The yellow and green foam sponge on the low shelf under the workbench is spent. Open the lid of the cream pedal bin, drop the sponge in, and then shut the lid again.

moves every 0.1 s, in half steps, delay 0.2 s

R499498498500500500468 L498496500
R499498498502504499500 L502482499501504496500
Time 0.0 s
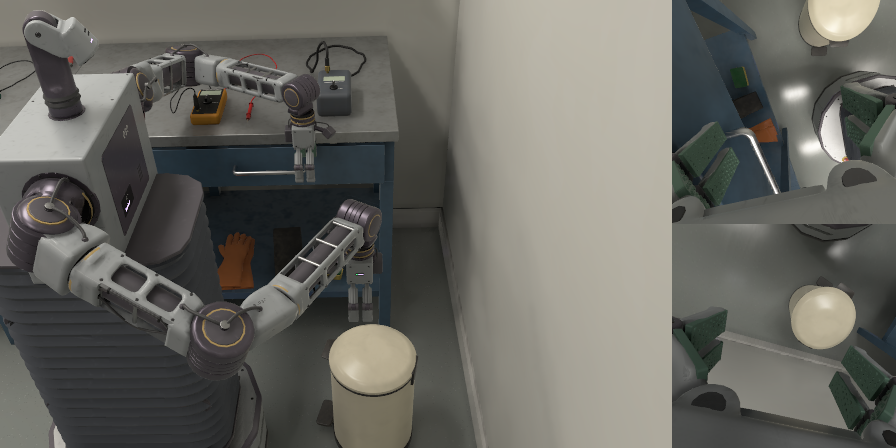C539 R503763513500600500502500600112e442704433 L470747623500600500499500400112e385692678

R498496500503512495500 L511458499504508491500
R498496500506522491500 L521432499508514485500
R498496500509528488500 L529412499509520480500
R500498498510530486500 L534402496510524478500
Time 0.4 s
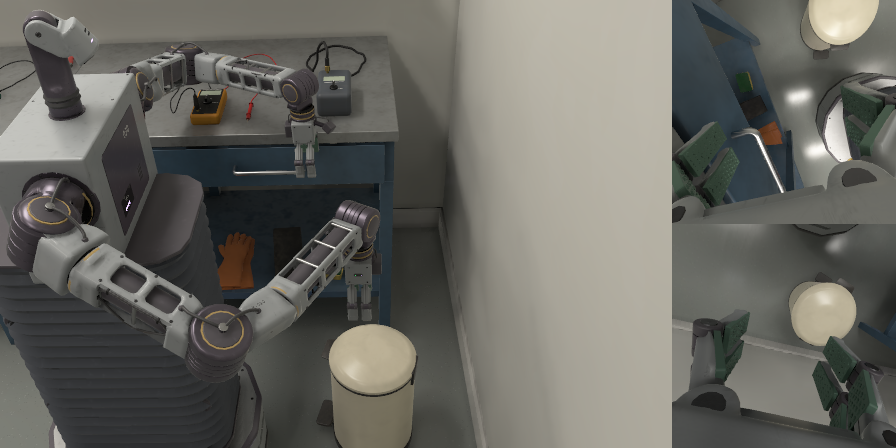C539 R503763513501600501506499600080e441704432 L471743623503600501496501400112e385691678

R500498498512532484500 L538398495510524476500
R500498500512532484500 L541400494510522476500
R498498500510532486500 L543400492512522476500
R498496500510532486500 L548402489512524476500
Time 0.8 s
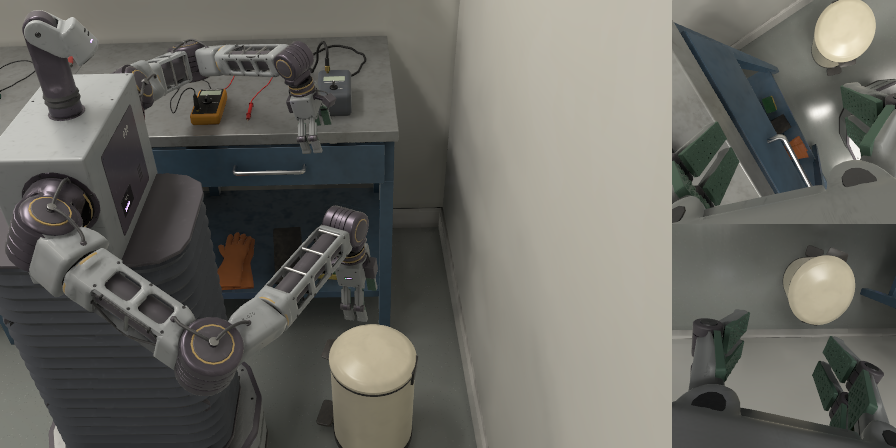C539 R503763513513599507528490596080e438707427 L479723623520598506480510403112e388690677

R500496498510530486500 L551404486513524474500
R499498498509524490500 L554406482513524474500
R498496500506516493500 L559408479513522474500
R499498498503510497500 L563414477513522474500
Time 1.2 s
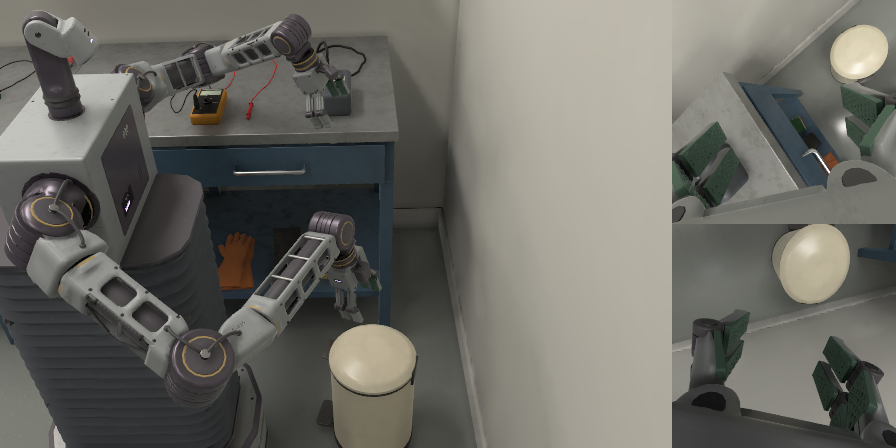C539 R504763513525596510548479585080e434709423 L490702621539592509466524409112e398692674

L569418472513522474500
L573426464513520474500
L576434459513520474500
L581444454512518476500
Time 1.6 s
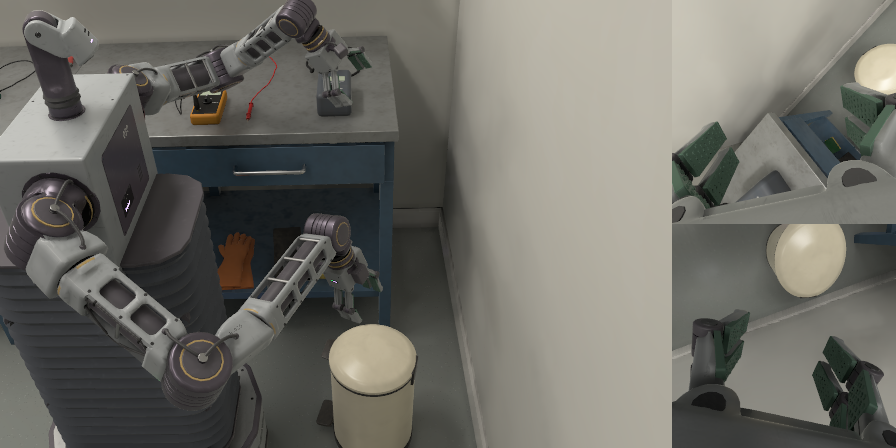C539 R504763513529595510555475580080e433710422 L507681615559580509456542420112e411692668

L584456451512516478500
L585470447511514482500
L581484448510512484500
L567494455509508488500
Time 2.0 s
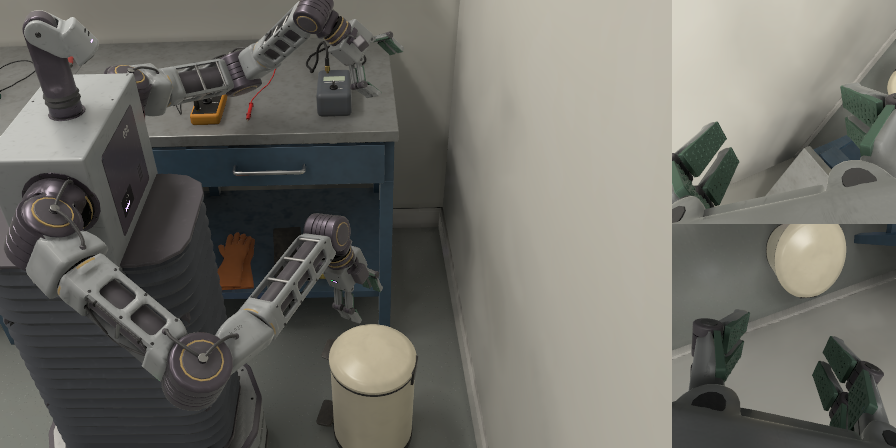C539 R504763513529595510554475580080e433710422 L525670605572569508454556431112e425690659

L546500466506504491500
R498496500 L526500480
L508500492
L499500498500502498500
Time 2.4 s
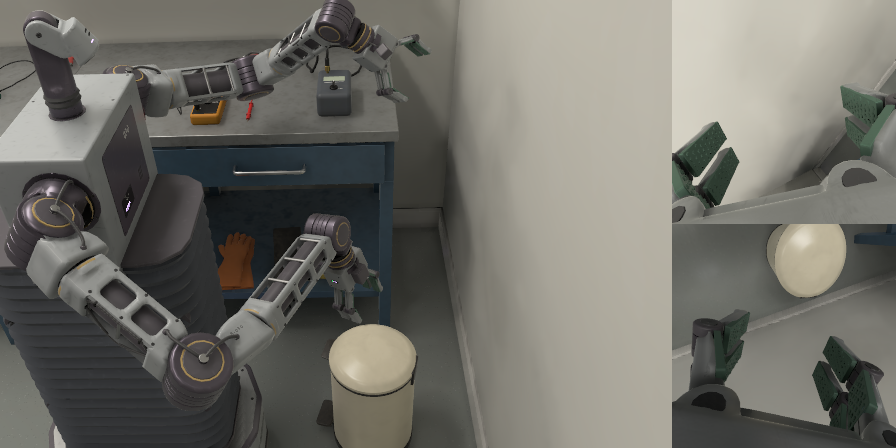C539 R504763513529595510554475580080e433710422 L538669596577563508455563437112e434690650

hold
hold
hold
hold
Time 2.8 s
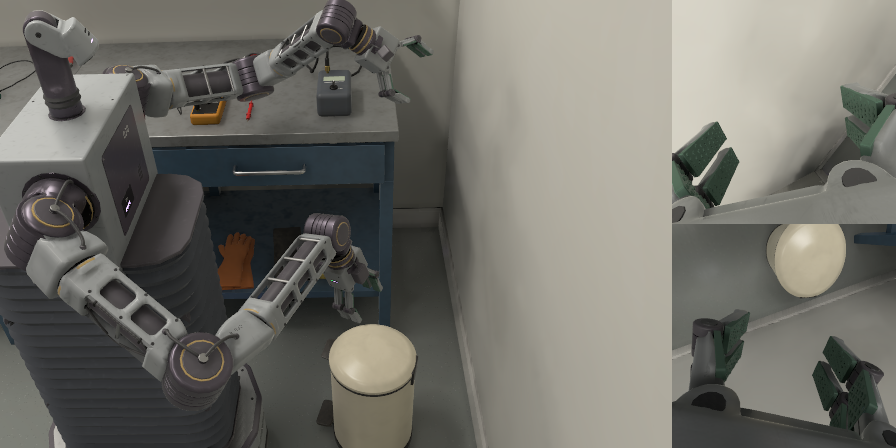C539 R504763513529595510554475580080e433710422 L539669596578563507455564438112e434690649

R497496497 L496494499
hold
L497496497
R498496500
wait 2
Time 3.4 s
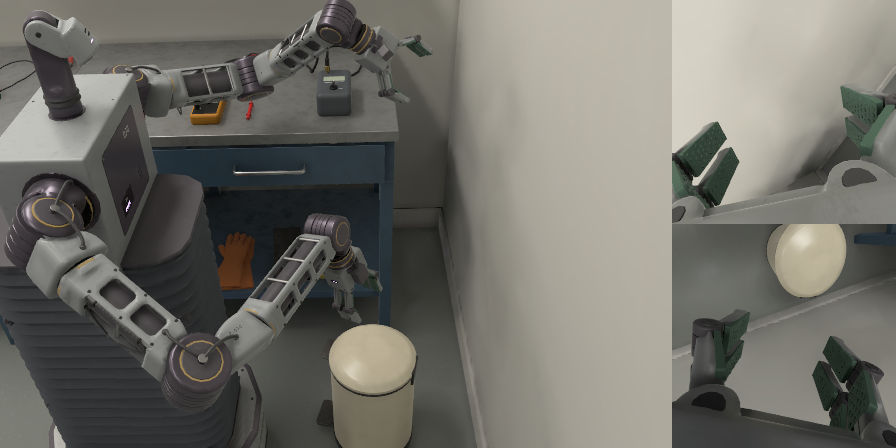C539 R503763513529595510554475580080e433710422 L539669596578563507455564438112e434690649

Le508514485
Le514534468
Le516542461
Le513540462
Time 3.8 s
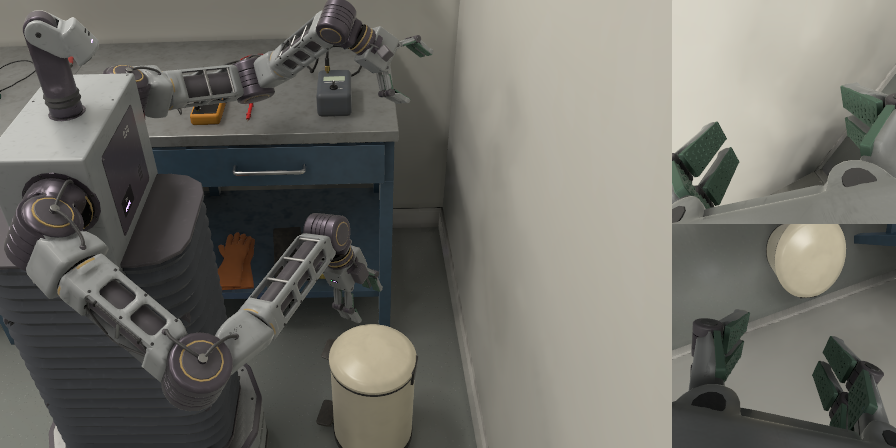C539 R503763513529595510554475580080e433710422 L539668596578563507455564438112e435691648

Le514534460
L496498499e513536458
Le512536453
L499498498500500500500e512534451
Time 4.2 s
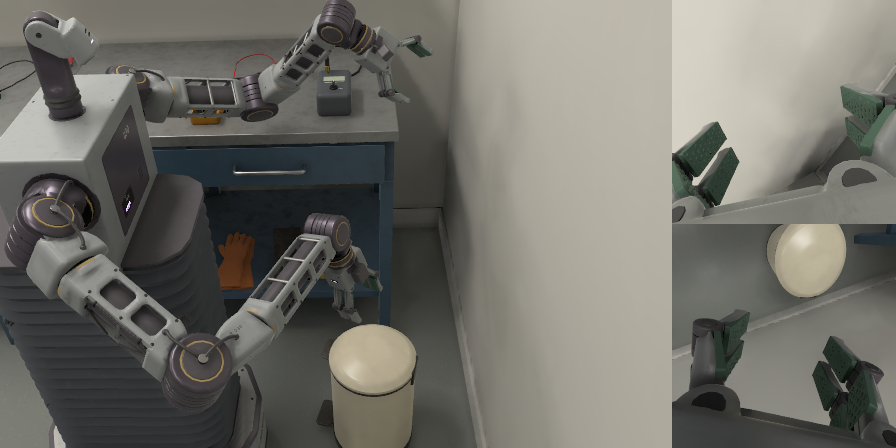C539 R503763513529595510554475580080e433710422 L539668596578563507455563438112e438700640

L499498498e512530451
Le510530451
Le509528449
Le509524447
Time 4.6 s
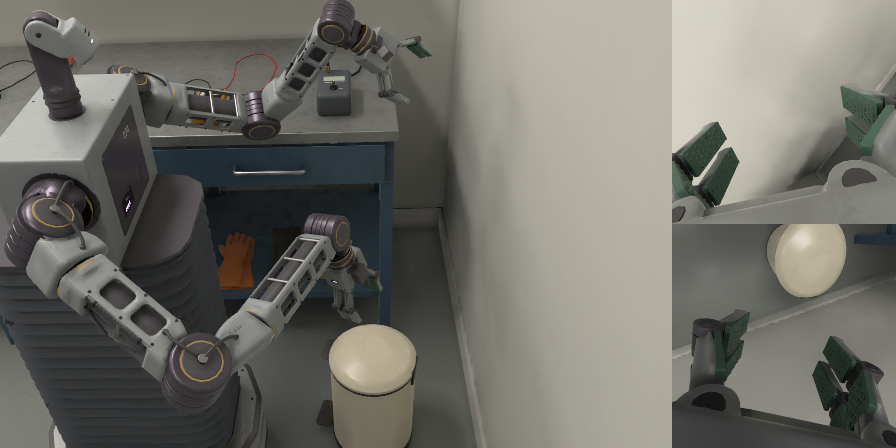C539 R503763513529595510554475580080e433710422 L539669596578563507454563437112e440707631

L498498500e507522446
Le508520444
L499498498e506518444
L497498497e506516444
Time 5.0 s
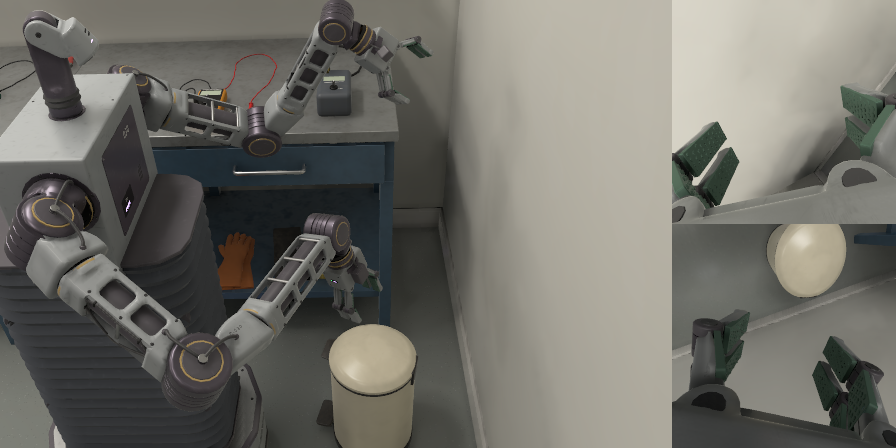C539 R503763513529595510554475580080e433710422 L539668596578563507455563437112e441713619

Le504512443
Le502508457
L498498500
hold
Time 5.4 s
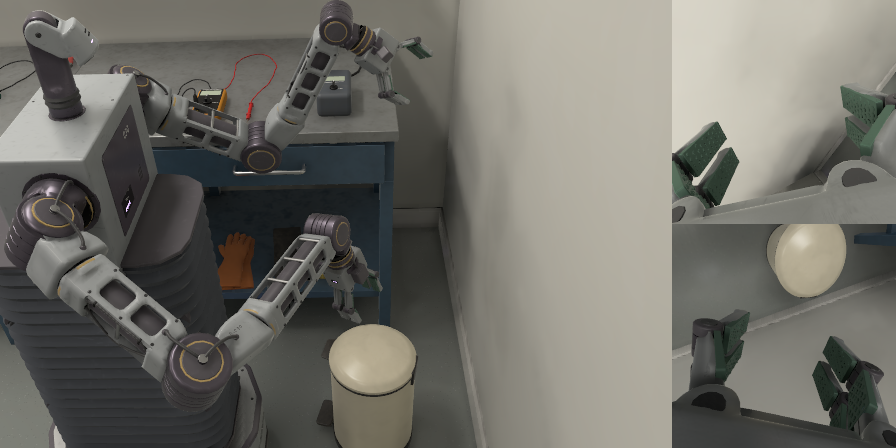C539 R503763513529595510554475580080e433710422 L539668596578562507455563437112e442717607

L498496500500500500500
L498496500
hold
R498498500
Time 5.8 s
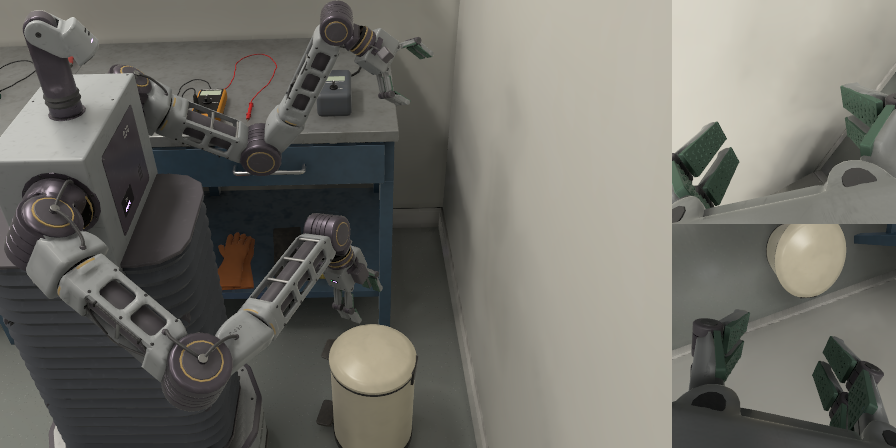C539 R503763513529595510554475580080e433710422 L539669596578562507455563437112e442717605

R498504500e499514504 L496504499e501506496
R498514500e499524504 L496514499e501516496
R498526500e501530502 L498524500e502526499
R500532500e501536502 L500532500e502534500
R500540500e501542502 L498540500e500540500
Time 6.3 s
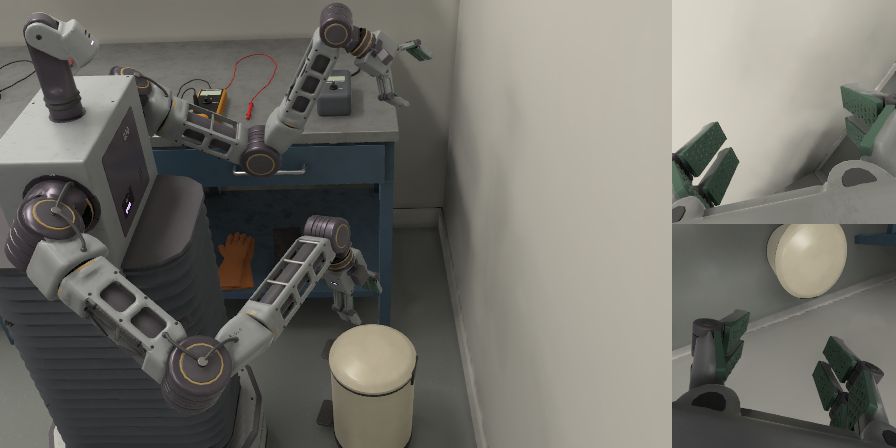C539 R503764513529595510554475580080e432712422 L539670596578563507455563437112e442719605

R498546500e500544502 L498548501e496546501
R498542500e500542502 L498542501e498542500
R498536500e501540502 L496536499e500538498
R498534501e501540502 L496534499e502536499
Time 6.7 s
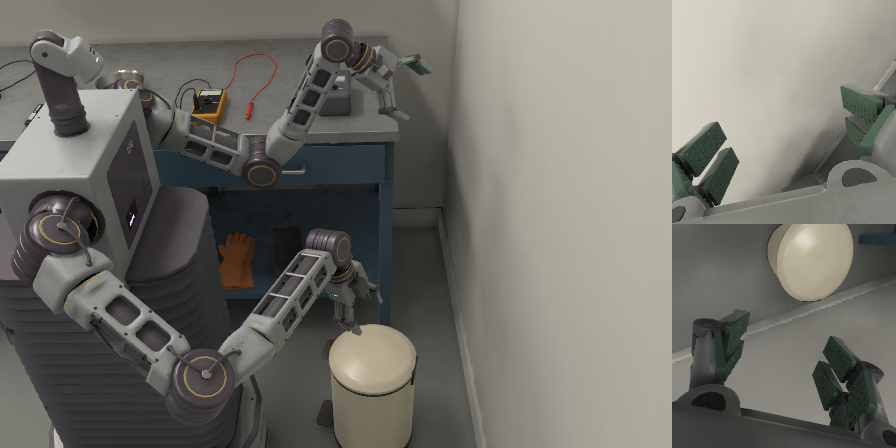C539 R504774513529595510554475580080e432721422 L539680596578563507455563437112e442728605

R498538501e501542502 L498536500e502538500
R498540500e501544502 L498538500e502540500
R498540500e501544502 L498540500e500542498
R498536500e501542502 L498538500e502540499
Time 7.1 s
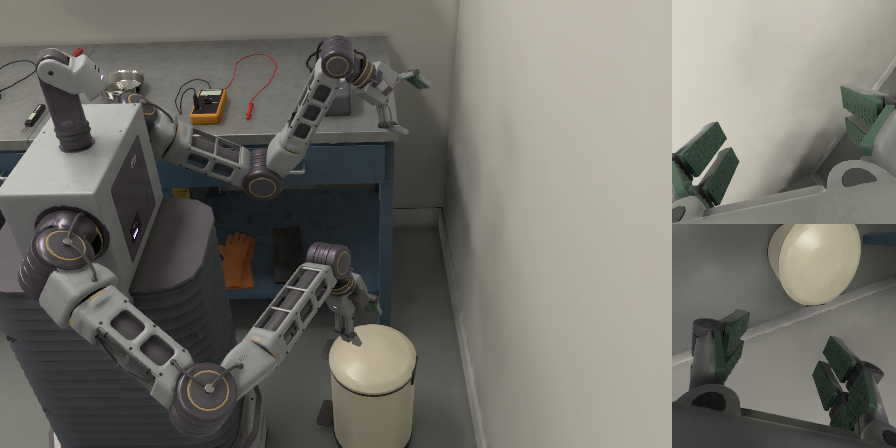C539 R503784513529595510554475580080e432730422 L539689596578563507455563437112e442737605

R498538500e501542502 L498538500e502540500
R500540500e501544502 L498538500e500540500
R500538500e501542502 L498536500e502540499
R498540500e501544502 L498540500e500542498
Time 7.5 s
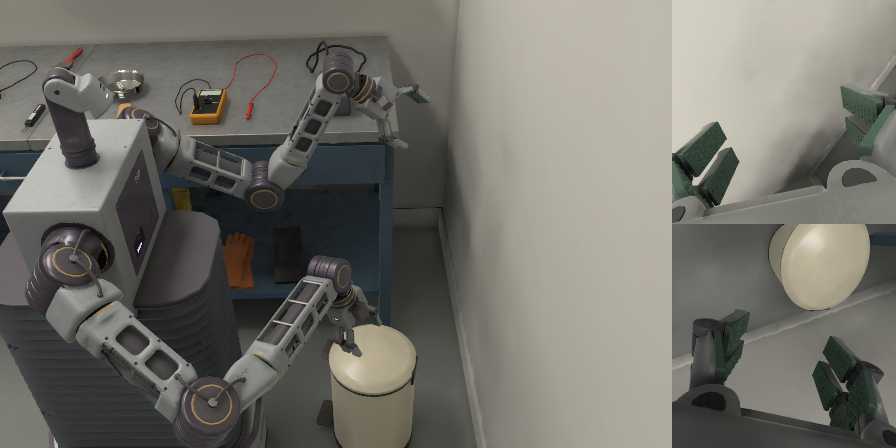C539 R503793513529595510554475580080e432739422 L539699596578563507455563437112e442747605

R498540500e500544502 L496542501e500542500
R498538500e500542502 L498538501e500540500
R498532501e501540502 L498532500e502536499
R498534500e501540502 L498534500e502536499
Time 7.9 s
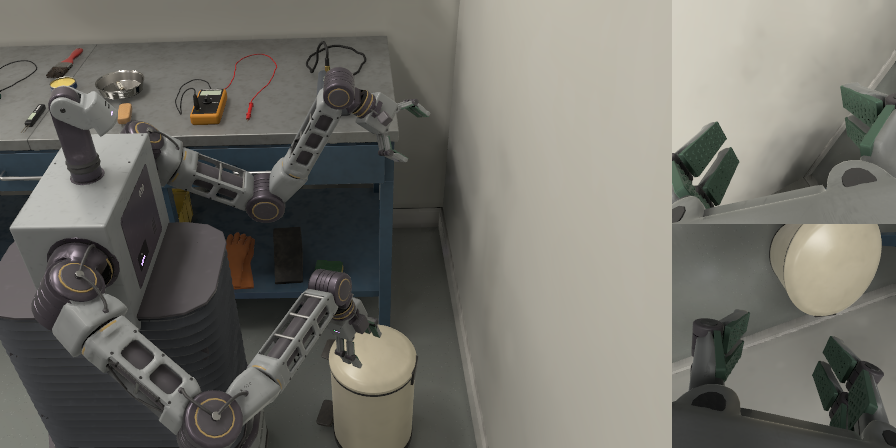C539 R503802513529595510554475580080e432749422 L539707596578563507455563437112e442756605

R500536500e501540502 L498536500e500538500
R500536500e501540502 L498536500e502538500
R498536500e501540502 L498536500e502540499
R498536500e500540500 L498534500e502538499
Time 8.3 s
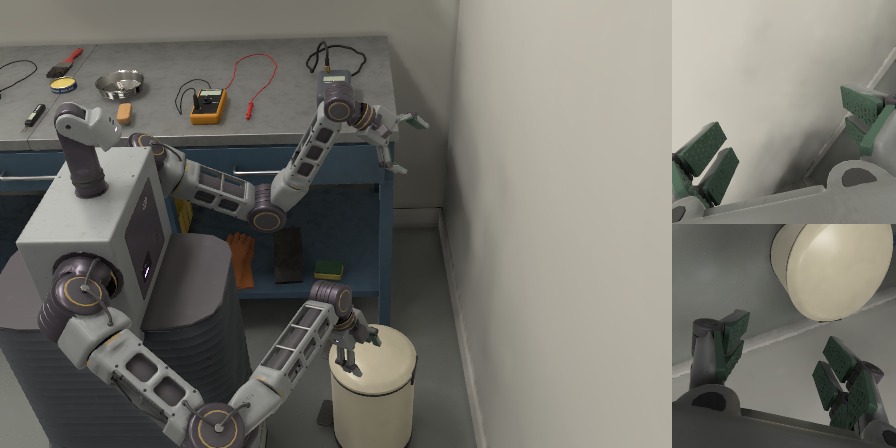C539 R503811513529595510554475580080e432757422 L539717596578563507455563437112e442765605

R498528500e502538500 L498528500e504532499
R500518500e502530500 L498518500e506524499
R500508500e501516502 L498508501
hold
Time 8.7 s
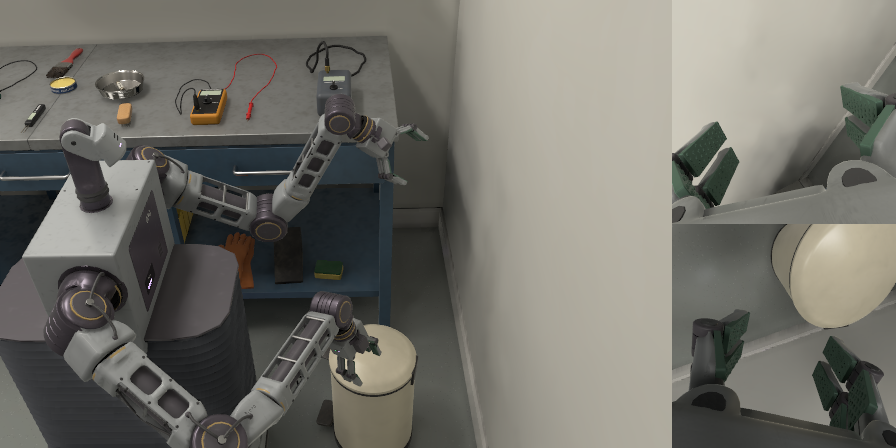C539 R503819513529595510554475580080e433766422 L539724596578563507455563437112e442773605

hold
hold
hold
hold
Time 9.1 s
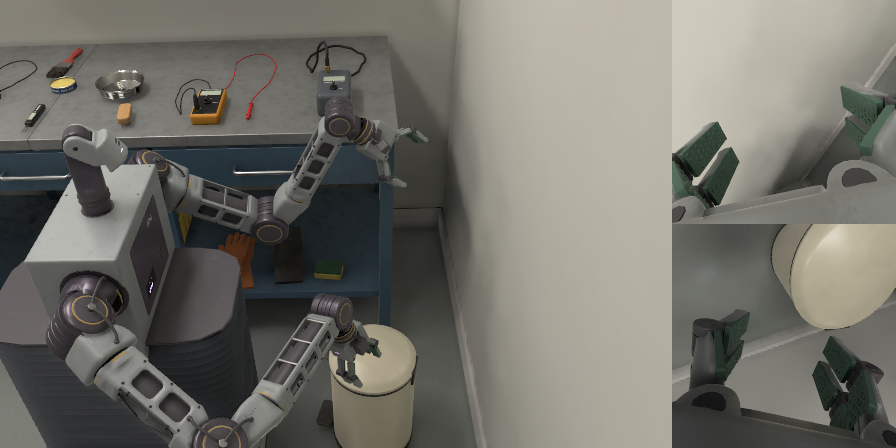C539 R504820513529595510554475580080e433768422 L539726596578562507455564437112e442775605

R491504512503508497504 L487518509498500500488
R483512527508516492500 L476542521
R474518539511522490500 L467566533496500501500
R470522548511526488500 L460580537
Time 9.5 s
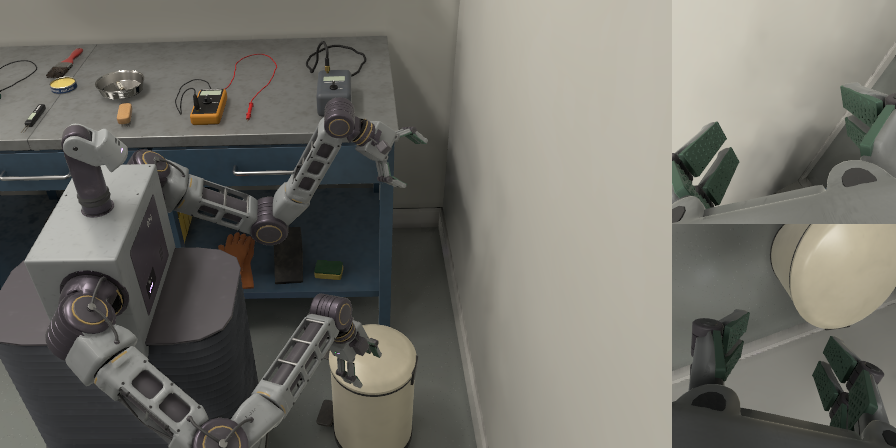C539 R503821514530595510556474578083e432769423 L538728596578563507455563437110e441776605

R469524552514530487500 L458588537497498503500
R466526553514532487500 L458592537499494506500
R467526552514532487500 L459592533501494506500e432558508
R466524553514530487500 L459594531502494509500
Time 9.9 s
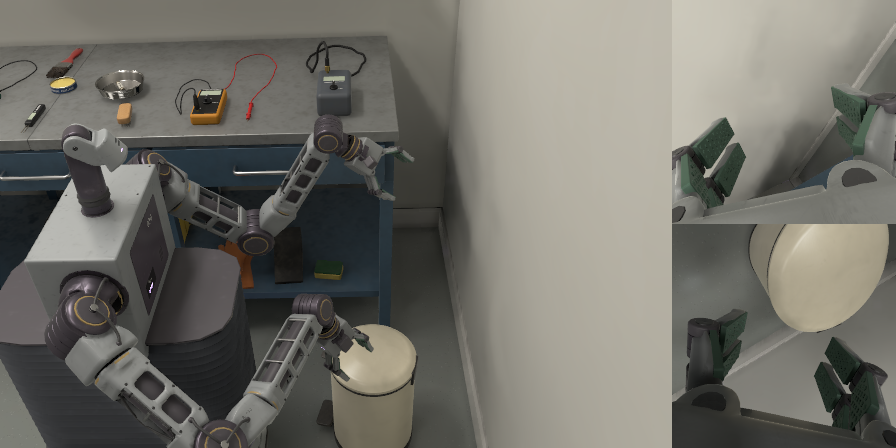C539 R497826524540591512567462563084e430775427 L530745604577564506454561435100e429790610

R467524552514530485500 L459596531502490509500
R469524552514530485500e503518540 L462596530502490509500
R469526550514528487500e528488536 L462590528503490511500
R472522547513528489500e552458540 L465586526503490511500
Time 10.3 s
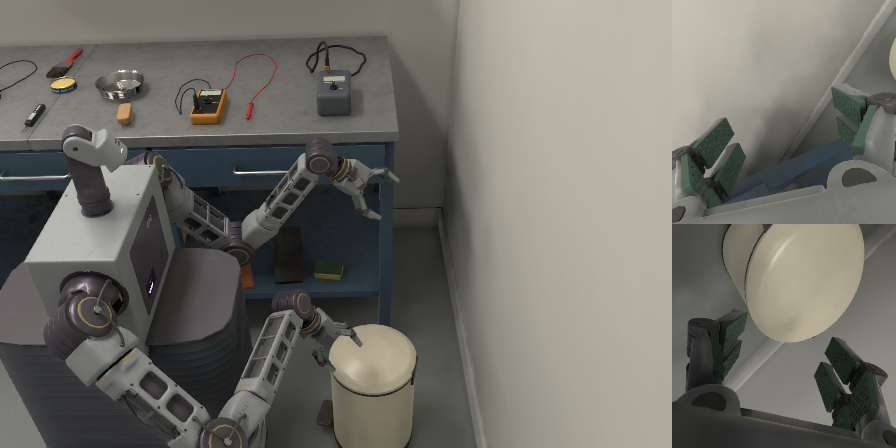C539 R490832535552585510576449541084e427785435 L521766611573567510455559433100e413802612

R471522544513528489500e562442550 L467588525503488511500
R471522544513530489500e556444563 L465588526501486513500
R468524546515530489500e545456577 L462592528501486513500
R467524550515530489500e532470586 L462594530503484513500
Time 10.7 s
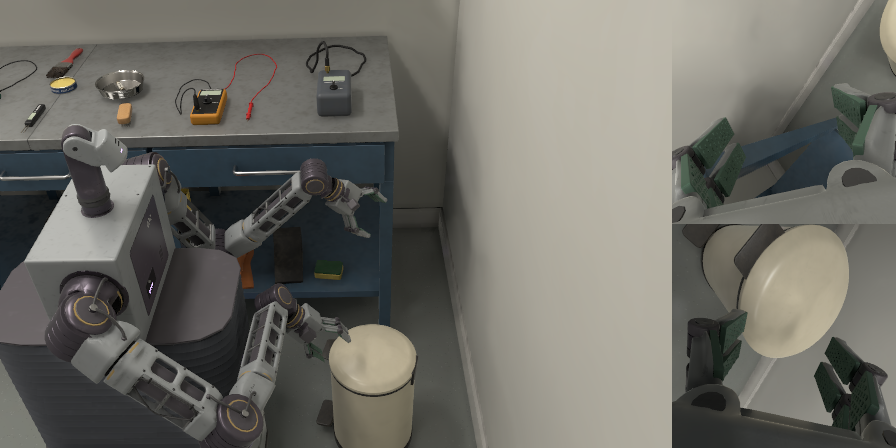C539 R484837545560579506577440522084e437777444 L514784617568572516456557431100e398809613

R470522548513530489500e517486589 L463594534502482515500
R470520546513528489500e506498586 L463594534501482515500
R474516537511524490500e497502569 L462594536501482515500
R479512526508516494500e494504550 L461592540498482516500
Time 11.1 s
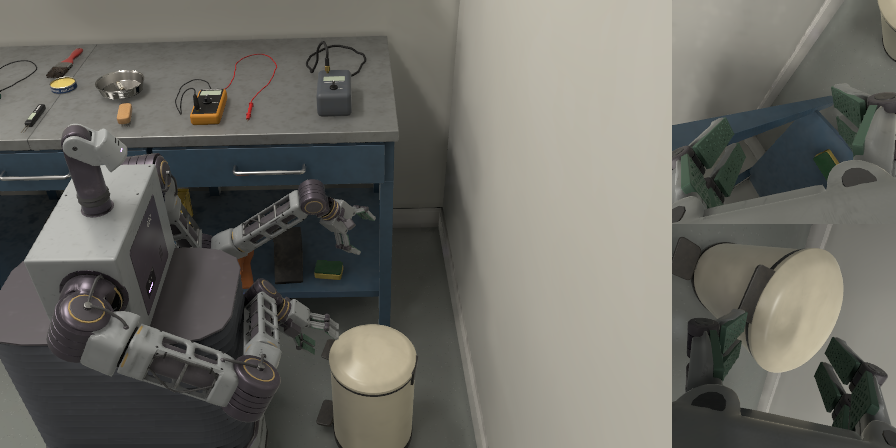C539 R477844557569572498572431495084e444771463 L506808625556579525459553426100e386812612

R488506516505510497500e495504528 L460588544496480517500
Re497502512 L459588548494478517500
L460582552492478517500
L461578558489480518500
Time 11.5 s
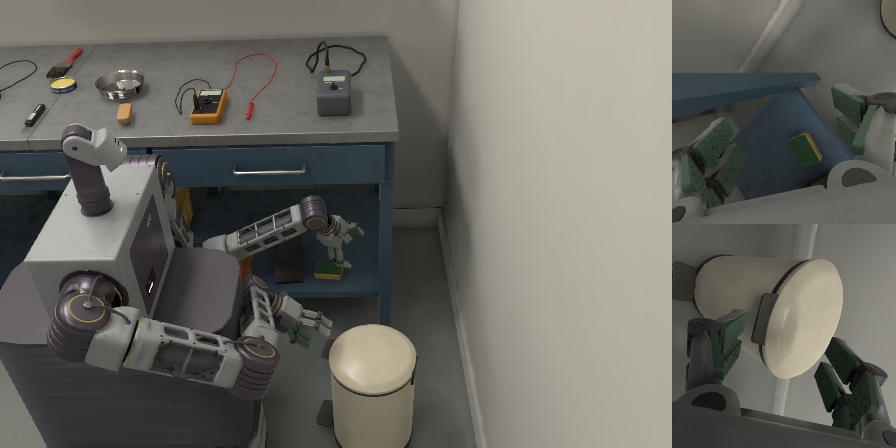C539 R473847563573569493567428482084e443771474 L498827632544584530463548420100e379814611

R498498500 L461572565487480517500
L463564573483480518500
L464554580477480517500
L465544584473482516500
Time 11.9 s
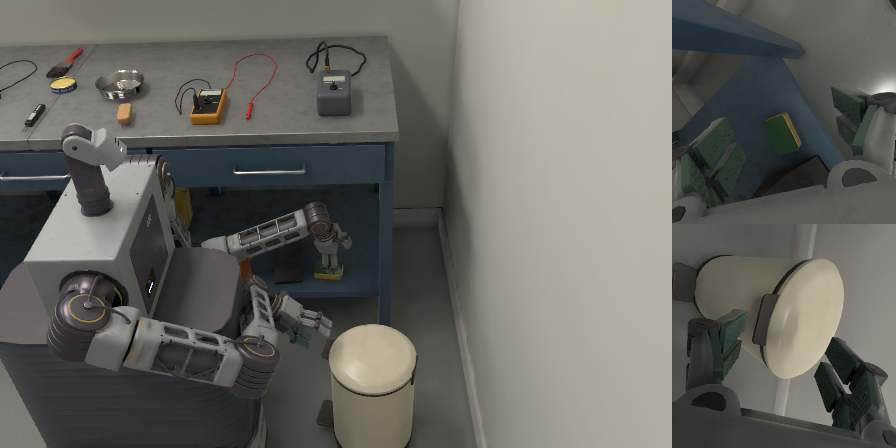C539 R472847564572569493567428481084e443771475 L489848647526592529472536411100e377814612

L467532583473486516500
L472522580474488514500
L479510567477492511500
L486502548484494506500
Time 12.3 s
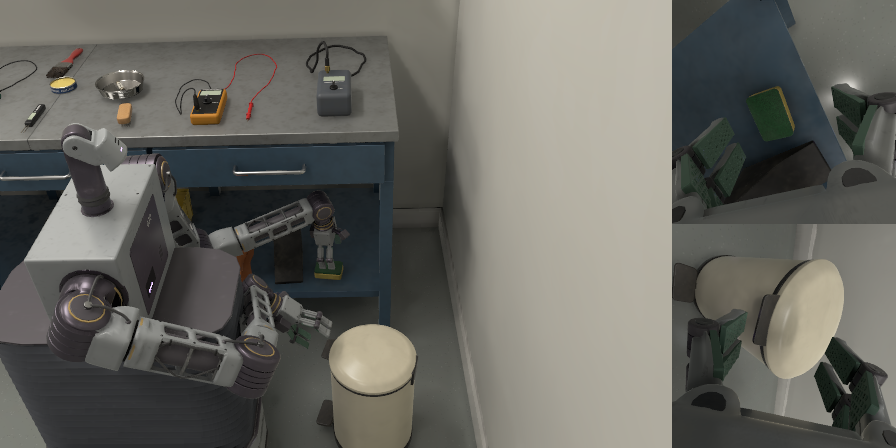C539 R472847564572569493567428481084e443771475 L482859663512598515480517403100e384811619

L491498527491496504500
hold
hold
hold
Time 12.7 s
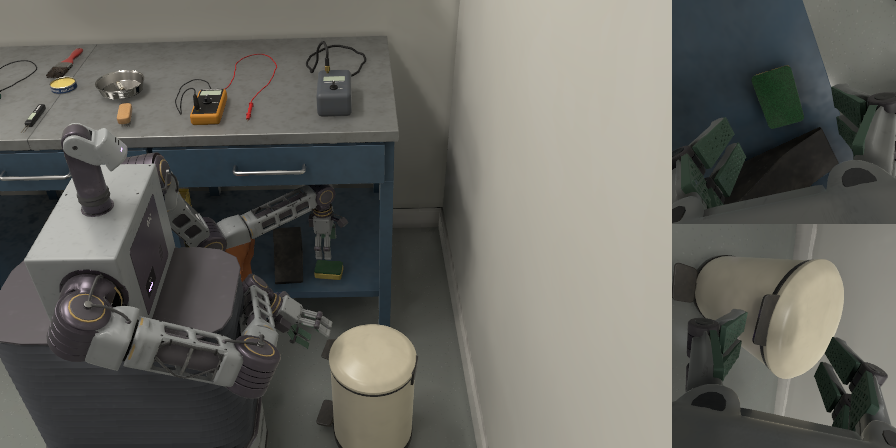C539 R472847564572569493567428481084e443771475 L478862677504600500485500401100e390807626

hold
hold
L500496500
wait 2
R500500500 L500498500
R510510500e503492511 L500516502
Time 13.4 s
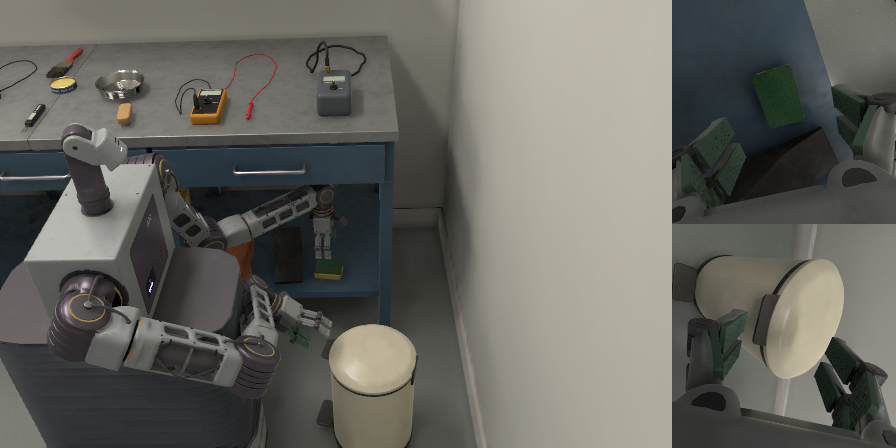C539 R472847564572569493567428481084e443771475 L478862677503600499486500401100e390807626

R522522501500502500500e507482520 L501536504
R529528499e508478525 L501550506
R530530497502502500500e508478525 L501554506
R530524497e507478522 L501552504
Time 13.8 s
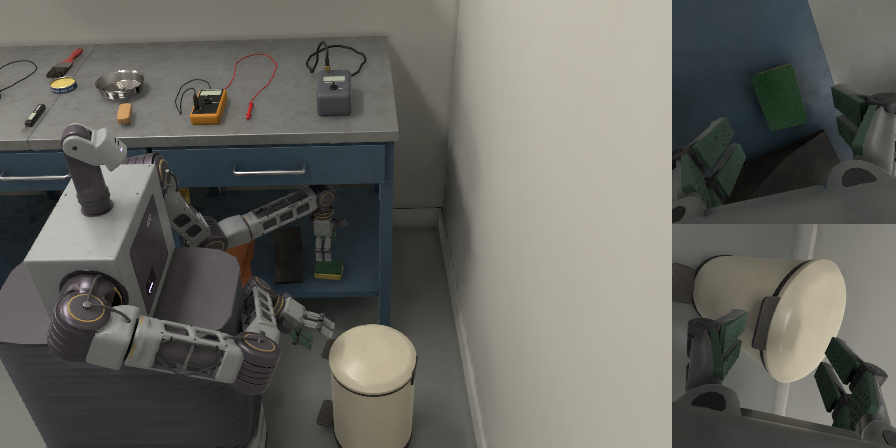C539 R475850564572569492566428481084e444769477 L478866678503600499486500401100e391807626

R526522496500500500500e505482522 L500546500
R524518496e501492515 L500540500
R519516497e498500510 L500538498
R511506499e497504503 L502530499
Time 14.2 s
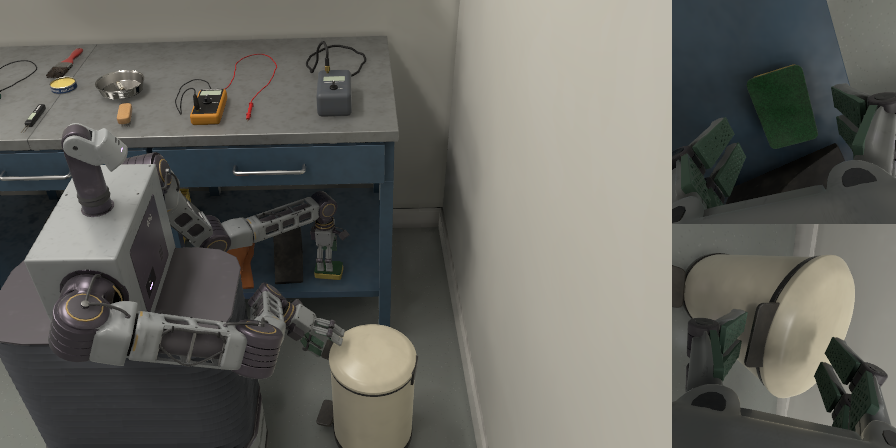C539 R481856564572569492566428480084e445765482 L479877679503600499485500401100e393806626

L500526498
L498512500
L498500500
hold
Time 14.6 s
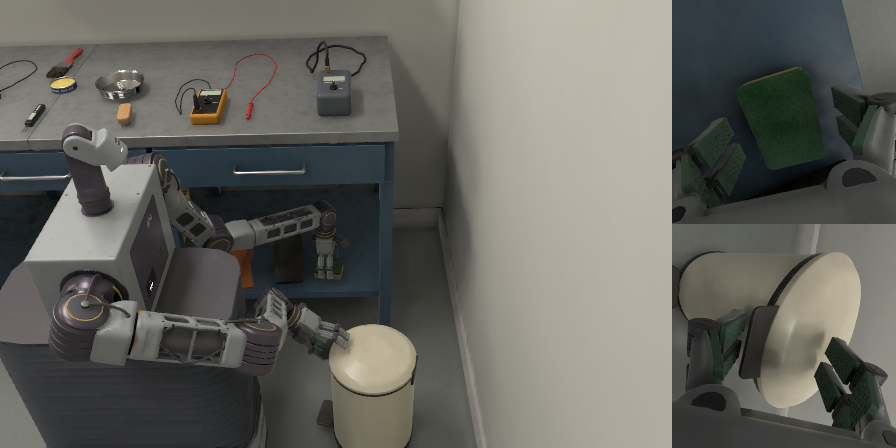C539 R484859563572569492566428480084e445765483 L479886679503600499485500401100e395806626

hold
R500478498 L500496500500500500460
R500456498501500502500 L500496500500500500460
R505436497502500509500 L500494500500500500460
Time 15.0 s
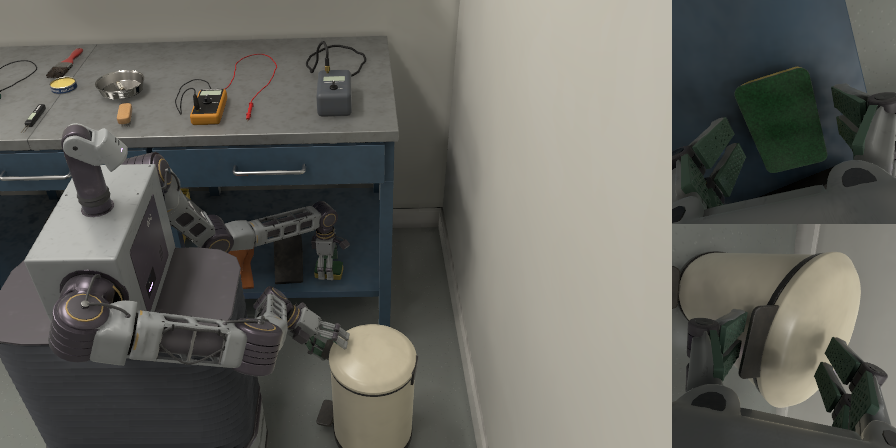C539 R484859563572569492566428480084e445765483 L479887679503600499485500401100e395806626

R509424496503500511500 L499496498500500500467
R520410493505500514500
R529404491504502516500
R538402487504502516500
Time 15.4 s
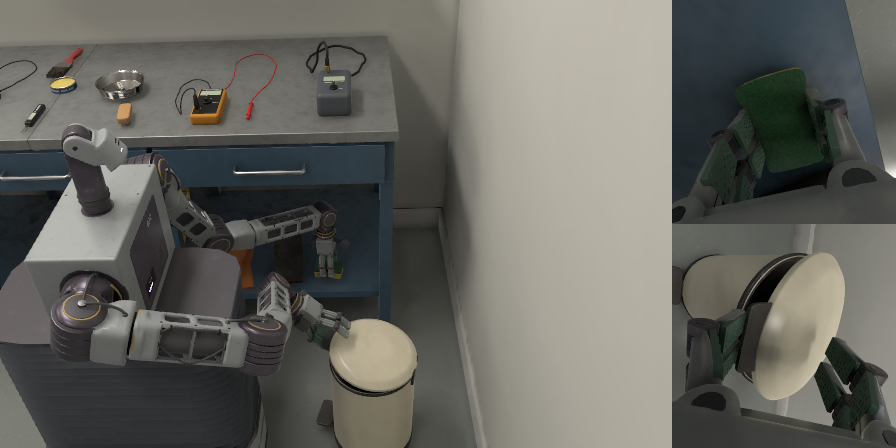C539 R485847563569573493570432479084e449758478 L479887679503600499485500401052e395806626

R543404486506502516486 L499494498500500498496
R549408483506500516500 L501474494
R554410482506500516472 L507452489500502500500
R561414478504502516500 L516434475500506500500
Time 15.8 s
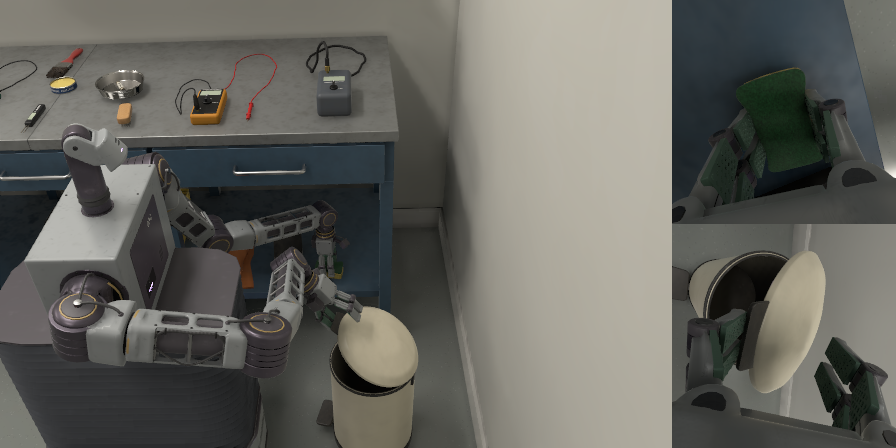C539 R494824560558582497579443476082e453747468 L479886679504600499485500401051e395806626

R570422476504502517489 L527428459498510500500e508504483
R574430475506500518500 L535434441499514498500
R579438472506500516485 L542440424499516498500
R585450472506500516500 L540446415497518497500
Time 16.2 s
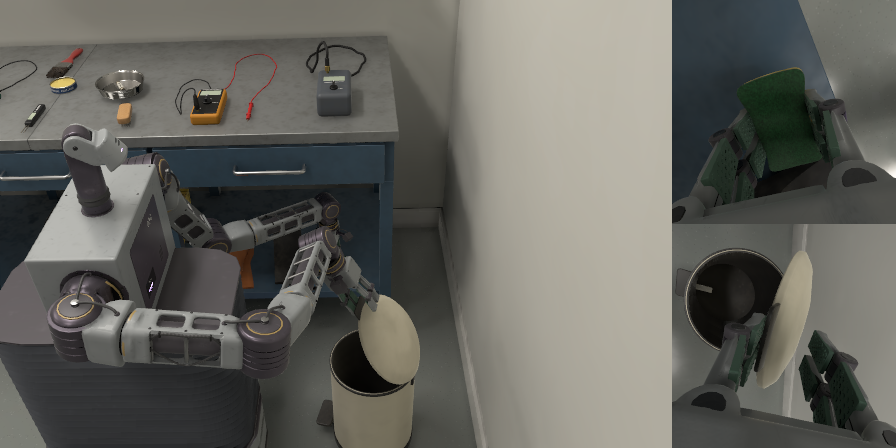C539 R508807556546589500586455474048e454738461 L484873672504600499480500402050e394807624

R590460471506500516490 L539452411497520497500
R585472472506500516500 L534460414497520497500
R576482476505500514500 L528464420497518497500
R559492479502500509500 L520472437499512498500
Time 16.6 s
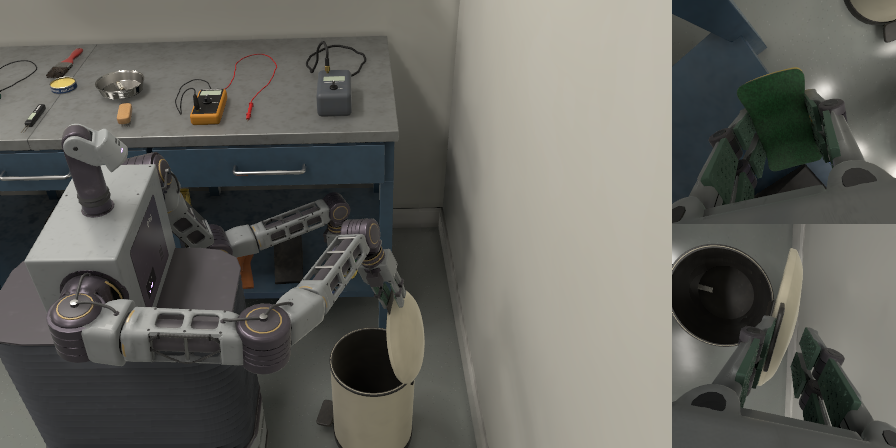C539 R527798550534594504591469473030e455735462 L493862653506600497466499406050e395809618

R541496485501500504500 L513480456498508500500
R520496493 L506488477498506500500
hold
hold
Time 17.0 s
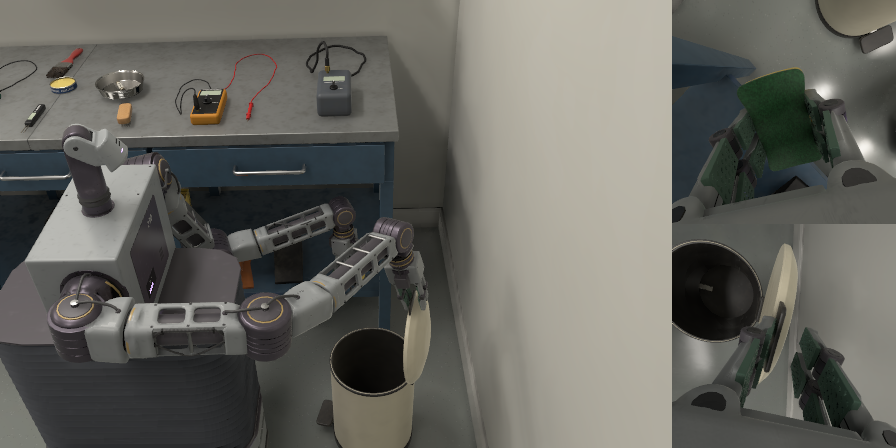C539 R539796546526596505593476472030e455735469 L497857641507600495458498409050e397809614

hold
L506488477500504500500
L512478451499510498500
L516470426499516498500e509502471
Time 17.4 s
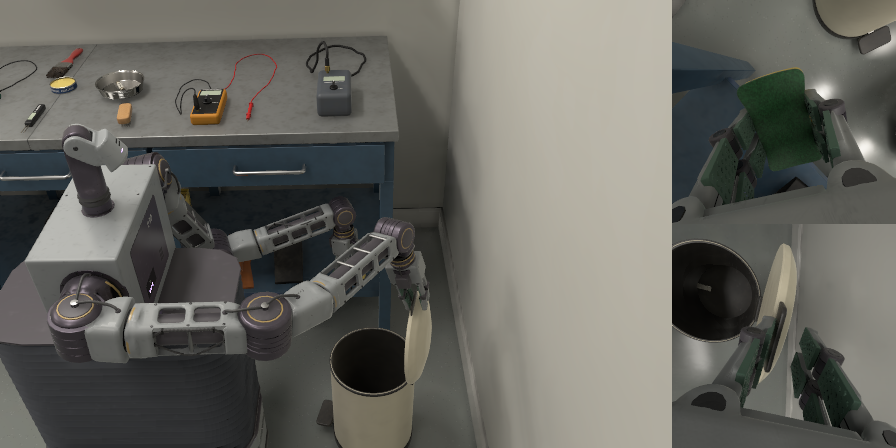C539 R540796546527596505593475472030e455735470 L497857640507600494457498410050e397809614

L516466409499520498500e511502466
L517462399497522495500
L515462399497522495500
L513462398497522497500
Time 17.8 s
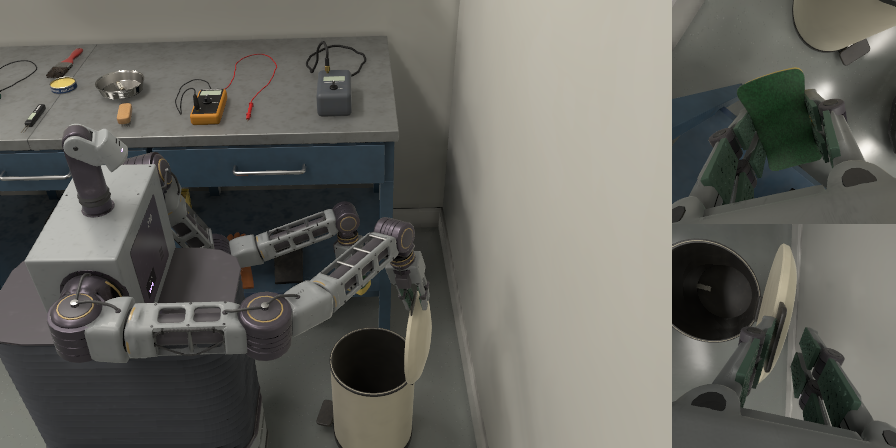C539 R540796546527596505593475472030e455735470 L501851623508599492446498416050e398810608

L511462398497522497500
L511464398497522497500
L509466395497522497500
L509468395497522495500e518494459
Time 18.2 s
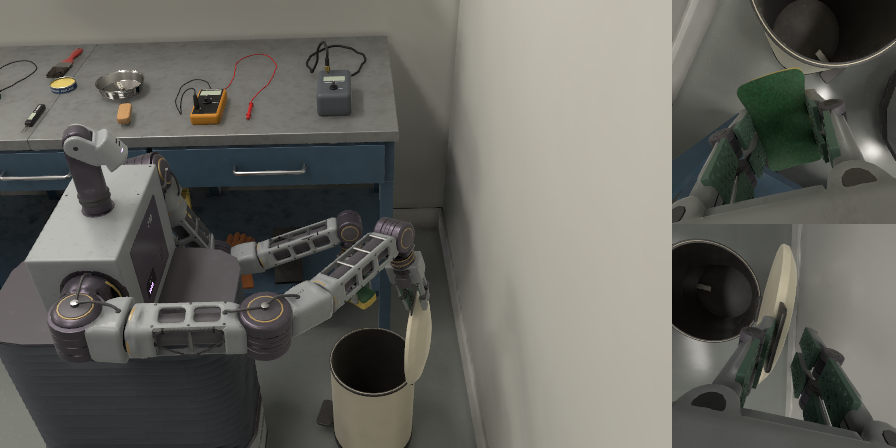C539 R540796546527596505593475472030e455735470 L503843600510599489433498426050e400810602

L508476393497524495500
L508488393497524497500
L509504395497522497500
L510532408497520497500
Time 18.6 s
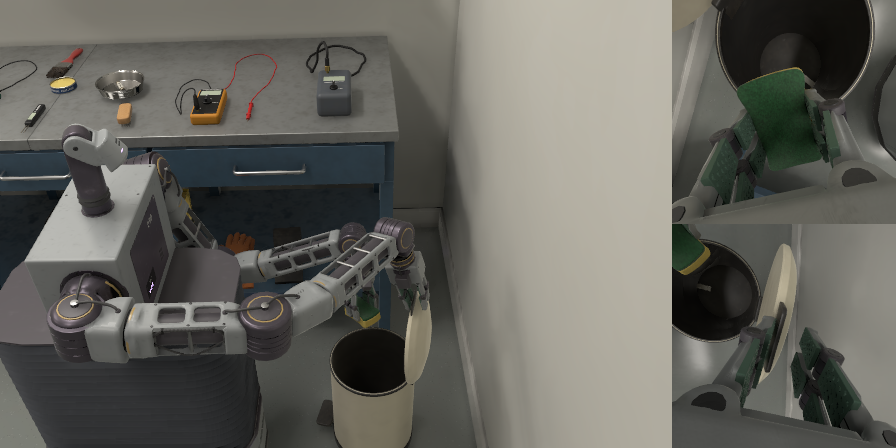C539 R539796546527596505593475472030e455735470 L506838577510598485421499439050e403809594

L508558426497516497500
L506572452497510497500
L502574476
L500562490499502498500
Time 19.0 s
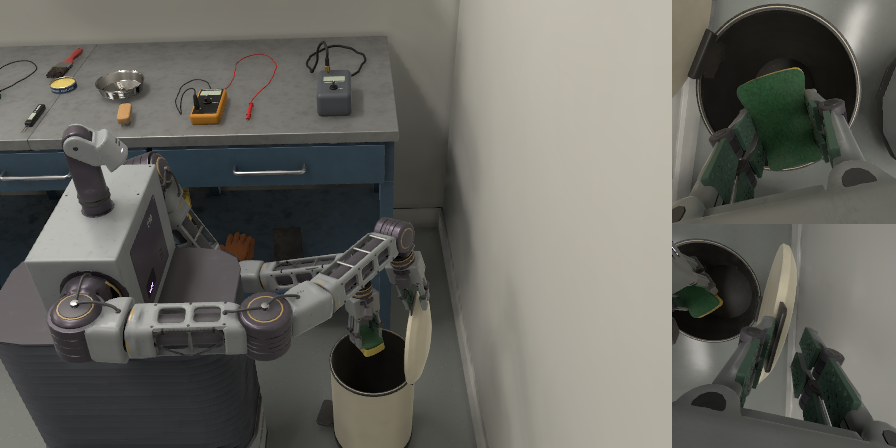C539 R540796546527596505593475472030e455735470 L508845560509598482413499450050e405808588

L499546498
L498522501
hold
L500498500
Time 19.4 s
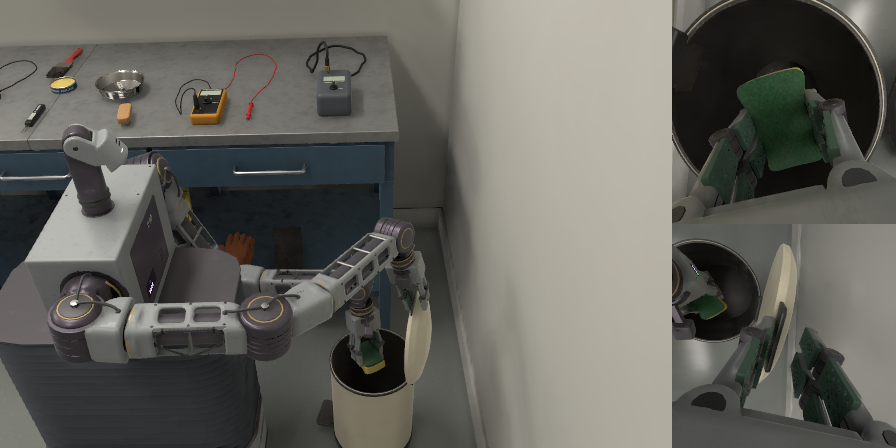C539 R540796546527596505593475472030e455735470 L508859556510598481412500453050e404808587

hold
R498498500 L500498500500500500530
hold
hold
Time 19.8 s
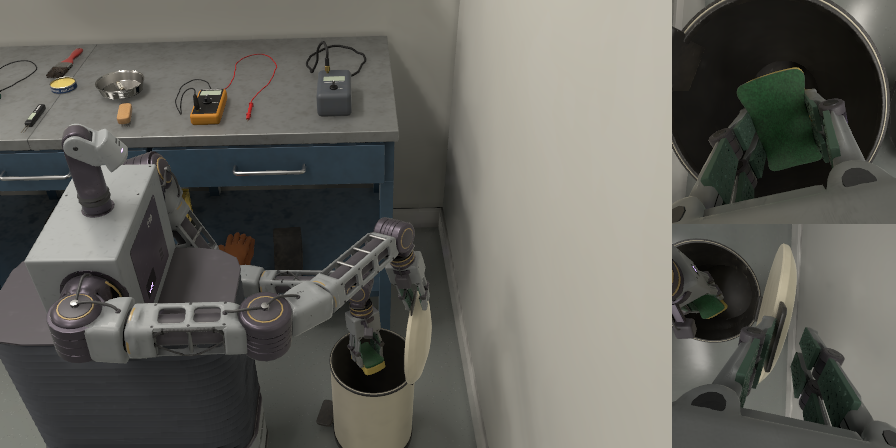C539 R540796546527596505593475472030e455735470 L508860556510598481412500452050e404808587

hold
hold
hold
hold
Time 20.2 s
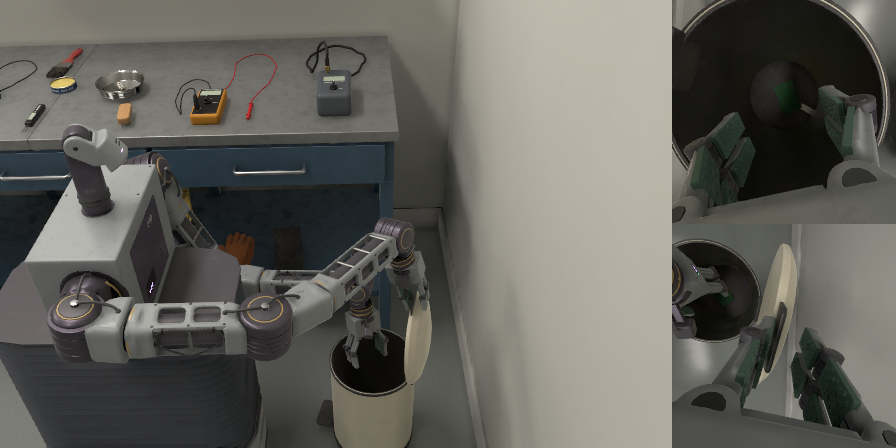C539 R540797546527596505593475472030e455735470 L508860556510598481412500452080e404808587

L498496500
L498492501
L499472506e503500495
L498450516
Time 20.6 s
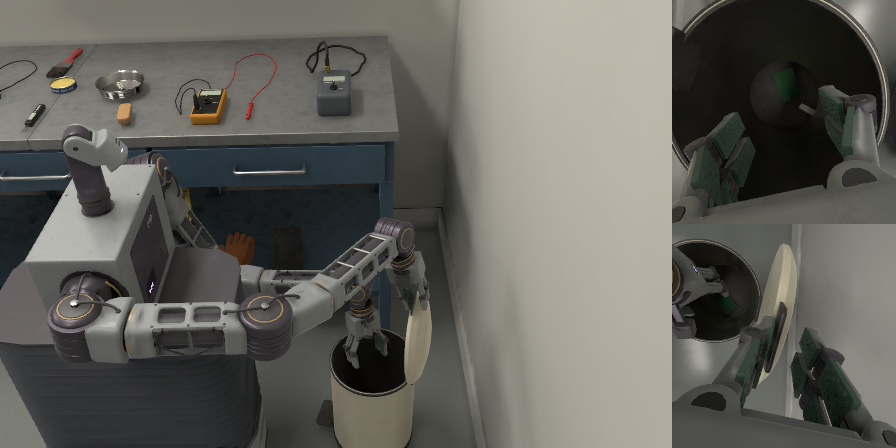C539 R540797546527596505593475472030e455735470 L508860556510598481412500452080e404808587

L495436538500500498500
L492436564503500497500
L489450586
R494496501 L489464596502502499500
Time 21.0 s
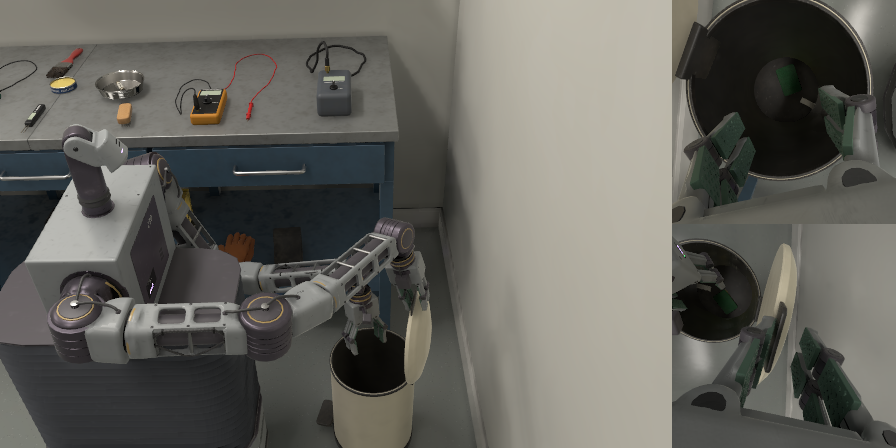C539 R540797546527596505593475472030e455735470 L508849562511598482412501452080e404809588

R474498506499500496500 L489476602503502497500
R450500512498500491514 L486484606503502495500e482504547
R432504518497500489500 L482490599503500495500e477504542
R418510523495500486526 L481492592506500493500e477502542
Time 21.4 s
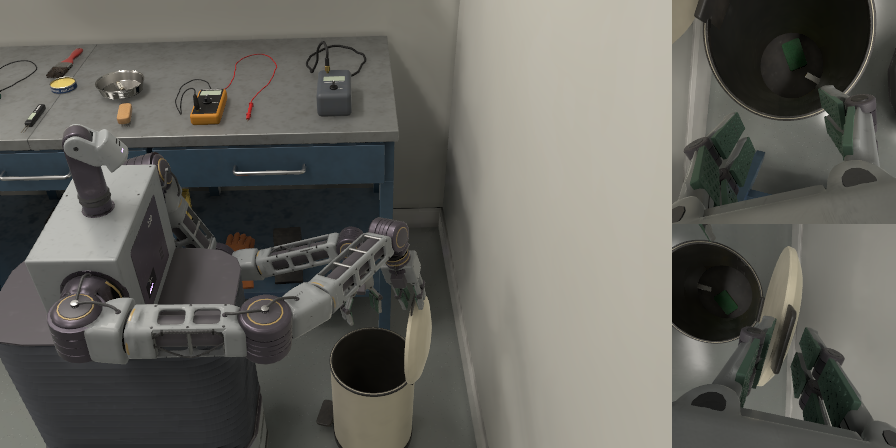C539 R536797547529595505592473472030e455735468 L505843584513598484412504453080e401810599

R411522527496500484500 L478496589506502493500e471502542
R409536527496502483516 L471498585506502493500e463504540
R411550525494502482500 L469500568506500493500
R416562524494500482518 L472500547506500493500
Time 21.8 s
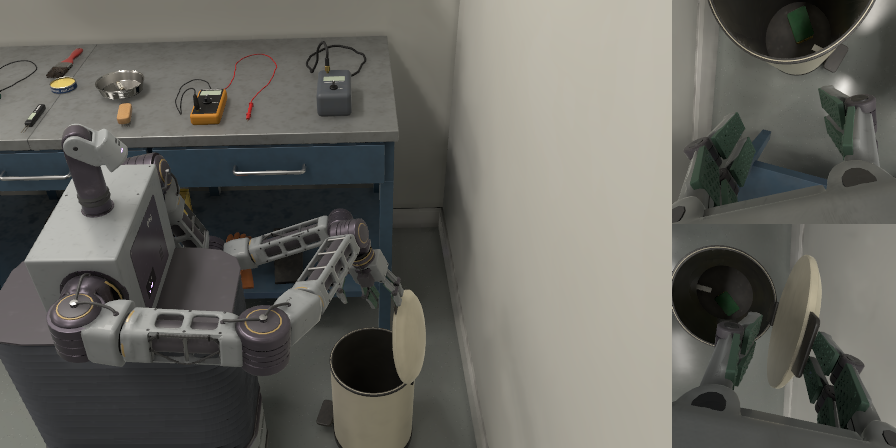C539 R518800553540591502588462473060e455735460 L501842604518597487412510454080e394811608

R422572522494500482500 L482500524
R431578520494500484506 L492498508
R440584518494500484500
R447592516496500484500
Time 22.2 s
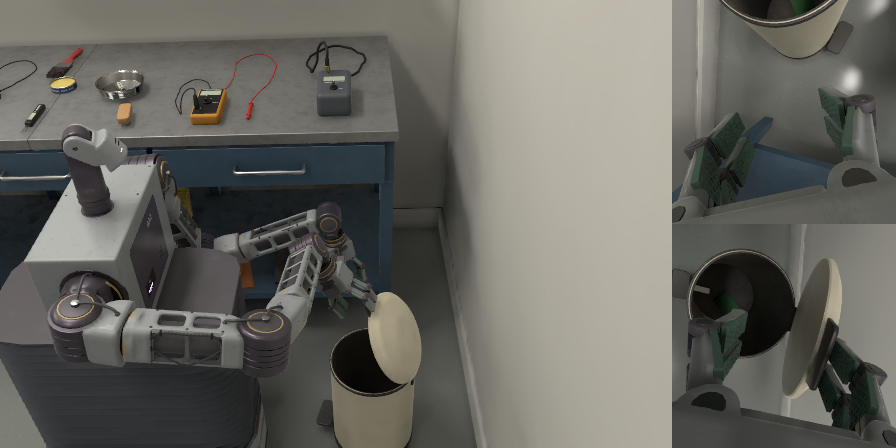C539 R500815558553585498582448475084e454739463 L496843613522597489412515455080e386812614

R456600512496498484500
R463600509494498484500
R467592508496500484500
R476584506498500485500
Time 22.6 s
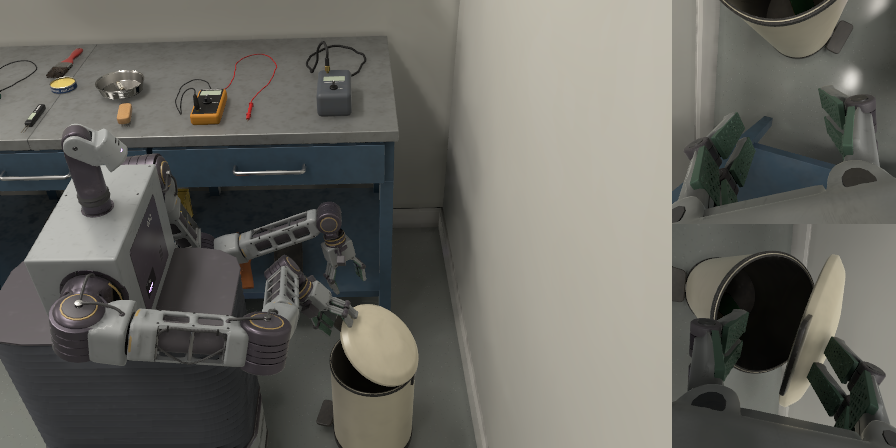C539 R490833562563578495575438477082e452750472 L496843613521597490412515455080e386812614

R487572503497500489500
R494554501498500493500
R487526501499500496500
R473498502
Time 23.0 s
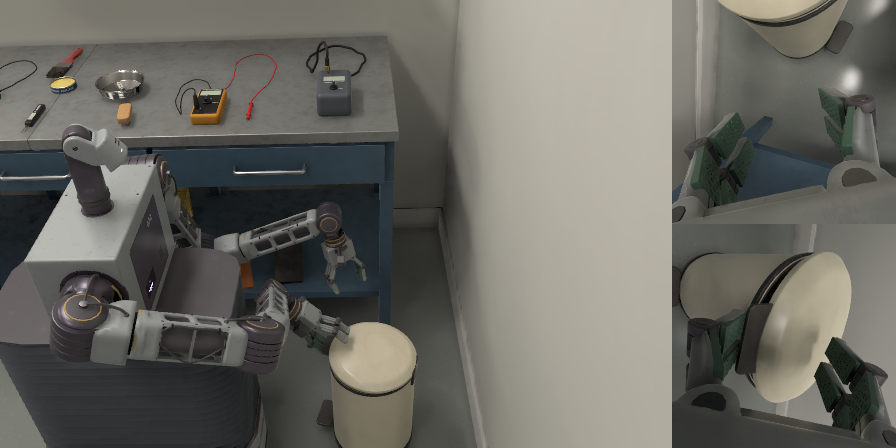C539 R484854563571570492567429479084e447761481 L496843613521597490412515455080e386812614

R458466502
R454440503
R456422504
R460414503
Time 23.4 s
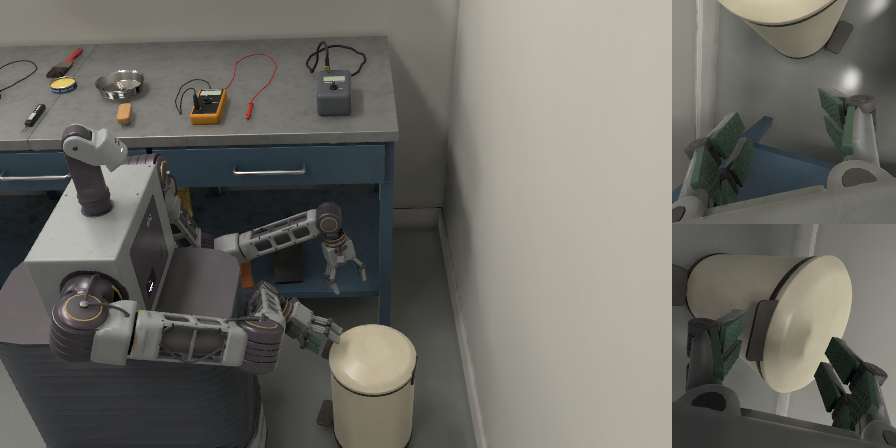C539 R478852564572569492566428479084e446763482 L496843613521597490412515455080e386812614

R468422503
R477442502e510468502
R485466501e506474508
Re502488507
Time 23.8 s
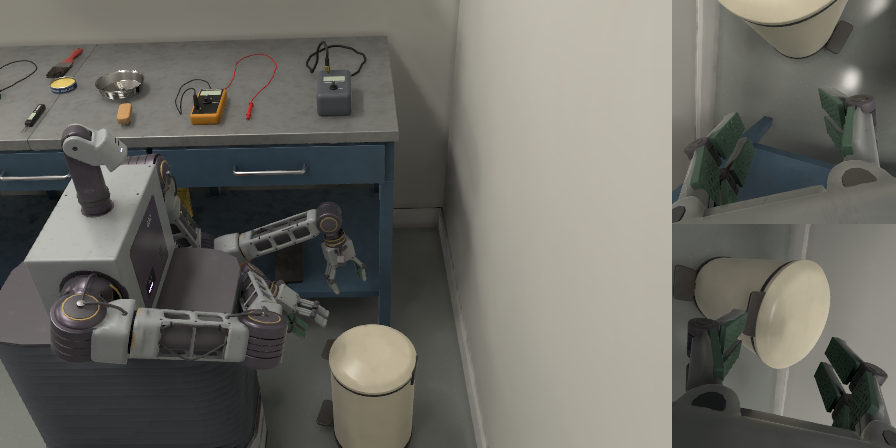C539 R470836565572569492567428479084e449756480 L496843613521597490412515455080e386812614

hold
hold
L500496500
hold
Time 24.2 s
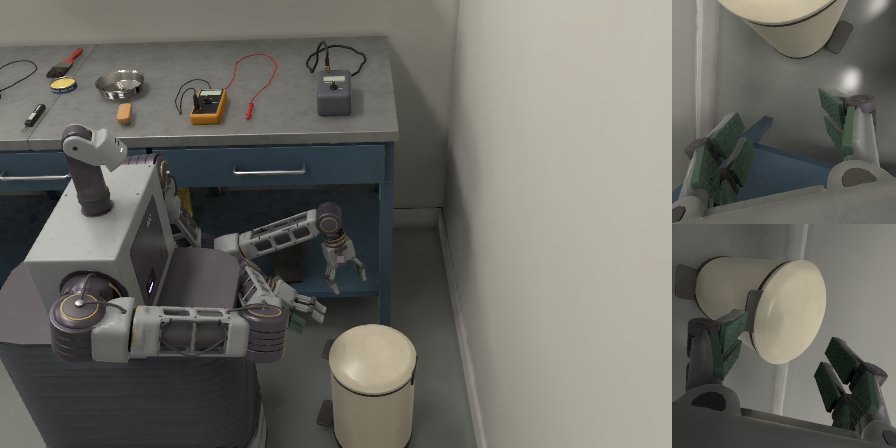C539 R469833565572569492567428479084e450752481 L496843613521597490412515455080e386812614

hold
hold
hold
hold
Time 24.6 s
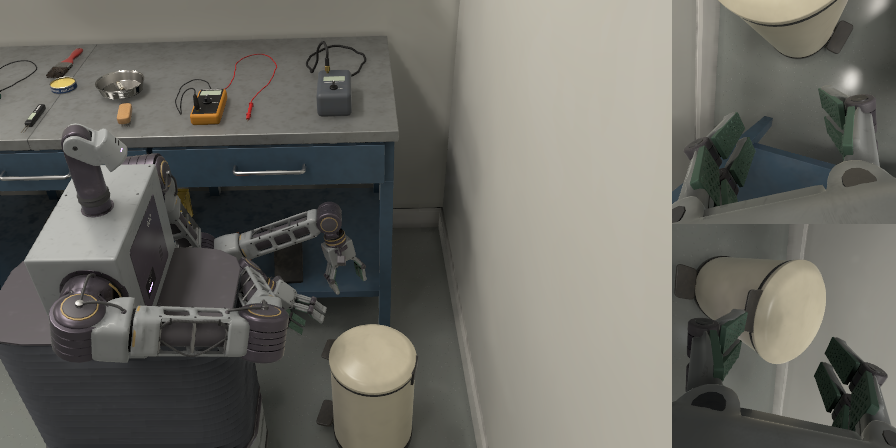C539 R469833565572569492566428479084e450752481 L496843613521597490412515455080e386812614

hold
hold
hold
hold
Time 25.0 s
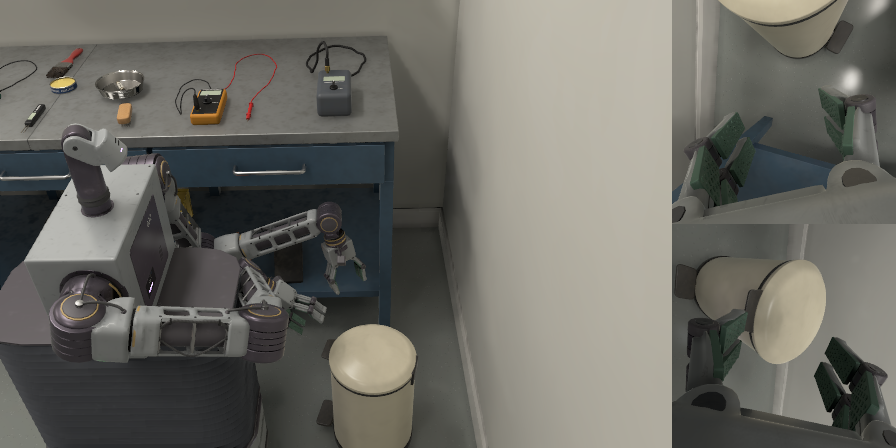C539 R469833565572569492566428479084e450752481 L496843613521597490412515455080e386812614

done
